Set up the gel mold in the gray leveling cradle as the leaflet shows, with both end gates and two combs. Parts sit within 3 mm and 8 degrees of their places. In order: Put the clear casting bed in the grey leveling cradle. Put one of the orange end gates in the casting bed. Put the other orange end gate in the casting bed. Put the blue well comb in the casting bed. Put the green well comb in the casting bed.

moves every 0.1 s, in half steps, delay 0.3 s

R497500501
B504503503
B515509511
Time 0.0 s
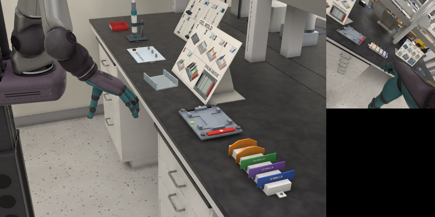C528 R469630493500600500598500522096t515488623i521606624m504606625r487607622l472604602e420520546

B529517521
B540523529
R509500509 B544526532
B540524529
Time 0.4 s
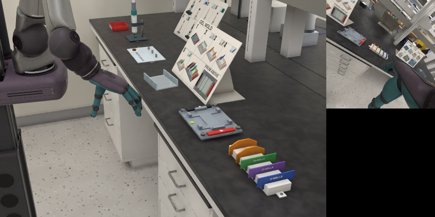C528 R472630497500600500597500524096t515488623i521606624m504606625r487607622l472604602e423520548

B530519522
B516510513
hold
hold
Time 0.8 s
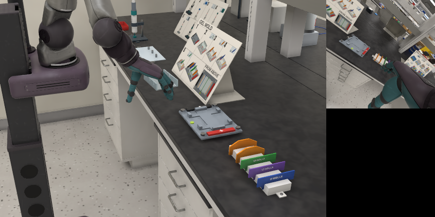C528 R495630524500600500594501533096t515488623i521606624m504606625r487607622l472604602e441520569

hold
hold
hold
hold
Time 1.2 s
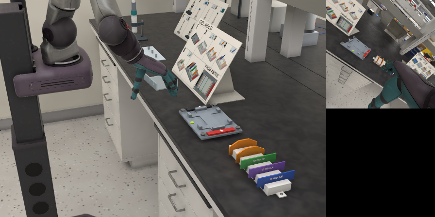C528 R495630524500600500594500534096t515488623i521606624m504606625r487607622l472604602e441520570

hold
hold
Rt500499500i500502499
Rt500492497i500509496m500505498r500502499
Rt498485492i500517490m500513492r500510495l499505497
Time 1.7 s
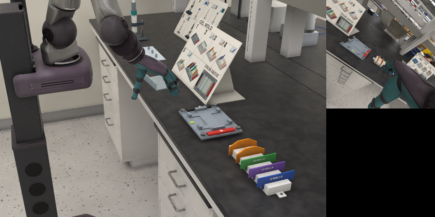C528 R496630524500600500594500534096t515488623i521606624m504606625r487607622l472604602e441520570

Rt500481487i500521485m500518487r500513492l499511492
Rt503484487i500514489m500517487r500520485l498517485
Rt502491491i500509490m500512491r500514489l499513488
Rt498496495m500506495r500509492
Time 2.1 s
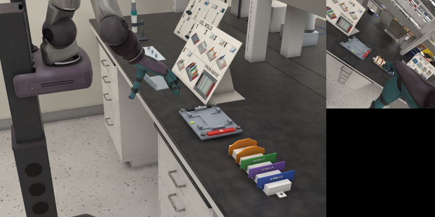C528 R496630524500600500594500534096t514476618i521616619m504615620r487613619l471607600e442520570

Rt498499498l499505494
Rt500501500i500499501m500498501r500499501l500501499
R499502512t501504505i500495504m500495504r500495504l502495505
R498506528i500495504m500495504r500495504l502495505
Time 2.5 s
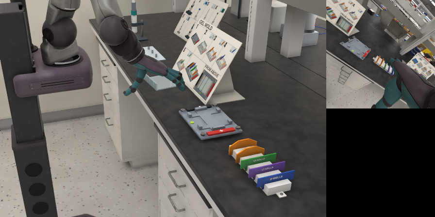C528 R496630524500600500594500534096t515464606i521629607m504630608r487630605l470622587e442520570

R500512555500498500500i500495504m500496504r500495504l501496504
R499518581t500503503i500496504m500496504r500496504l500498502
R500524605t500503503i500496504m500496504r500496503
R501528621500498500500t500504502
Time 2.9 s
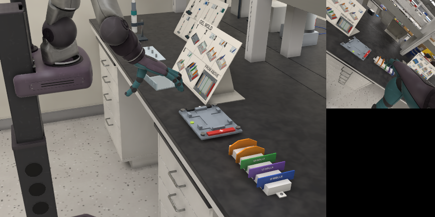C528 R496631528500600500594500534096t515468611i521624612m504625613r487625609l471619590e440520572

R500530627t500502501i500498501m500499500
R500530630500496500500t500505502i500495502m500497501
R500530630t500501501i500500499m500499500
R501532633t500503501i500498501m500498501
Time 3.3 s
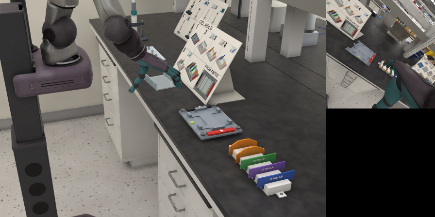C528 R496636548500600500594500535096t515472614i521620616m504621616r487621612l471617592e435517579

R499532631501498498500t500499499i500502499m500501500
R500532630
R501530628500496500500
R500530630500496500500
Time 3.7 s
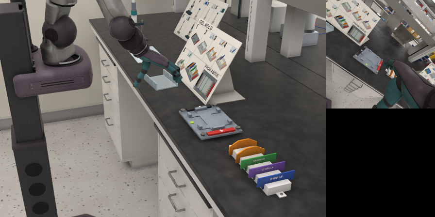C528 R497642572500600500593500536096t515475615i521618616m504620617r487621612l471617592e432516583

R500530630
R499532629
R499532629500498500500
R499532629
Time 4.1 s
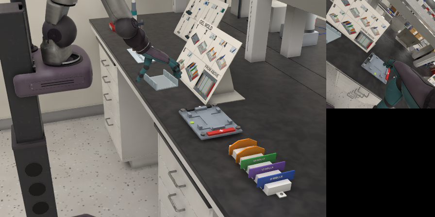C528 R497647595500600500592500538096t515474615i521619615m504621617r487621612l471617592e435517587

R501530628501498498500
R501530628501498498500
R500530630501498498500
R500530630501498498500
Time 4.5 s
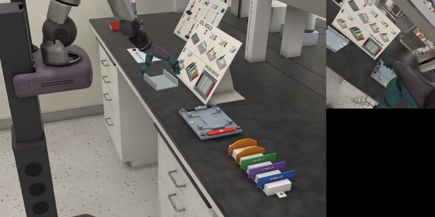C528 R497653618499600499592501540096t515474615i521619615m504621617r487621612l471617592e441519600

R500530630501498498500
R500530630
R500530630501498498500
R500530627
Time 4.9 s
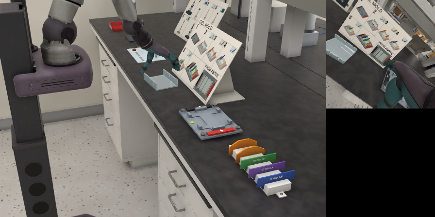C528 R498659641500600499591500541096t515474615i521619615m504621617r487621612l471617592e443525619

R500530627500496500500
R500530627
R501534628
R501538625501498498500
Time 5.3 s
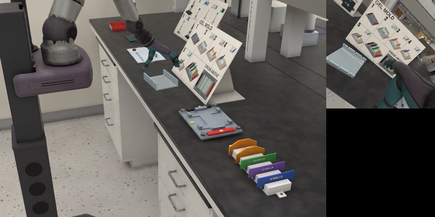C528 R498665665500600499591500542096t515474615i521619615m504621617r487621612l471617592e438533637

R501540618
R500542605501496498500
R501538582
R500530558
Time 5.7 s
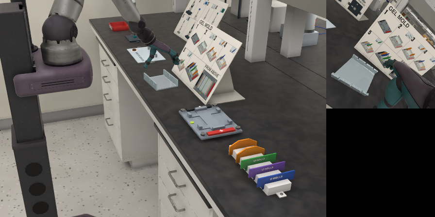C528 R498671687500600499590501543096t515474615i521619615m504621617r487621612l471617592e431545653

R500520533
hold
R498502503
hold
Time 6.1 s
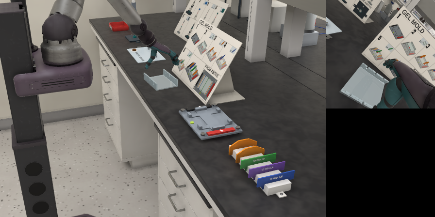C528 R498677699500600499590500544096t515474615i521619615m504621617r487621612l471617592e428554660

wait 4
R499496494
hold
R499496494
hold
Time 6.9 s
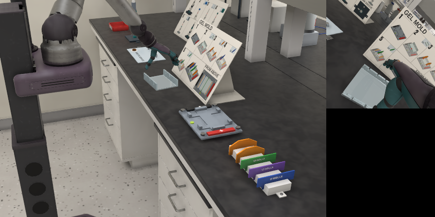C528 R498678701500600499590500544096t515474615i521619615m504621617r487621612l471617592e427556661

hold
R498500496
R498510496
R496524495502502501500
R494542494
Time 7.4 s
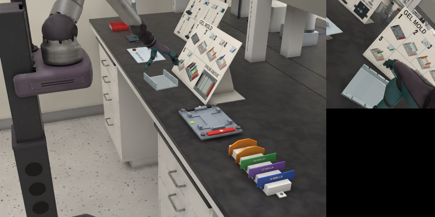C528 R498678700500600499590500544096t515474615i521619615m504621617r487621612l471617592e427555661

R494554494
R496556495
R499552497
R499542497
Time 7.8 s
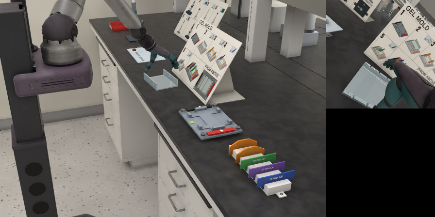C528 R498683700500600500590500544096t515474615i521619615m504621617r487621612l471617592e428558662

R499532497
R499518497
R498508496
hold
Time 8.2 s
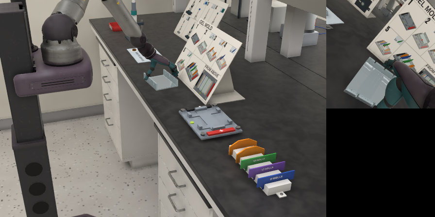C528 R498692700500600500590500544096t515474615i521619615m504621617r487621612l471617592e431565665

hold
Rt500502502i500496503m500495504r500496503l501498503
Rt500505503
Ri500496503m500494504r500496503l501496504
Ri500496503m500494503r500496503l500495504
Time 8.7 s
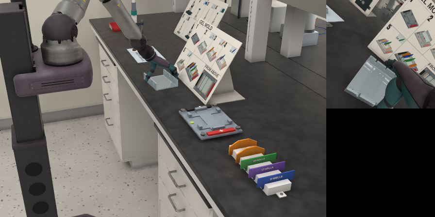C528 R497694699500600500590500544096t515474615i521619615m504620617r487621612l471617592e432567666

Ri500495503m500494503r500496503l500495504
Rt500501501i500499500m500494503r500495503l500496503
Rt500502502m500495503r500495503l500496503
Rt500503502m500495502r500495503l500493505
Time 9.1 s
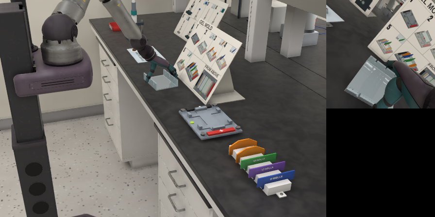C528 R498694699500600500590500544096t515479618i521615619m504612622r488615617l472611597e432566666

Rt500503502i500501500m500499500r500495502
Rt500510503i500496502m500496500l500499501
Rt500521505i500491503m500493501
Rt500529505i500487504m500490501r500497501l500499501
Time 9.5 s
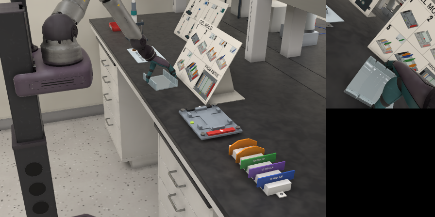C528 R498694699500600500590500544096t515480619i521614619m504608625r488609621l472605602e432566666

Rt499525504m500488501r500495501l500497502
Rt498523504i500488504m501487502r501494502
Rt497523504r501493502
Rr501494502
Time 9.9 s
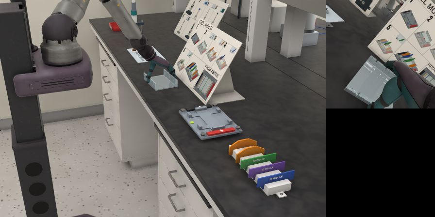C528 R497693699500600500590500544096t517486621i521611620m504609624r487609620l472606601e432566666

Rt496523503
hold
R498498499r501493502l501498501
R498486499
R499468497t494521502m501485501r501491502
R502442494
R504420486
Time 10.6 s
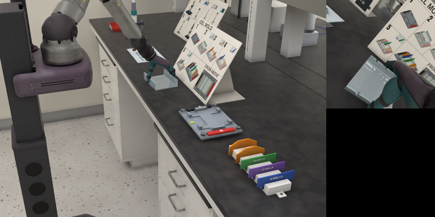C528 R497693699499600500590501544096t517487622i521612620m504610625r487609621l472605602e432566666

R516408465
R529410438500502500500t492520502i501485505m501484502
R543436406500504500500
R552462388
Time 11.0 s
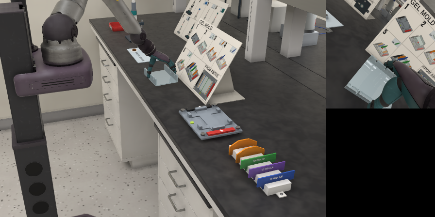C528 R498683698500600500590500544096t517487622i521613619m504610624r488610620l473605602e430556661

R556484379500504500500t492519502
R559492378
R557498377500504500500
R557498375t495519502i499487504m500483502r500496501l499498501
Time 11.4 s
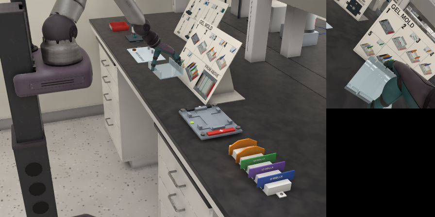C528 R506673683500600500591500542096t516487622i521613620m504610624r488610620l473605602e442545648

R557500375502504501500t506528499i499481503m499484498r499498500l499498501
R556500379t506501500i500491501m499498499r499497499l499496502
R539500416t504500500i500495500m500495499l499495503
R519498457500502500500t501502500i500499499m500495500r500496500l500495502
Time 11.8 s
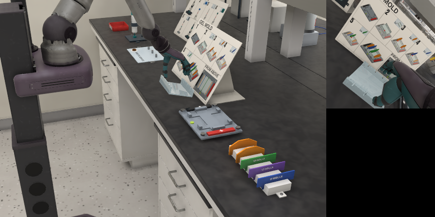C528 R516673661500600500592500540073t509507624i521597625m505593626r488603622l473600604e459541632

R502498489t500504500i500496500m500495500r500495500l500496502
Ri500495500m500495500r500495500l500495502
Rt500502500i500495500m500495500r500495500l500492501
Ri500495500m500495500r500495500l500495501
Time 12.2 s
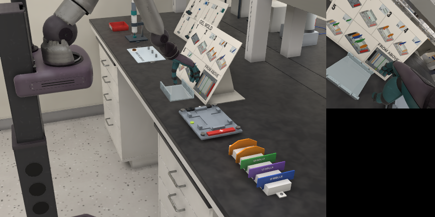C528 R523673648500600501592500539055t515516625i521587625m504584625r487597622l473593608e466540622

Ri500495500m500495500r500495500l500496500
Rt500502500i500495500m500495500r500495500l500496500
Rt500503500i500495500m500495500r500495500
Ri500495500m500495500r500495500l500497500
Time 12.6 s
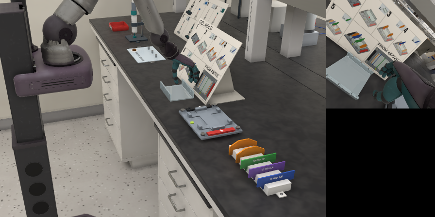C528 R523673648500600500592500539046t515518625i521580625m504578625r487590622l473586609e465540622

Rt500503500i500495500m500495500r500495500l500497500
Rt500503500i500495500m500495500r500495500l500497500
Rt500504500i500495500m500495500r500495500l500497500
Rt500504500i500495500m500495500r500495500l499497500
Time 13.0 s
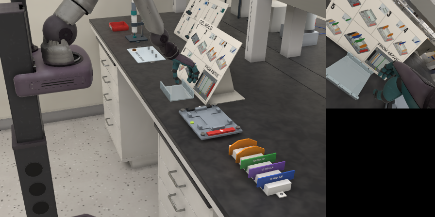C528 R523673648500600500592500539037t515521625i521574625m504572625r488584622l473581610e465540623

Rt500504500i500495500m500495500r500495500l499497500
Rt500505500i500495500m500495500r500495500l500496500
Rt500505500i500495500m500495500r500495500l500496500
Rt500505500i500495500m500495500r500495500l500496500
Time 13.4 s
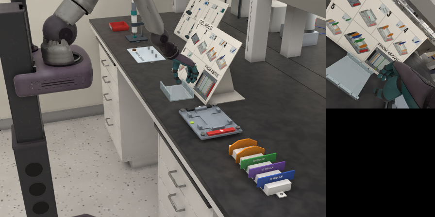C528 R523673648500600500592500539026t515525625i521568625m504565625r488578622l472577609e465540623

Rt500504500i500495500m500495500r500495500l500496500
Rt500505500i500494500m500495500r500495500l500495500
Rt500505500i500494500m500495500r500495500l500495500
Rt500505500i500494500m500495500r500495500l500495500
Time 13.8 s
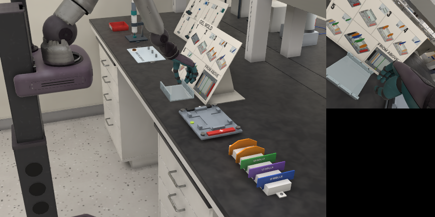C528 R523673648500600500592500539016t515530625i521562626m504560625r488572622l472572609e465540623

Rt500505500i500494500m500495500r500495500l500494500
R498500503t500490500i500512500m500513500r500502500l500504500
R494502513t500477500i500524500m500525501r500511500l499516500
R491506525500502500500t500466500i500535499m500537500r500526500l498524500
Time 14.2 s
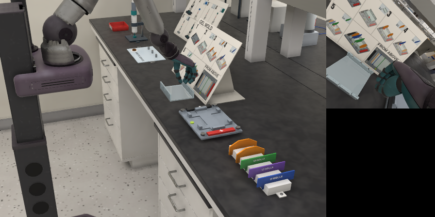C528 R523673648500600500592500539003t515536625i521555626m504553625r488566622l472566610e465540623

R488508533500504500500t500466500i500537499m500537500r500529502l498528495
R487508534500504500500t500466494i500534494m500536494r500534495l500529488
R487506537500504500500t501477493i500526491r500524495
R488506536500504500500t500485493m500515494r500515495l502512492
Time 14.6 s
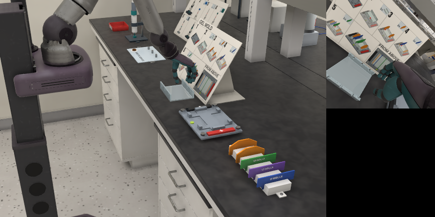C528 R522673650500600500592500538046t515516625i521577626m504577627r487577622l471581610e465541625

R486508536500504500500r500509496l501505496
R487510534500506500500l500504497
R486508536
R488508536499504497500r500501500l499504497
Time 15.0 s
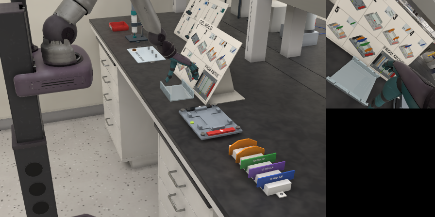C528 R520675658499600500593500536096t515480619i521615618m504615620r487613618l473608599e460544635

R487508534499504497500l500503498
R487508534500504500500
R489506531500504500500l500501499
R491504525
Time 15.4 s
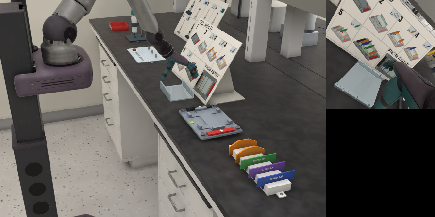C528 R518677665500600500594500533096t515478618i521616618m504617619r487617615l472613596e454547643

hold
R497500505
R499500497
hold
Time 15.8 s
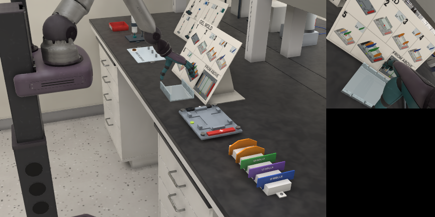C528 R516678670500600500595500531096t515477617i521616618m504617619r487617616l473612597e450549648

hold
R498514496
R499530494
R501546496
R499550497
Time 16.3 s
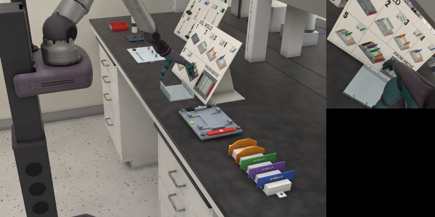C528 R516678671500600500595500531096t515477617i521616618m504617619r487617616l473612597e450549648

R498548499
R499540497
R498534496
R498528496
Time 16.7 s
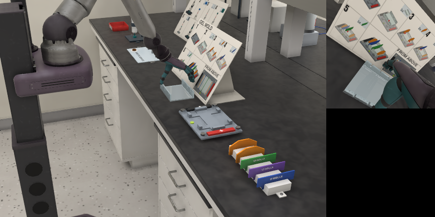C528 R516685670500600500595500531096t515477617i521616618m504617619r487617616l473612597e453554650

R499520497
hold
R499502497
hold
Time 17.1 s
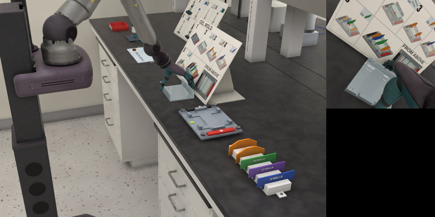C528 R516693670500600500595500531096t515477617i521616618m504617619r487617616l473612597e456560652

hold
Rt500505503i500496503m500495503r500495503l499490507
hold
Ri500499500m500495503r500495503l500492505
Ri500502499m500495503r500495503l500499501
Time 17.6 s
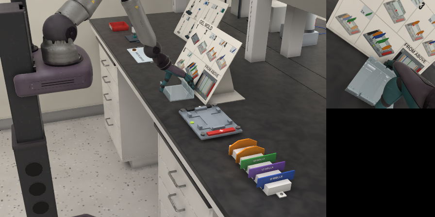C528 R516694670500600500595500531096t515478618i521616618m504617619r487617616l473612597e457561652

R497500498502502501500m500495503r500495503
Rt500501500m500495502r500495502
Rt500507502i500496502m500499500r500499500
Rt500515504i500492503m500498500r500498500
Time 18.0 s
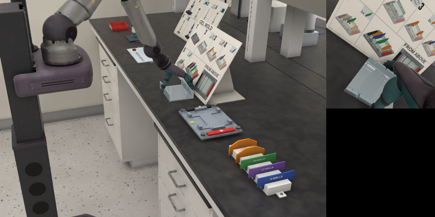C528 R516693670500600500595500531096t515481620i521615619m504611623r487611620l472605602e456561652

Rr500499500
Rm500495501l500498501
Rt498511503i500495502m500494501r500497501
Rt498512503i500494503m500493501
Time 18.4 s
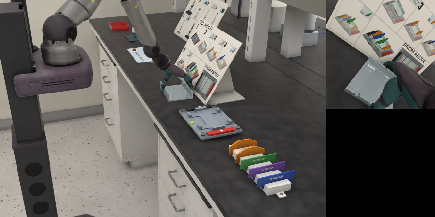C528 R516693670500600500595500530096t516485621i521613620m504610624r487609620l472605602e456561652

Rt498513503i500493503
Rt498515503
Rt497516504i500492503
Rt497517503i500491503m501492501r501496501
Rt497518503
Rt497520504i500491503l499500500
Ri500490503m500491501r501495501
R501494498t497521504i500489504
R499480497t497523504m500490502
R501456496
R501430491t497525504i500488504
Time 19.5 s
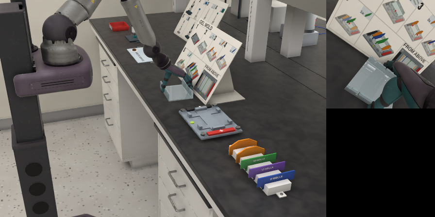C528 R516693670500600500595500530096t516486622i521612620m504609624r488609620l472604602e456561652

R508412477t497526504i500487504m501489501
R520408448500498500500
R534420420
R544448395500496500500
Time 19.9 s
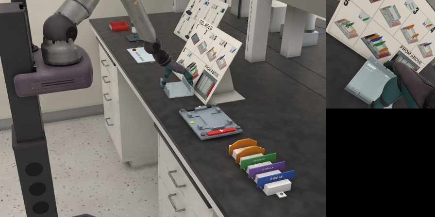C528 R516685670500600501595500530096t516486622i521612620m504610624r488609620l472604602e454552648

R551474380
R554490372500496500500t496525503m500488501r500494502l500499500
R554496372
R552498371500496500500
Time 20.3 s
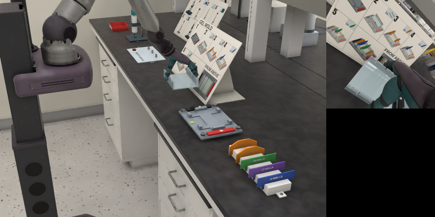C528 R522673656500600500595500532096t516486622i521612620m504610624r488609620l472604602e461542630

R552498371t495524503i501486505m501487502r501492502l500501500
R552498371503496499500
R552498371503496499500
R552498371
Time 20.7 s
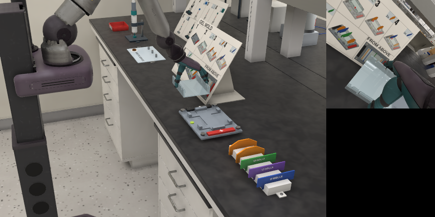C528 R531673636500600500594500533096t516487622i521613620m504610624r487610620l472603603e471541614

R549504379500498500500
R543522396500498500500
R532536423
R517544456t497522503l500498501
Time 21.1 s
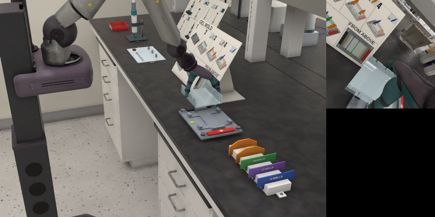C528 R542673611500600501593500536096t515487622i521613620m504611624r488610620l472605602e479544580

R505536482
R498522496
hold
hold
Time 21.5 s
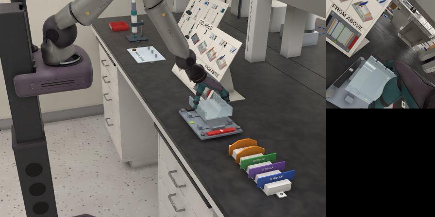C528 R547679599500600501593500537096t515487622i521613620m504610624r488610620l472605602e483551569

hold
hold
hold
R499498502
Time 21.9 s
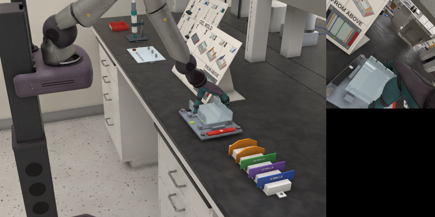C528 R547681598500600501593500537096t515487622i521613620m504610624r488610620l472605602e483552569

R498498503
hold
hold
Rt498521503i499485504r500491503l499499501
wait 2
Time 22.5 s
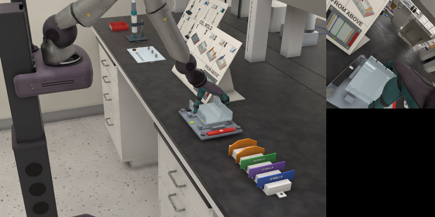C528 R547681599500600501593500537096t515487622i521613620m504610624r488610620l472605602e483552570

Rr501490503l500497502
hold
hold
hold
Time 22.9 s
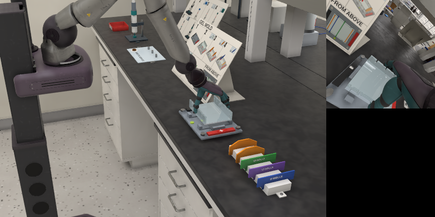C528 R547681599500600501593500537096t516487622i521612620m504610624r487610621l472604603e483552570

Rt496521503r501489503l500499500
hold
hold
Rl499502499
hold
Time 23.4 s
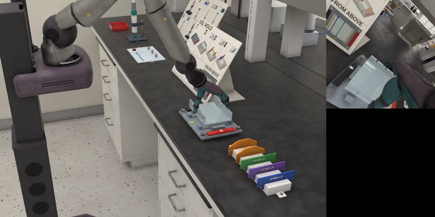C528 R547681599500600501593500537096t516486622i520611620m504610624r488609621l472602604e483552570

hold
R498508499
R498518499
R498524499t495521503i501486505
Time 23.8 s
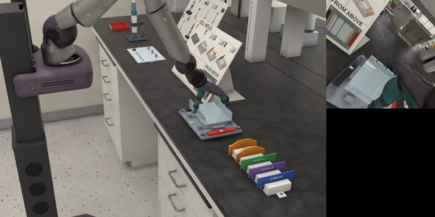C528 R547681599500600501593500537096t516486622i520612620m504610624r488609621l472603603e483552570

R498524499
R498520499
R498520499
R500518500500498500500
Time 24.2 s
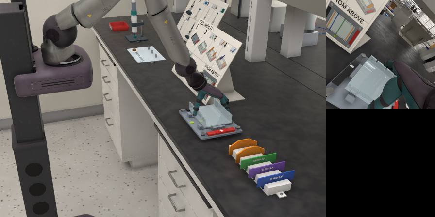C528 R547685599500600501593500537096t516486622i521612620m504610624r488609621l472604603e485555570

hold
hold
Rl501499500
hold
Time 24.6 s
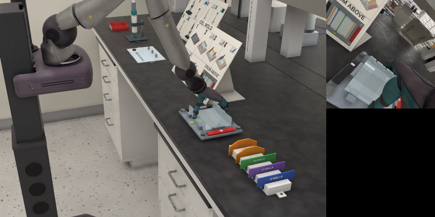C528 R547687599500600500593500537096t516486622i521611620m504609624r488609621l472604603e487557571

Rt496516503i500490503m500491501r500492502
Rt498505501i500497501m500497500r500497501l499501499
Rt500499499i500501499m500501499r500501499l499502499
Rt500497498i500503498m500503498r500503498l499504498
Rt499495497i500505497m500505497r500505497l499506496
Rt501492496i500508495m500508495r500509494l500513491
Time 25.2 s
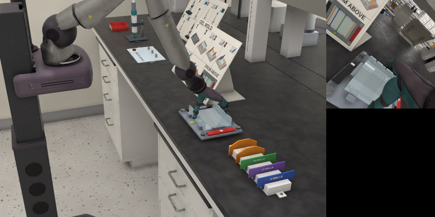C528 R547687599500600500593500537096t516485622i521612620m504610624r488609621l473602603e487557571

Rt498495497i500503498m500505496r500507496l500511491
Rt499498498i500499501r500503498l500507495
hold
Rl499501499
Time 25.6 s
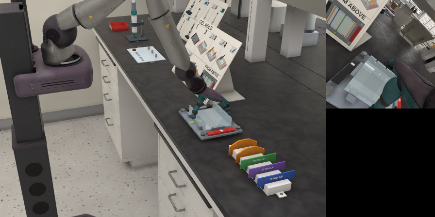C528 R547688599501600500593499537096t517477618i521619616m504617620r488617616l472611598e487557570

R497496501
R497482501
R497464501
R498442499
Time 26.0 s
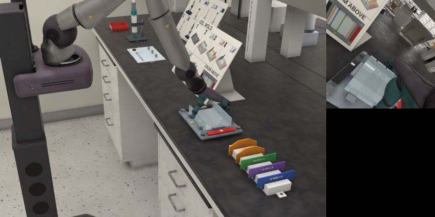C528 R547688599501600500593499537096t515477616i521617617m504618618r488618615l472614595e487557570

R498430499
R498432499
R497446501
R497468501
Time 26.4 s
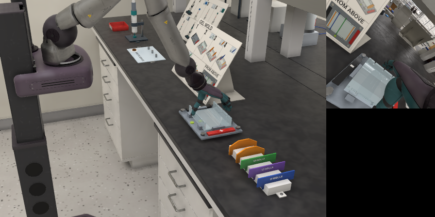C528 R547681599501600500593499537096t515477616i521617617m504618618r488618615l472615594e482551569

hold
R498496499
hold
hold
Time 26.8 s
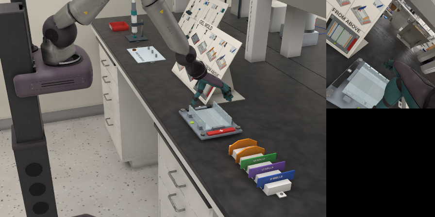C528 R547672599501600500593499537096t515477616i521617617m504618618r488618615l472615594e478546567

Rt500500501
Rt500502502i501497502m500498501r500492502l500498501
Rt502506504i502493505m501495504r500459502l501482510
Rt502509505i502488507m502491506r501429477l505443506
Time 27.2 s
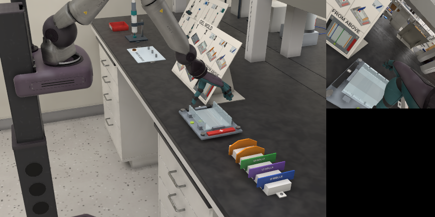C528 R547672599501600500593499537096t515477617i521617617m504618618r488618615l472615594e478546567

Rt501509505i501491505m502491506r502439456l507430478
Rt499506503i501496502m501494503r501469453l505451455
Rr501493474l502483463
Rt499501500r501499494l500500485
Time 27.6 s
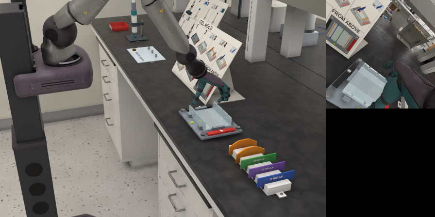C528 R547672599501600500593499537096t517484621i523608623m506611623r489556604l475571605e478546567

Rr501500498l501500496
R499500497500504500500t499512501i500488501m500488500r500500498l501500497
R502500489500510500500t500515502
R506500480500516500500t500513501i500488500m500488500l500500499
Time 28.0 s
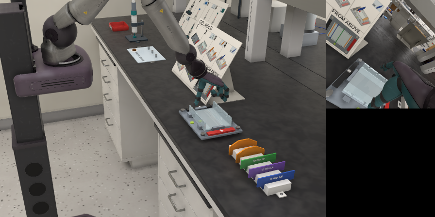C528 R547672599501600500593499537096t515488623i524606624m506607625r490540569l478539562e478546567

R510500471500524500500i500489500m500488500
R515500462500532500500i500488500m500488500
R517498456500538500500t500503498i500488500m500488500
R519498450500542500500t500510500i500488500m500488500
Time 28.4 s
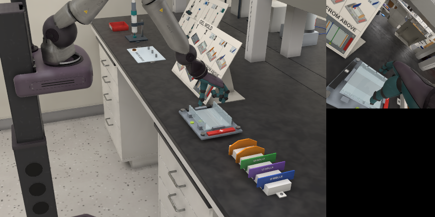C528 R548673596500600501596500529071t515504626i524589625m506591625r490540567l479539560e479546571

R519500450500544500500t500512500i500488500m500488500
R520500448498544499500t500512500i500489500m500488500
R519502450498542499500t500510500i500494500m500495500
R520500448498542499500t500510500i500496500m500495500
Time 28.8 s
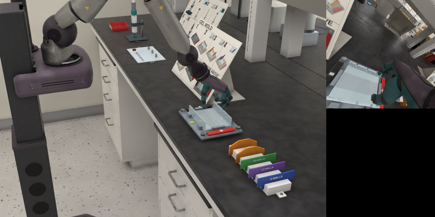C528 R552673588500600501600500505047t515512625i524573626m506574625r490540567l479539560e480545581

R519500450500542500500t500501500m500498500
R519500450499544502500t501509498i499493498m500492498r500501498l500500499
R519500450499544502500t500503500i500499500m500499500r500500499l501500500
R522500449498544499500t500511498i499496499m500496499r500500499l500500499
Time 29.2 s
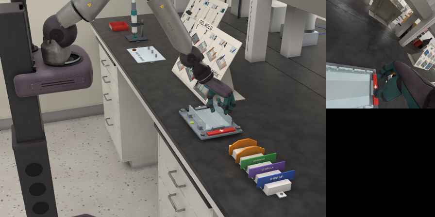C528 R556673579500600501598500479028t515523625i524566626m506567625r490540567l479539560e482547592

R520500448498542499500t499501501i500503501m500503501r500500501l500500501
R520500448498542499500
R519502450497542501500
R519502450499544502500
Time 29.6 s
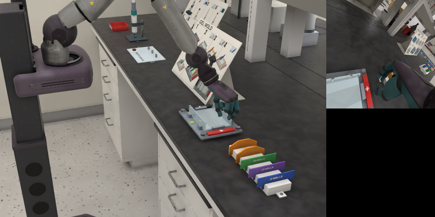C528 R559674571500600501590500457017t515530623i523562625m506563624r490540565l479539559e484551600

R520500451500544500500
R520500448500544500500
R520500448498542499500
R520502448498542499500
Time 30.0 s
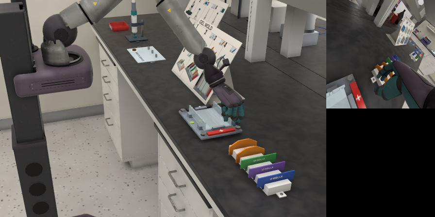C528 R563674561500600501573501432023t515528625i523565626m506566625r490540566l478539560e487561612

R519502450498542499500
R518500454500540500500
R516500458499536502500
R512504464499530502500
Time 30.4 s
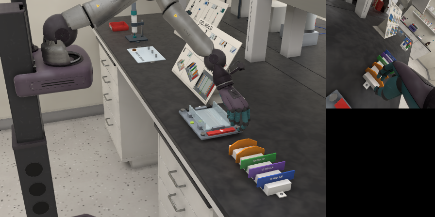C528 R567674552500600500553500415023t515528625i523565626m506566625r490540566l478539560e491572616

R507516476500520500500
R503518485500512500500
R500512493
hold
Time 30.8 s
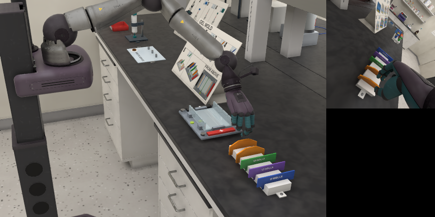C528 R570676546500600500536500407023t515528625i523565626m506566625r490540566l478539560e494580615

hold
hold
R499516502
R501532503499500497500
R499540502
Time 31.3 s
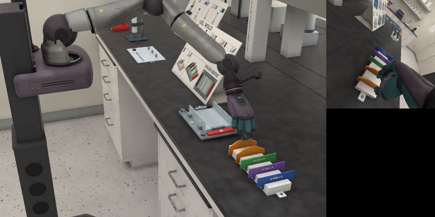C528 R570677545499600500534500406023t515528625i523565626m506566625r490540566l478539560e495582614

R499536502
R497522501
hold
hold
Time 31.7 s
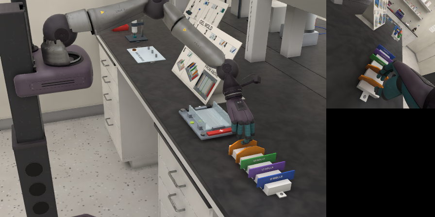C528 R570683545500600500534500406023t515528625i523565626m506566625r490540566l478539560e495586615

R498498499
hold
Rt500506500i500494500m500495500
hold
Rt500506500i500494500m500495500
Rt500505500i500494500m500495500
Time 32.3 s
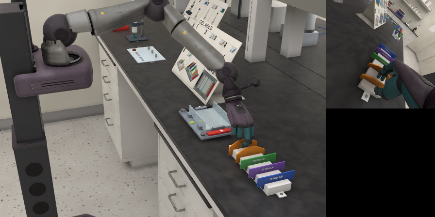C528 R570685545501600500534500406023t515528625i523565626m506566625r490540566l478539560e496587615

Rt500505500i500494500m500495500
Rt500505500i500493500m500495500
Rt500505500m500495500
Rt500501499i500499499m500495500
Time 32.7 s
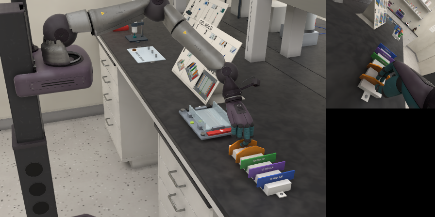C528 R570685545501600500534500406007t515536625i524557626m506559625r490540566l478539560e496587614

Rt500506498i499495498m500499499
Rt501511497i499493498m500498498r500500498l501500498
Rt502516495i498492497m500496497r500500497l501500497
Ri498491497r500500497
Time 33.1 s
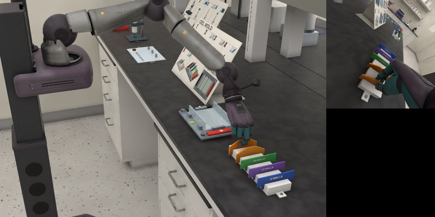C528 R570684545501600500534500406002t515537625i524554627m506554626r490540566l478539560e496587614

Rr500500497l501500497
Rr500500497
R497496501r500500497l501500498
R498480499r500500497l500500498
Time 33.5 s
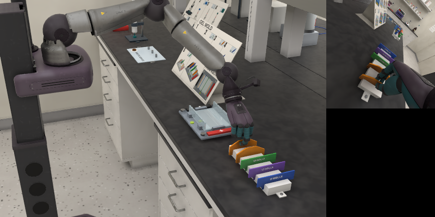C528 R570685545501600500534500406000t515539625i525553626m507554625r490540563l479539557e496587615

R499460502
R494432508i497490496r500501497l500501498
R488414521
R473422554
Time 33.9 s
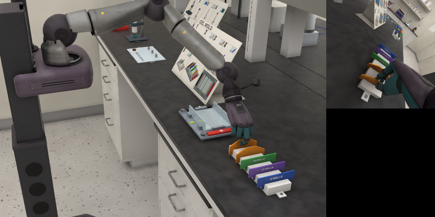C528 R570683545501600500534500406000t515539625i525553627m507554625r490540560l479539554e495585615

R460446586497500501500i497493497m499494497r500501498l500501499
R449474613
R445490622
R444496624498500499500i498492497r499502499l500501499
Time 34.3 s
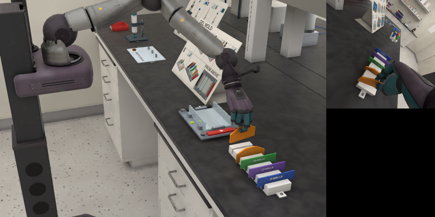C528 R568670551501600500534500406000t514539625i525552626m507555625r490541558l479540552e489575622

R444498624498500499500
R444500624497500501500
R444500624497500501500
R444500624497500501500
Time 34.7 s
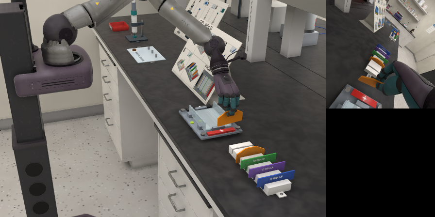C528 R560668570501600498534498406000t514539625i524553626m507555625r490542556l478541551e481573635

R445500622498500499500
R449498613498500499500
R454500599
R464504572t504514495
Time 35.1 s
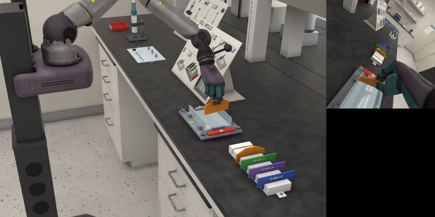C528 R550668592502600497534496406000t514539625i525553626m507555625r490543556l478542551e467573651

R476508547500500500500
R489508524
hold
hold
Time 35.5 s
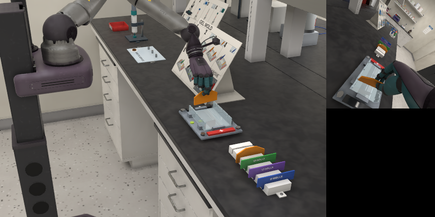C528 R541668612502600496534495406000t515539625i525553626m507555625r490543556l478542551e454574661

hold
R498498496
hold
Ri498493498r500499501
hold
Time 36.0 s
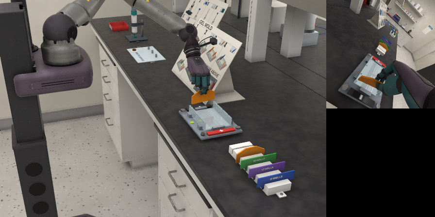C528 R541669614502600496534495406000t515539625i525553626m507555625r490543556l478542551e453575661

Rr500499500
Ri497492497r500498500
hold
Ri498494498r500499501
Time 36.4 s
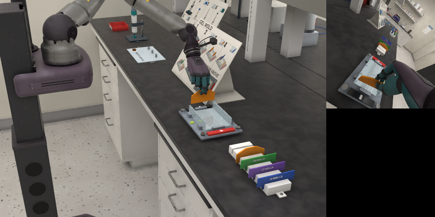C528 R541669614502600496534495406000t515539625i525553627m507555625r490542556l478542551e453575661

hold
hold
hold
hold
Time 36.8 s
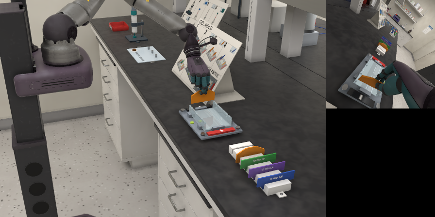C528 R541669614502600496534495406000t515539625i525554627m507555625r490540557l478542551e453574661

hold
hold
R499498494
hold
hold
R499500497
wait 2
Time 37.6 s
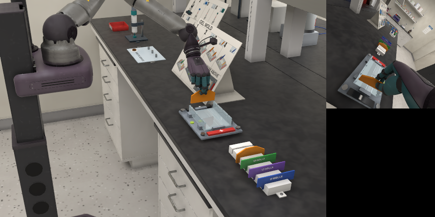C528 R541669614502600496534495406000t516539625i525554627m507555625r490540557l478542551e453574661

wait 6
R499498497498502503500
R501498498494504506500
R503496499493504507500
R503496499492506509500
R503496499493506510500
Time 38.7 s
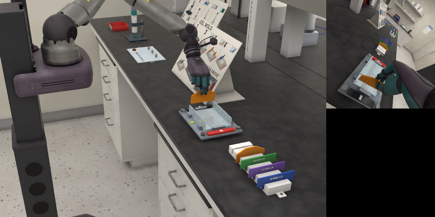C528 R541669614501600495534495406000t516539625i525554627m507555625r490540557l478542551e454575661

R503500499494504508500
R501506498
R499512497
R498516496
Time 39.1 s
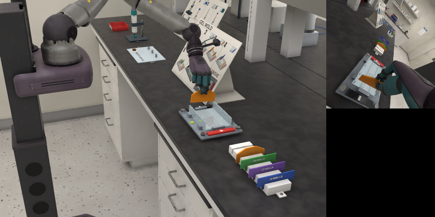C528 R541669614496599490531492405000t516539625i525554627m507555625r490540557l478542551e456578661

R499516497501500498500
R497512498503500492500
R495508497506500484500
R495508497507500483500
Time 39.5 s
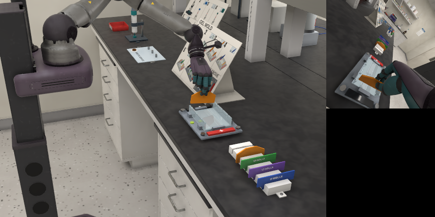C528 R541671614494599489531491405000t516539625i525554627m507555625r490540557l478542551e457580661

R495510497506500484500
R495512497504500486500
R493510496504500486500
R492506494
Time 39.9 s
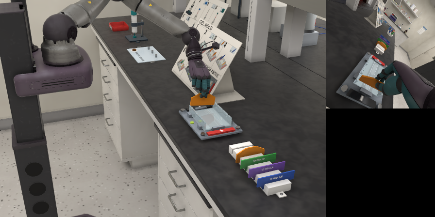C528 R541673614501600491530492405000t515539625i525554627m507555625r490540557l478542551e455580662

R493502496503500495500
hold
hold
hold
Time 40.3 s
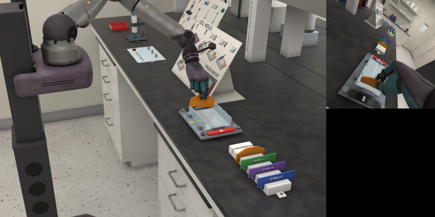C528 R540675613509599494529492405000t516539625i525554627m506555625r490540557l478542551e452580664

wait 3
R499486497t499505499m500499500r500500509l501497508
R499470497t500509497i498491497m500497499r500500507l501498507
R499458497t501514495i497489496m499495498r500501501l500500502
R499458497i498491497m499494497r500500497l500500498
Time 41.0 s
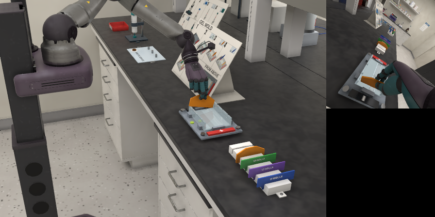C528 R540675613509599495529492405000t516539625i525554627m506555625r490540557l478542551e452580664

R498472496r500500497l501501498
Ri497492497r500500497l501501498
hold
Rt503514495r500501497l500500498
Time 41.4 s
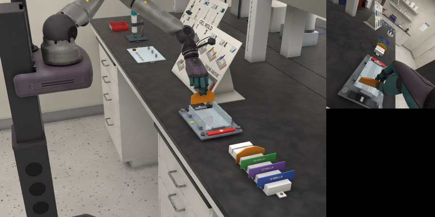C528 R540668614509599495529492405000t515539625i525552626m506555625r490540561l478540555e450575663

hold
Rr500498499l500500498
Ri499494498r500498500
hold
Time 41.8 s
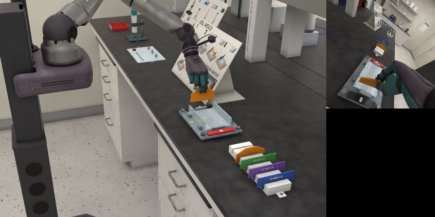C528 R540668613509599495529492405000t515539625i524553626m506555625r490541558l479541553e450575663

Rr500499501
Ri498493498
Rr500499501
hold
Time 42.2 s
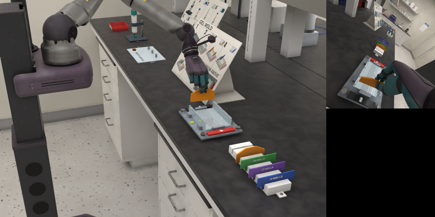C528 R540668613509599495529492405000t515539625i525553627m506555625r490539558l479541551e450575663

hold
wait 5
R501502498499504502500
R503504499501506503500
R503506499499506504500
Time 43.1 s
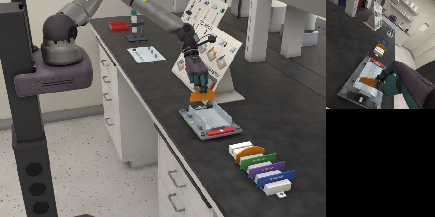C528 R540668613509599495529492405000t515539625i525553627m506555625r491538558l479541551e450575663

R503508499501506506500
R501510498
R499514497
R499518497
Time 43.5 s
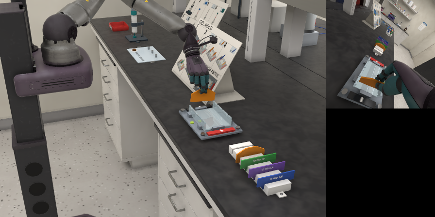C528 R541669614507600494527492404000t515539625i525553627m506555625r491538558l479541551e451576663

R498518496501500498500
R497512498504500491500
R495506497506500484500
R495506497507500483500
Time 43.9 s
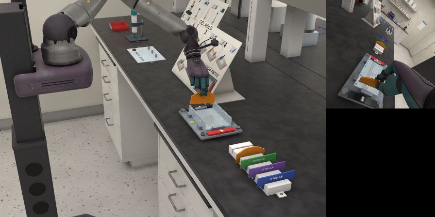C528 R541671614506600494525493404000t515539625i525553627m506555625r491538558l479541551e453578662

R495510497506500484500
R493512496504500486500
R492510494504500486500
R493506496
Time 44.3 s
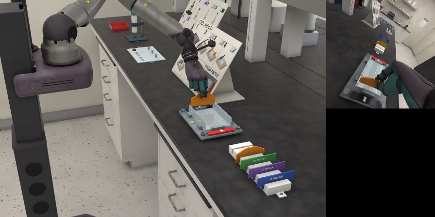C528 R541673614515599498525494403000t515539625i525553627m506555625r491538558l479541551e451579664

hold
hold
hold
R499510497499500502500
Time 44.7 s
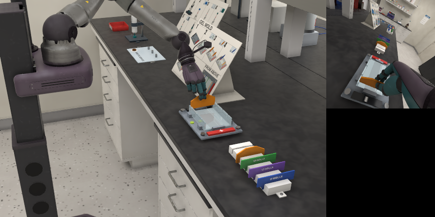C528 R540675613521598499524494403000t515539625i525553627m506555625r491538558l479541551e449580665

R499520497498502506500
R499524497
R498520499498500506500
R498512499
R498504499499500502500
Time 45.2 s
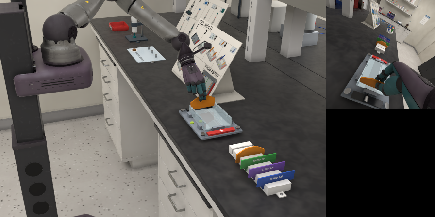C528 R540677613519598499524494403000t515539625i525553627m506555625r491538558l479541551e450582665

hold
R499500497
hold
hold
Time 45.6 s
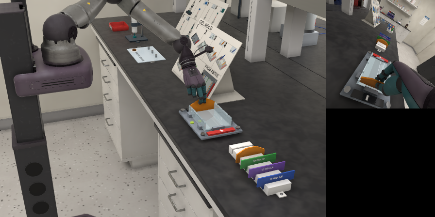C528 R540679614517599498524494403000t515539625i525553627m506555625r491538558l479541551e451583665

Rt501507498i499497499m500497499
Rt501500500i500501500m500499500
Rt500498500i500502500m500502500
Rt500496500i500505501m500504500
Rt500492499i500514499m500510499r500500502l500499501
Rt500492499i501515498m500506500
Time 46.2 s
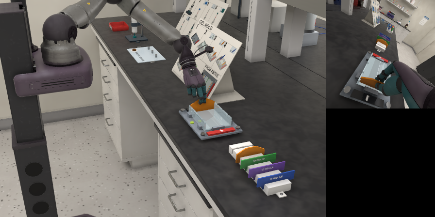C528 R540679613517599498524494403002t515537625i525553626m506556625r491538558l479541551e451583665

Rt500497500i500512499r500501505l500499505
Ri499501499r500501503
Ri499496500m500499500
Rt500501500r500501501l500500502
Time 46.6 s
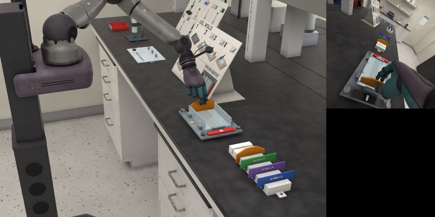C528 R540680614517599498524494403020t515529624i525565625m506564625r491538560l478540552e451584665

Rr500500502
Rr500500502l500500502
Rr500501501
Rr499501501l501500502
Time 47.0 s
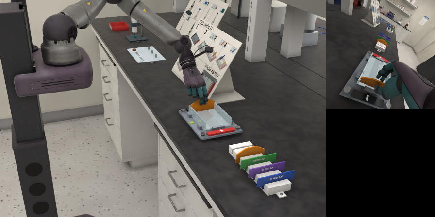C528 R540680613517599498524494403017t515531625i524563625m506563625r491539563l478539557e451584665

R499490497t500497500i500503500m500503500
R499474497
R503460485
R513456463501498503500
R528464432
R540480404501496506500
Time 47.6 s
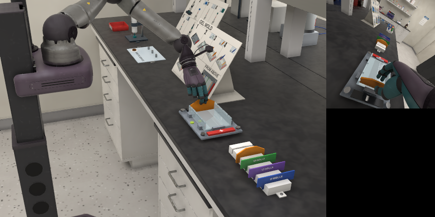C528 R540678613517599498524494403021t515529625i524565625m506565625r490540566l479539560e451582665

R548496388500496507500
R550502382500496507500
R551504380500496507500
R549502379501496506500
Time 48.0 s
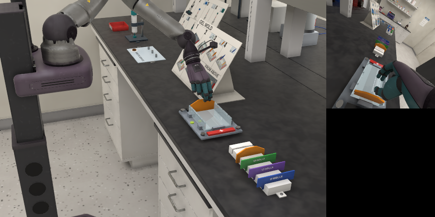C528 R545672602515599498526494403023t515528625i524566625m506565625r490540566l479539560e461576657

R549502379501496506500
R549502379501496506500
R550502377500496507500
R550504377500496507500
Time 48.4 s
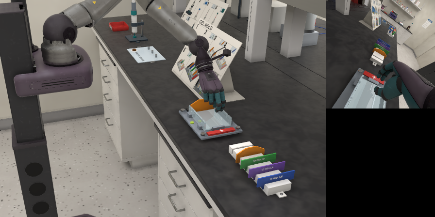C528 R553673583510599498528496404023t515528625i524566625m506565625r490540566l479539560e472575647

R549504379500496507500
R550504382501494506500
R549504383501496506500
R546510387501496506500
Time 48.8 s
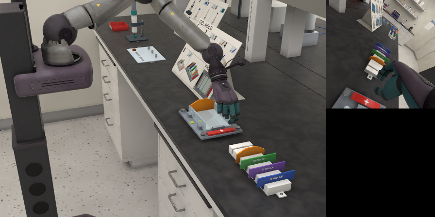C528 R563674559505600499531498405023t515528625i524566625m506565625r490540566l479539560e488577626

R538524407
R524542439501498503500
R510550471
R502546489
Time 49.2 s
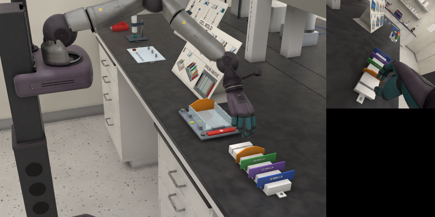C528 R572675539501600500533500406023t515528625i524566625m506565625r490540566l479539560e496582607

R498530499
R497516501
hold
hold
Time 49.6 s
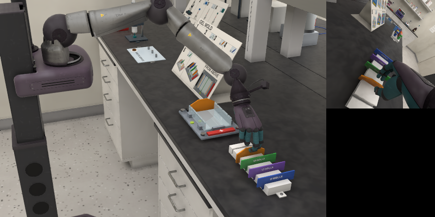C528 R575683534499600500534500406023t515528625i524566625m506565625r490540566l479539560e499589602

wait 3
R497496501
hold
R499496502
hold
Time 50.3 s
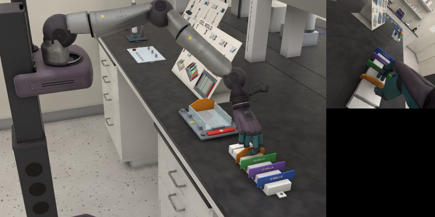C528 R575685534500600500534500406023t515528625i524566625m506565625r490540566l479539560e499589603

hold
R497500501t500506500i500495500m500495500
hold
Rt500506500i500495500m500495500
Rt500505500i500495500m500495500
Rt500505500i500495500m500495500
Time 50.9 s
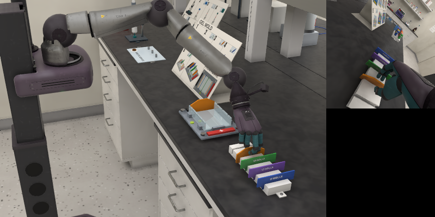C528 R575685534500600500534500406021t515529625i524565625m506564625r490540566l479539560e499589603

Rt500505500i500494500m500495500
Rt500505500i500494500m500495500
Rt500501500i500494500m500499500
Rt500505498i499498499m500498499
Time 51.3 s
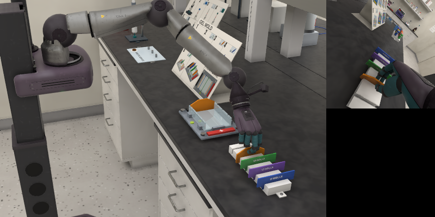C528 R575685534500600500534500406006t515536625i524558626m506557625r490540566l479539560e499589603

Rt501511496i498497498m500497498r500501498l500500498
Rt501515494i498496497m500495497r500500497
Rt501513495i499494497l501500497
Ri499493497m499494497r500500497
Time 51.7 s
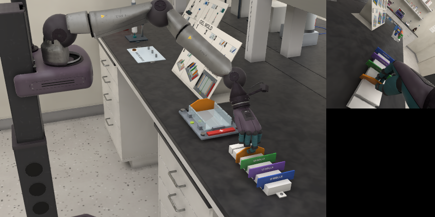C528 R575685534500600500534500406002t515538625i524554626m506555626r490540566l479539560e499589603

Rr500500497l501501498
R497488501r500500497l500500498
R497474501
R496452502r500501497l500500498
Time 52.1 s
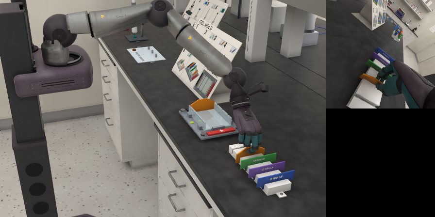C528 R575685534500600500534500406000t515539624i524555625m506555625r490540562l479540556e499589603

R495430504
R486420524r500501498l500501498
R472428556498500499500
R460450586r500501498l500501498e463454588
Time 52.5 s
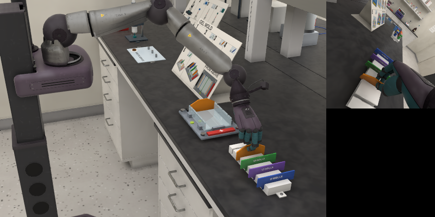C528 R574680534500600500534500406000t515539624i524555625m506555625r490540559l479540554e498584604

R450474604496500499500
R447490612
R445498612496500499500t502512496r500502499
R446498610
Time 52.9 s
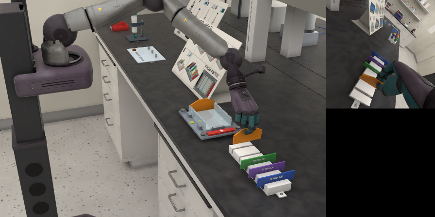C528 R571669542501600499534499406000t515539624i524554625m506555625r490541557l478541552e494576612

R446498610
R449498605497500501500
R454500594
R463502574498500499500
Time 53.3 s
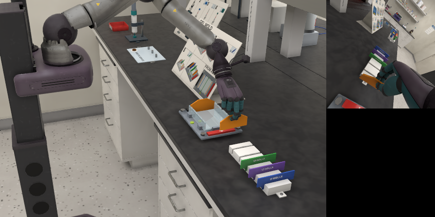C528 R561668564502600497534496406000t515539624i524554625m506555625r490543556l478541551e482572634

R474506550498500499500
R484508528
R492506512
hold
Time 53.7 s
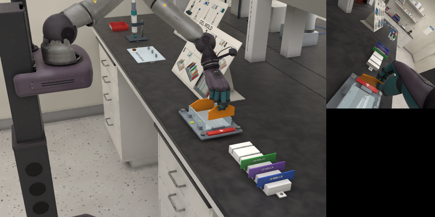C528 R553668580502600495534495406000t515539624i524554625m506555625r490543555l478541551e473572645

hold
hold
hold
hold
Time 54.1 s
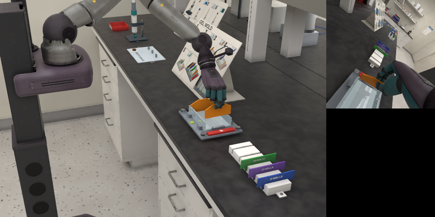C528 R552669583502600495534495406000t515539624i524554625m506555625r490543555l478541551e472573647

R499500497
hold
hold
hold
Rr499499501l500501500
hold
Rr499499501
Rr500499500
Rr500499500
Rr500499500
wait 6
R499498497499500504500
R501498498498500506500
R504498501498498511500
R506498502498498513500
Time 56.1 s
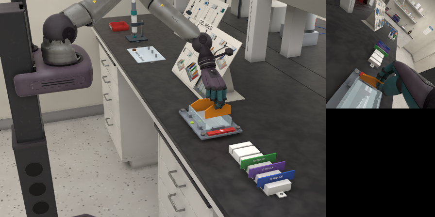C528 R552669583502600495534495406000t515539624i524554625m506555625r490541557l478542551e472573646

R504498501497500515500
R503500499498500511500
R500506500498500506500
R498512499
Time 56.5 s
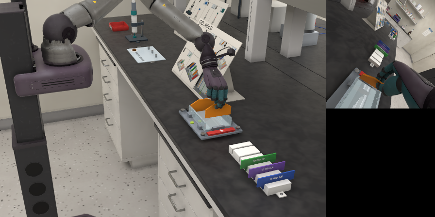C528 R552669583496600494535495406000t515539624i524554625m506555625r490541557l478542551e473574645

R498516499
R499516497501500498500
R498512496503500492500
R495506497506500484500
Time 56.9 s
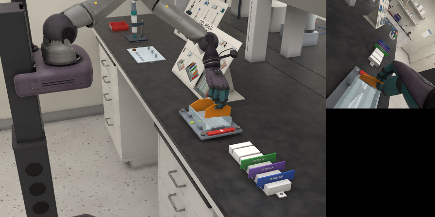C528 R553671583491599492535496406000t515539624i524554625m506555625r490541557l478542551e475576645

R495508497507500483500
R494510498506500484500
R493512496506500487500
R491512496506500487500
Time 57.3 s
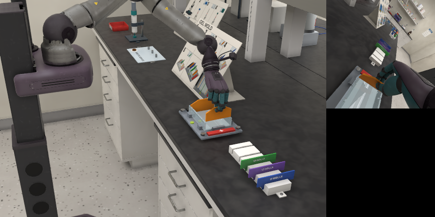C528 R553673583497600494535496406000t515539624i524554625m506555625r490541557l478542551e474576645

R493506496504500491500
R495504497
hold
hold
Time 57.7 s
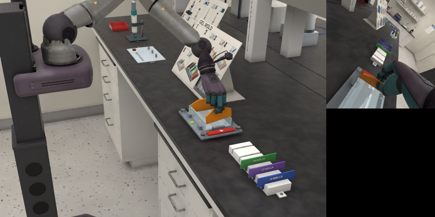C528 R552675583505600498534496406000t515539624i524554625m506555625r490541557l478542551e473575646

hold
hold
hold
hold
R497484498t500503499i499499500m500498499r500499509l501497508
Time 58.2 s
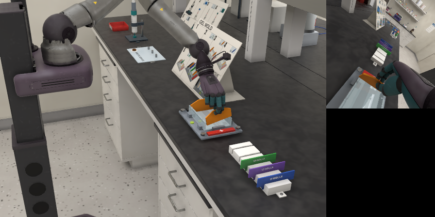C528 R552675583506600498535496406000t515539624i524554625m506555625r490541557l478542551e473575646

R497470498t501508497i499497499m500496498r500500507l501497506
R499460497t501512496i498494498m500494497r500501502l501499502
R499462497r500500497l501501498
R499474497r500500497
Rr500501497l500501498
hold
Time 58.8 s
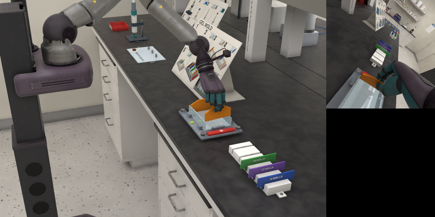C528 R552670583506600498534496406001t515539624i524555625m507555625r490541562l479540556e472571646

Rr500501497l500501498
hold
Rr500498499l500500498
Rl500500499
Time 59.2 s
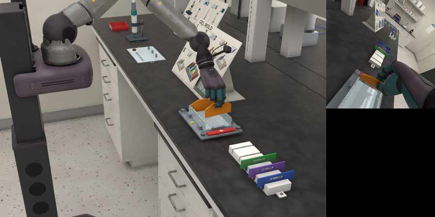C528 R552668583506600498535496406001t515539624i523555625m507555625r490542558l478541553e471570646

hold
Rr500499501
Rr500499501
Rr500499501
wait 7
R497500498501500496500
R495502497501500491500
R492504497502500489500
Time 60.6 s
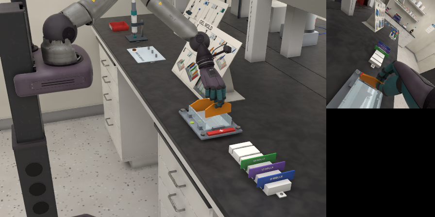C528 R552668583506600498535496406001t515539624i523555625m507555625r490538558l478541551e471570646

R492506494501502491500
R495510497
R498514496
R498518499
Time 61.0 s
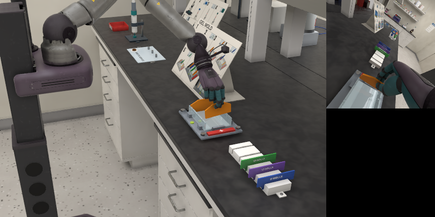C528 R551669583511599499534495406001t515539624i523555625m507555625r490538558l478541551e470570647

R498518499
R499512497497500508500
R501506498494500516500
R501506498493500517500
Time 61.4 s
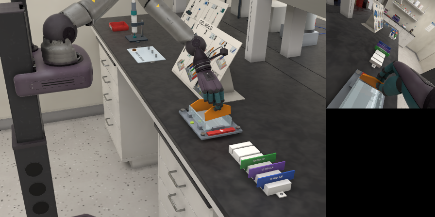C528 R551671583512599499534495406001t515539624i523555625m507555625r490538558l478541551e471572647

R501510498496500514500
R503512499496500514500
R504510501496500514500
R504506501
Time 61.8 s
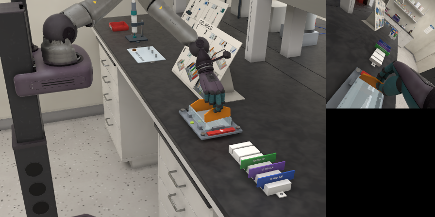C528 R551673583504600496534494406001t515539624i523555625m507555625r490538558l478541551e472575647

hold
hold
hold
hold
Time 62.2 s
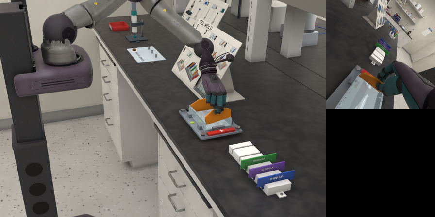C528 R552675583497600493534495406000t515539624i523555625m507555625r490538558l478541551e474578646

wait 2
R499488497t501503499i500498499m499498499r500502507l501498508
R499474497t501508497i500496498m499496498r500502505l501498506
R499464497t501512496i499494498m499494497r500502500l501500501
R498464499r500500497
R498476499r500500497
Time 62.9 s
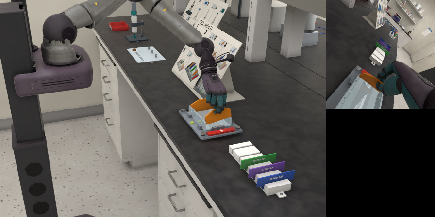C528 R552673583497600493534495406001t515539624i524555625m506555625r490540563l479539557e474577646

Rr500500497l500500498
hold
Rr500501497l500501498
hold
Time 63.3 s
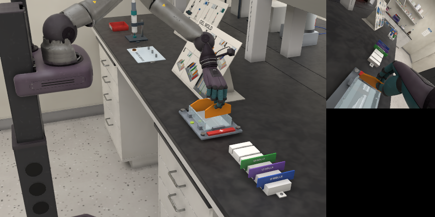C528 R552669583497600493534495406001t515539624i524555625m506555625r490540560l479540554e473574646

Rr500498500l500501498
Rr500498500l500500499
hold
Rr500499501
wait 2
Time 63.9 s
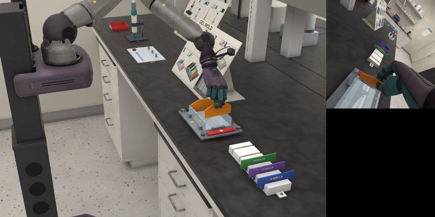C528 R552669583497600493534495406001t515539624i524555625m506555625r491538558l478541551e473574646

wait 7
R496500495502500497500
R494500494503500492500
R493502496505502489500
R493502496504502491500
R495508497
R498514496
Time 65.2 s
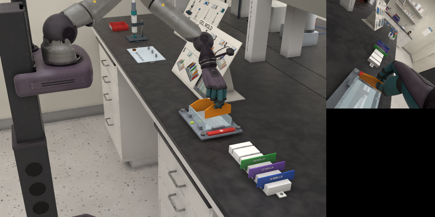C528 R552669583501600495534495406001t515539624i524555625m506555625r491538558l478541551e472573646

R499518497501500498500
R499516497500500500500
R498512499497500508500
R500506500496500514500
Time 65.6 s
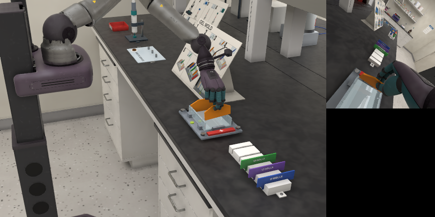C528 R551671583503600496533495406001t515539624i524555625m506555625r491538558l478541551e472573646

R501508498493500517500
R504510498494500516500
R504512498494500513500
R504510501495500511500
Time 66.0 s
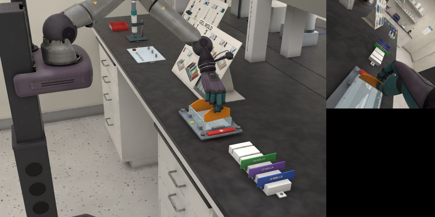C528 R551673583497600493534495406001t515539624i524555625m506555625r491538558l478541551e474576646

R503506499497500508500
R503502499499500504500
hold
hold
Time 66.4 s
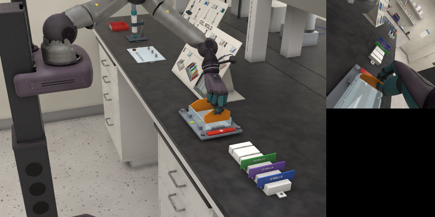C528 R552675583489599490534494406001t515539624i524555625m506555625r491538558l478541551e476580645

hold
R497510498501500498500
R497520498502500497500
R498526496
R498522496502500497500
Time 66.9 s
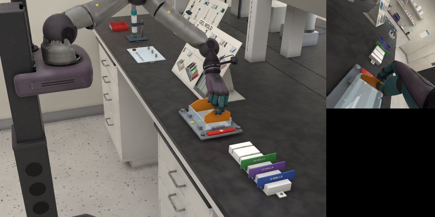C528 R552675583489599490534495406001t515539624i524555625m506555625r491538558l478541551e476580645

hold
R498504499
hold
hold
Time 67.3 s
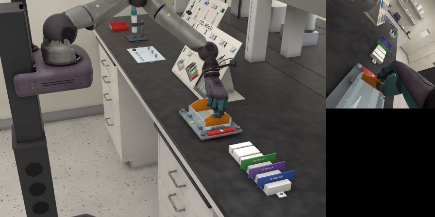C528 R552680583490599491534495406001t515539624i524555625m506555625r491538558l478541551e477582645

Rt501506498i499497499m500497499
Rt501500500i500499500m500499500
Rt500498500i500502500m500502500
Rt500496500i500504500m500504500
Rt500494500i500508500m500508500r500500502l500499501
Rt500494500m500506500l500499504
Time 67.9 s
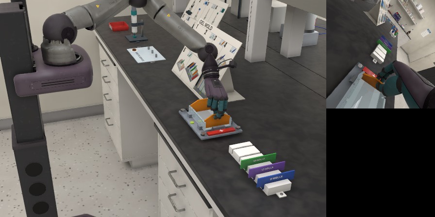C528 R552680583491599492534495406002t515538624i524555626m506555625r491538558l478541551e477582645

Ri500504500m500503500r500501505l500499503
Ri500501500l501499505
Rl501499504
Rr500500502l500499504
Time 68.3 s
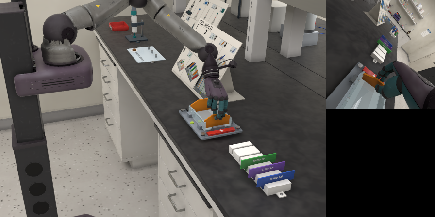C528 R552680583491599492534495406016t514532624i524563626m506563625r491538560l478540554e477582645

Rr500501501l500500502
Rr500501501
hold
Rr499501501
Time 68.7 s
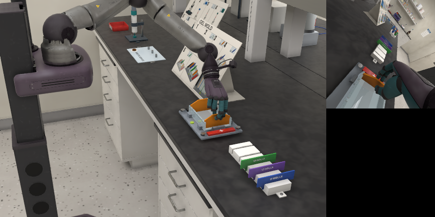C528 R552680583491599492534495406017t515531624i524563626m506563625r491539565l479539559e477582645

R499490497t500497500i500503500m500503500
R499474497r500500501
R502460482
R508456455501500498500
R517466420504500498500
R528482393
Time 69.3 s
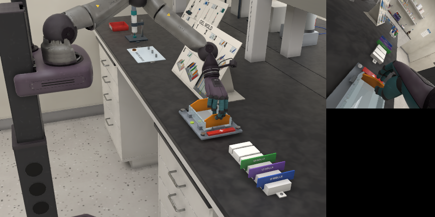C528 R552677583491599492534495406022t514528624i524566626m506565625r490540566l479539559e477580645

R531496377504500498500
R533502371503500495500
R532502368503500495500
R532502368503500495500
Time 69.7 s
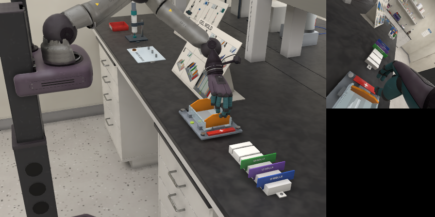C528 R556672569492599493534496406023t514528624i524566626m506566625r490540566l479539559e483576634

R533502368503498495500
R533504368503500495500
R533504368503500495500
R533504368503500495500
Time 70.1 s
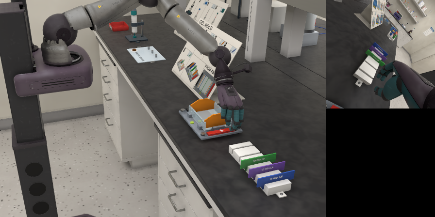C528 R562673546494600495534498406023t514528624i524566626m506566625r490540566l479539559e492577617

R531502370503500495500
R531502370503500495500
R532506372503500495500
R530510376502498494500
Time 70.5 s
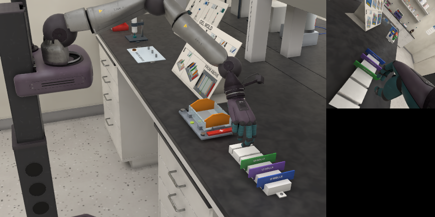C528 R569674523496600498534499406023t514528624i524566626m506566625r490540566l479539559e498581596

R524524398502498494500
R514544435
R507556471
R500552493
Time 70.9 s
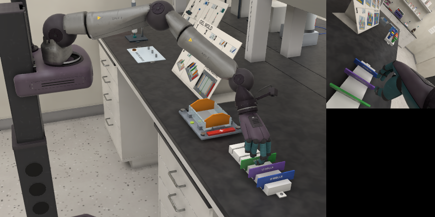C528 R575675500498600499534500406023t514528624i524566626m506566625r490540566l479539559e499590575

R498534499
R497516501
hold
hold
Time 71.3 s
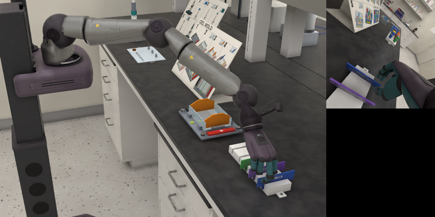C528 R577685494500600500535500406023t514528624i524566626m506566625r490540566l479539559e499599569

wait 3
R497496505
hold
R497496505
hold
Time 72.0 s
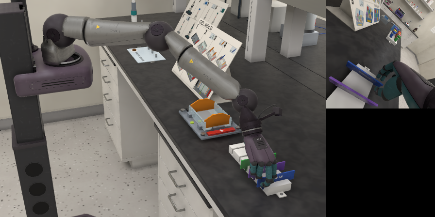C528 R577686494500600500535500406023t514528624i524566626m506566625r490540566l479539559e499600569

hold
Rt501505500i500494500m500495500
hold
Rt500505500i500494500m500495500
Rt500504500i500494500m500495500
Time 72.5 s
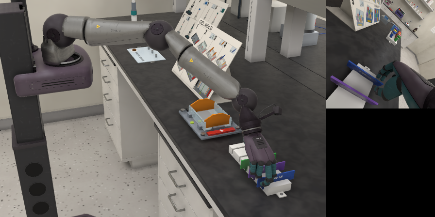C528 R577686495500600500535500406023t514528624i524566626m506566625r490540566l479539559e499599569

Rt500504500i500494500m500495500
Rt500504500i500493499m500495500
Rt500504500i500494499m500495500
Rt500504500m500495500
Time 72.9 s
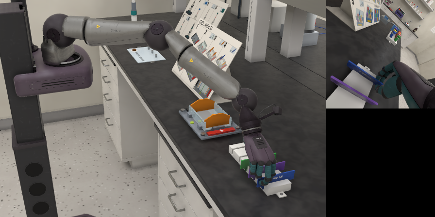C528 R577686495500600500535500406009t515534624i524557626m506558625r490540566l479539559e499599569

Rt500503499i499498499m500499499
Rt501507497i498496498m500498498r500500498l500500499
Rt501512496i498494498m500496497r500500497l501500497
Rt501511496i499494498r500500497
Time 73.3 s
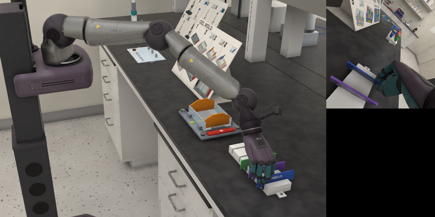C528 R577686495500600500535500406001t515537625i524553626m506553626r490540566l479539559e499599569

Ri499493498r500500497l501501497
Rt501511496r500500497
R496496502i498493497m499495498r500500497l500500498
R496482502r500500497l500500498
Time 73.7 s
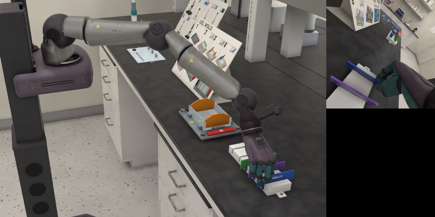C528 R577686495500600500535500406000t515538624i524553626m506553625r490540563l479539557e499599569

R496464502
R499434502r500501497l500501498
R497412505
R488402526e500426540
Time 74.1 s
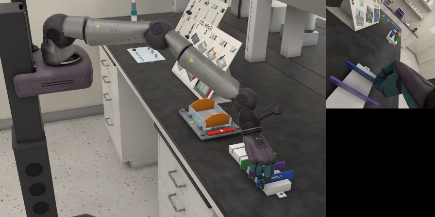C528 R576685495500600500534500406000t515538624i524553625m506553625r491540559l479540554e499597570

R476408554r499501499l500501499
R464434587
R454464609
R447488619500500500500r500502499l500500499
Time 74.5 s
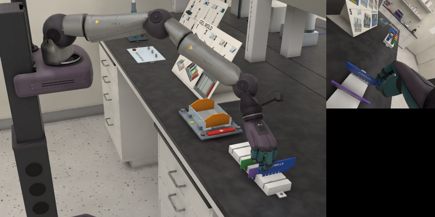C528 R576672496500600500535500406000t515538624i524553625m506553625r491541557l479541552e499589573

R446496620
R446498620498500499500
R447500623
R447500623
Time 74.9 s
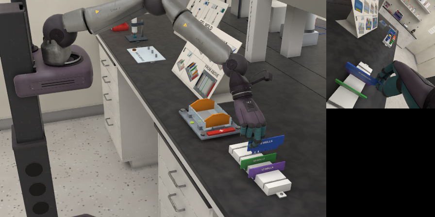C528 R569664513501600500535499406000t515538624i524553625m506553625r490542556l478542551e496574591

R448498622
R448498622500500500500
R449498620
R448500622
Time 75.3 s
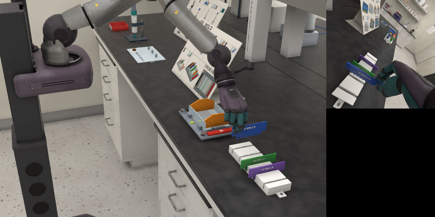C528 R560664535502600499535498406000t515538624i524553625m506553625r490543556l478542551e491567611

R449500620500500500500
R449500620
R449498620
R449498620501500498500
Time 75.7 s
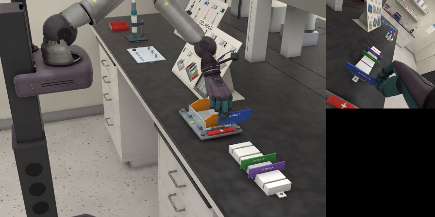C528 R550664559502600499535498406000t515538624i524553625m506553625r490543556l478542551e478564633

R448498619
R448500619498500499500
R449502617
R456512603
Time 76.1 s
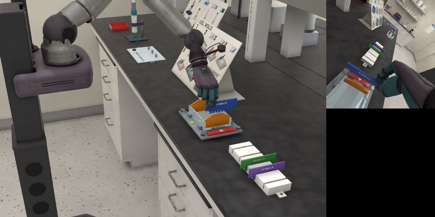C528 R542664581503600499535498406000t515538624i524553625m506553625r490543556l478542551e464563648

R466524583
R478534551
R490536522
R495526504
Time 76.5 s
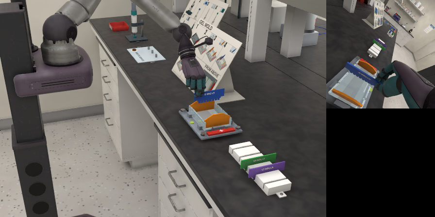C528 R533665601503600497535496406000t515538624i524553625m506553625r490543556l478542551e451566659

hold
R499502497501500498500
hold
hold
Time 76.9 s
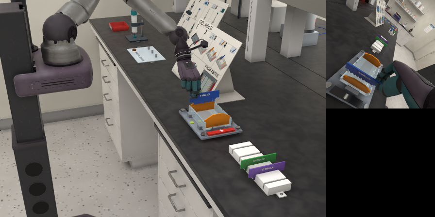C528 R531670606503600497535496406000t515538624i524553625m506553625r490543556l478542551e450569660

hold
hold
R498500496
R500500493
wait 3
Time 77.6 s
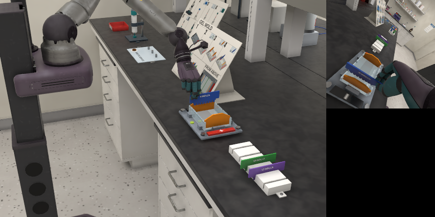C528 R531671605504600498535497406000t515538624i524553625m506553625r490543556l478542551e450570660

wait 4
R499508497499502502500
R501518496497506505500
R501528496
R499530497
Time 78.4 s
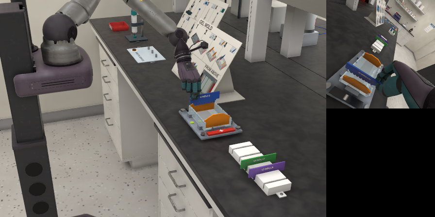C528 R531671605504600498535497406000t515538624i524553625m506553625r490543556l478542551e451570660

R499528497
R498526496
R499522497
R499520497
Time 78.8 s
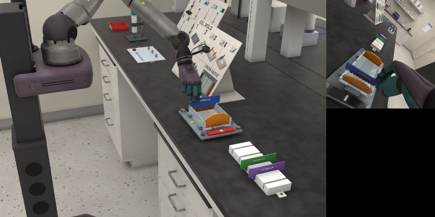C528 R532676605501600496532496405000t515538624i524553625m506553625r490543556l478542551e453575661

R498514499
hold
hold
hold
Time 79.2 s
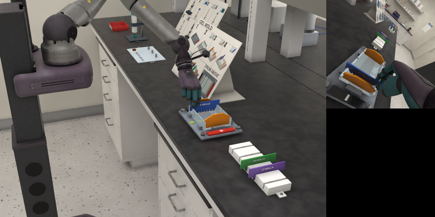C528 R532680605501600496532496405000t515538624i524553625m506553625r490543556l478542551e454577661

Rt500494501i500503500m500503500l501500500
Rt499491502m501503500
Rt499490502
Rt500491501i500503500m501503500
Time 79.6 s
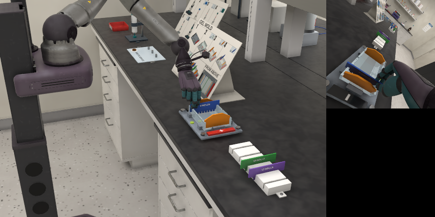C528 R532681605501600496532496405000t515539624i524553625m506553625r490543556l478542551e454577661

Rt500492501i501503500m500503500
Rt500494501
Rt501497501
Rt501500500
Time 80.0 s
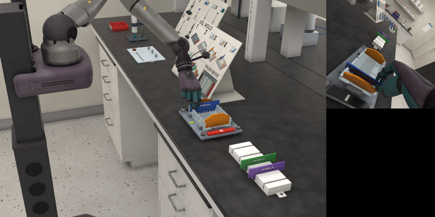C528 R532681604501600496532496405008t515534624i524556625m507557625r490543556l479542551e454578661

Rt501502500
Rt501503500
Rt501503500
Rt500501500
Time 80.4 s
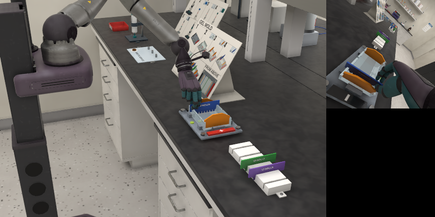C528 R532681605501600496532496405009t516535624i525558625m507559625r490543556l479542551e454578661

Rt499499500i499500500m499500500
R501496496t499492500i499506500m500505500r500498507l500498506
R499480497t499491500i499507500m500507500
R500464493t499492500i500506500
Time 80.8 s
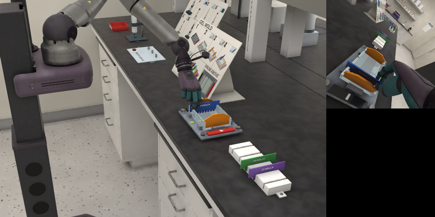C528 R532681605501600496532496406007t516537624i524558625m506559625r490543556l479542551e454578661

R509452472t499492500r500500502
R523454441502500501500t500497500r500500502l500500502
R538470407t500500501r500500502
R546488384t500501500r500500502
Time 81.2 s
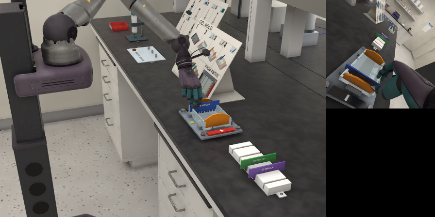C528 R532677605501600496533496406021t515529624i524565625m506565625r490541563l478540557e454576661

R551500373503498499500l501500501
R552502371r500499501
R552502371r500499501
R552504371l500500501
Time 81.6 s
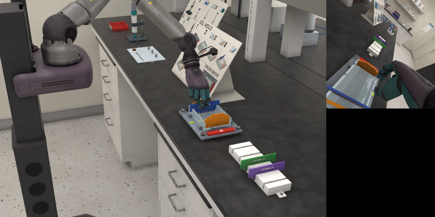C528 R539672589500600497532497405023t515528624i524566625m506566625r490541565l478540558e462571654

R552504371
R552504371502500501500
R552502371
R552502371
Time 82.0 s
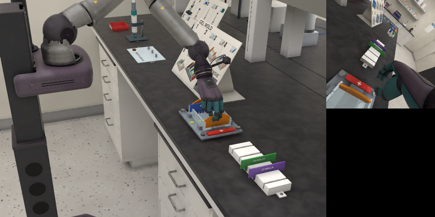C528 R550673563500600498533498406023t515528624i524566625m506566625r490540566l479539560e481571634

R552502371501498498500
R551504373
R550508375501500498500
R546514384503500499500
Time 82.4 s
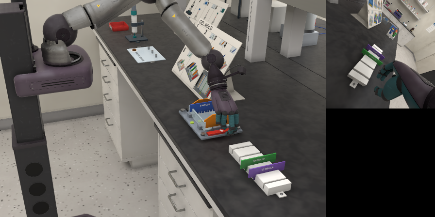C528 R558674544499600499533499406023t515528624i524566625m506566625r490540566l479539560e489573620

R532534416
R519552450
R507556483
R501546496
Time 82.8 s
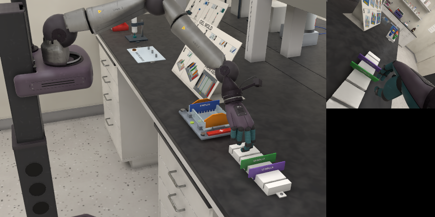C528 R567676522499600500534500406023t515528624i524566625m506566625r490540566l479539560e497578600

R499526502
hold
hold
R497498501
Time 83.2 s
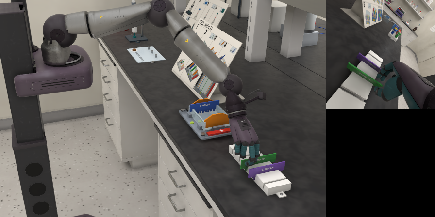C528 R569685518499600500534501406023t515528624i524566625m506566625r490540566l479539560e499586593

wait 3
R498498503
R498496503
hold
hold
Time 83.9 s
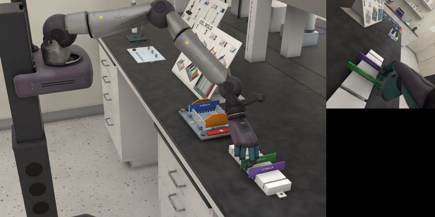C528 R569686518500600500534500406023t515528624i524566625m506566625r490540566l479539560e500588593

hold
Rt500504500i500495500m500495500
hold
Ri500495500m500495500
Rt500503500i500495500m500495500
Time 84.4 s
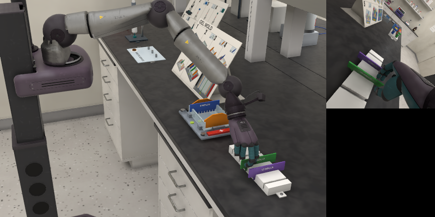C528 R569686519500600500534500406021t515529624i524564625m506565625r490540566l479539560e500587593

Rt500503500i500495500m500495500
Rt500503500i500495500m500495500
Rt500503500i500495500m500495500
Rt500503500i500495500m500495500
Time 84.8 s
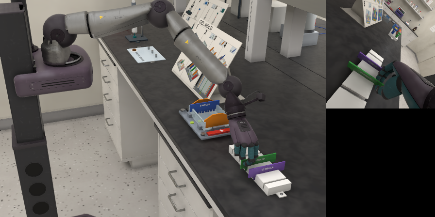C528 R569686519500600500534500406011t515533624i524558625m506559625r490540566l479539560e500587593

Rt500504501i500496500m500496500
Rt500504500i500499499m500500499
Rt500503499i499497499m500498499
R496500502t501508497i498495498m499495498r500500498l500500498
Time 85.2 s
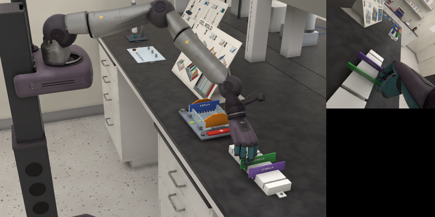C528 R569686519500600500534500406002t515536624i524553626m506553626r490540566l479539560e500587593

Rt501511496i498492498m499493497r500500497
Ri498493497r500500497l501500497
R497496501r500500497
R497482501r500500497l501501498
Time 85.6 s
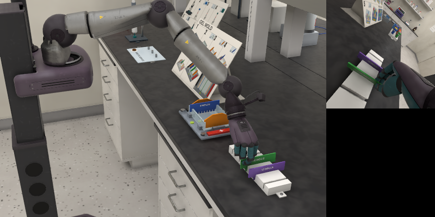C528 R569686519500600500534500406000t515537624i524553626m506553626r490540565l479539559e500587593

R497462501r500500497l500500498
R496434502
R494416506t501510496r500500497l500500498
R488404526
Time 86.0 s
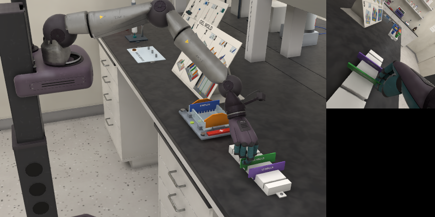C528 R569684519500600500534500406000t515537624i524552625m506552625r490540561l479540556e499587593

R477410549498500499500r500501498l500501498e473432559
R463436581e467442586
R453466603498500499500
R448488614r499501499l500501498
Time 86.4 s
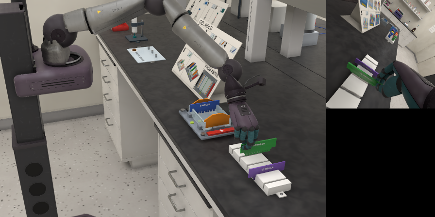C528 R567668522500600500534500406000t515537624i524552625m506552625r490540558l479540553e496574598

R447496619498500499500
R446498618
R446500618498500499500r500501499
R447500616
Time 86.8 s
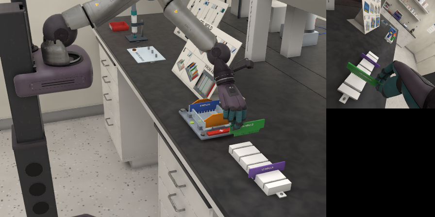C528 R559664541501600499534499406000t515537624i524552625m506552625r490541557l478541551e489567616

R449500617
R449500617498500499500
R447500616
R447500616
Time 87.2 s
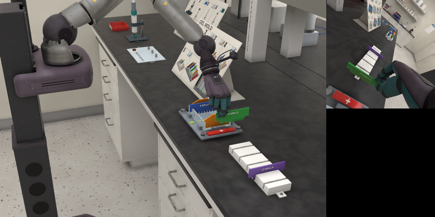C528 R550664562502600498534498406000t515537624i524552625m506552625r490542556l478542551e478565634

R449500613501500498500
R455512600
R461524580498500499500
R476536551
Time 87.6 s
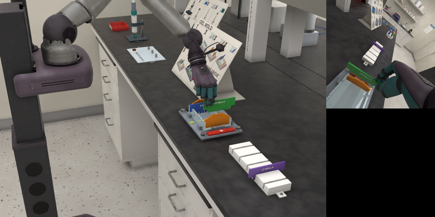C528 R542664581503600497534496406000t515537624i524552625m506552625r490542556l478542551e468565646

R487536523
R497526505
hold
hold
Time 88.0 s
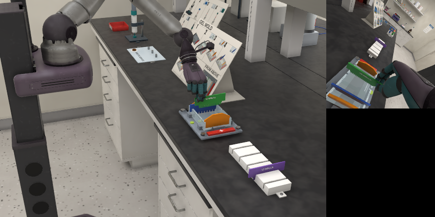C528 R536670595504600496534495406000t515537624i524552625m506552625r490542556l478542551e458569656

hold
hold
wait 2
R499500494
hold
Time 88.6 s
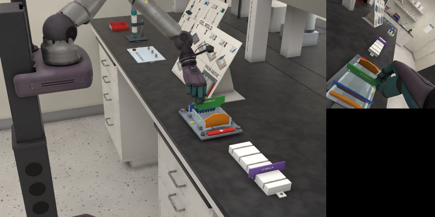C528 R536671595504600497534496406000t515537624i524552625m506552625r490542556l478542551e458570656

hold
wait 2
Rt500510496i499495498r500501500
hold
hold
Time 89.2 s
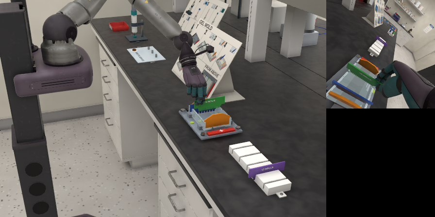C528 R536671594504600497534496406000t515537624i524552625m506552625r490542556l478542551e458570656

hold
hold
hold
hold
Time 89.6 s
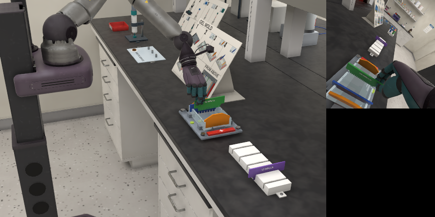C528 R536671594504600497534496406000t514537623i524552625m506552625r490543556l478542551e458570656

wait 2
R499502497496502502500
R502508497491504503500
R502520497
R501530498
R499534497
R498530496
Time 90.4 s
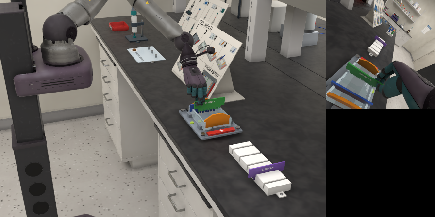C528 R536673594502600493533492406000t514537623i524552625m506552625r490543556l478542551e458574658

R498526496
R497522498
R498514499
R499506497
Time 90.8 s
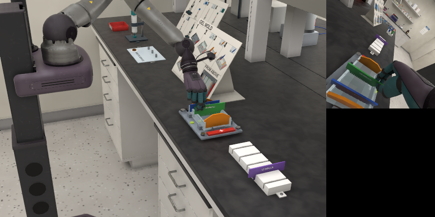C528 R536678594502600492533492406000t514537623i524552625m506552625r490543556l478542551e460578658

hold
hold
hold
Rt500505499i499497499m500497499
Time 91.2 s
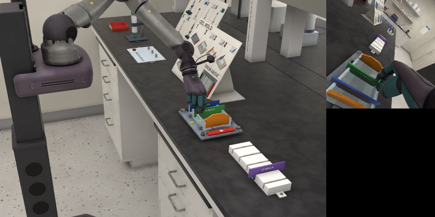C528 R536680594502600492533492406000t514537623i524552625m506552625r490543556l478542551e460580659

Rt500501500i500499500m500499500
Rt500498500i500502500m500502500
Rt500496500i500504500m500504500
Rt500489500i500515500m500515500r500499502l500499501
Rt500486501i500517500m500516500r500498504l501498505
Rt501492501i500512500r500499503l500499504
Rr500499506l501498504
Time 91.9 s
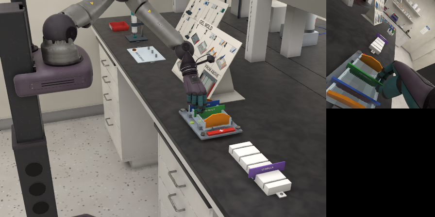C528 R536680594502600492533492406011t514532624i524558625m506558626r490543557l478541551e460580658

Rl500499504
Rr500499505l501500504
Rr500500502
Rr500500502
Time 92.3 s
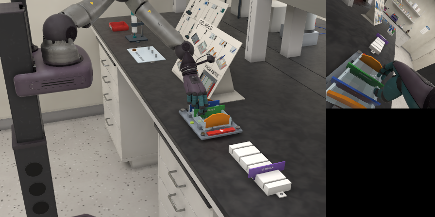C528 R536680594502600492533492406031t515523625i524570625m506570625r490541563l479539557e460580658

R498490499r500500501l500500501
R498474499
R499448497
R499422497
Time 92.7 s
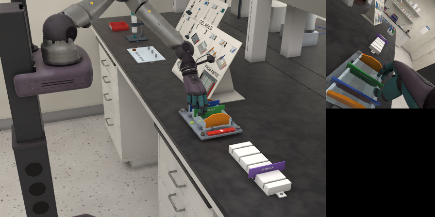C528 R536680594502600492533492406031t515523625i524570625m506570625r490540566l479539559e460580658

R498406496
R498400499
R497410498
R499430497
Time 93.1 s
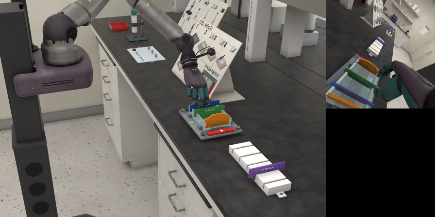C528 R536668594502600492533492406031t515523625i524570625m506570625r490540566l479539560e457571658

R499454497
R499478497
hold
hold
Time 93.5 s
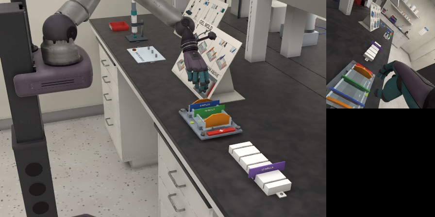C528 R536655594502600492533492406031t515523625i524570625m506570625r490540566l479539560e453563656

hold
hold
hold
hold
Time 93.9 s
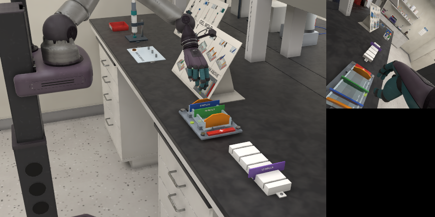C528 R536654594502600492533492406031t515523625i524570625m506570625r490540566l479539560e453563656

hold
hold
hold
hold
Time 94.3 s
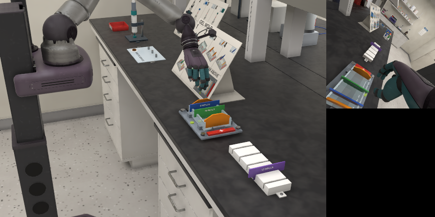C528 R536654594502600492533492406031t515523625i524570625m506570625r490540566l479539560e453563656

hold
hold
hold
hold
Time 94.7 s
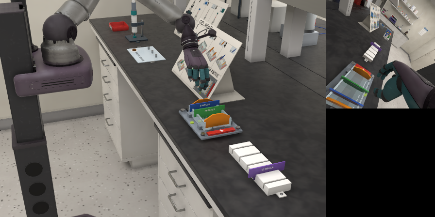C528 R536654594502600492533492406031t515523625i524570625m506570625r490540566l479539560e453563656

done
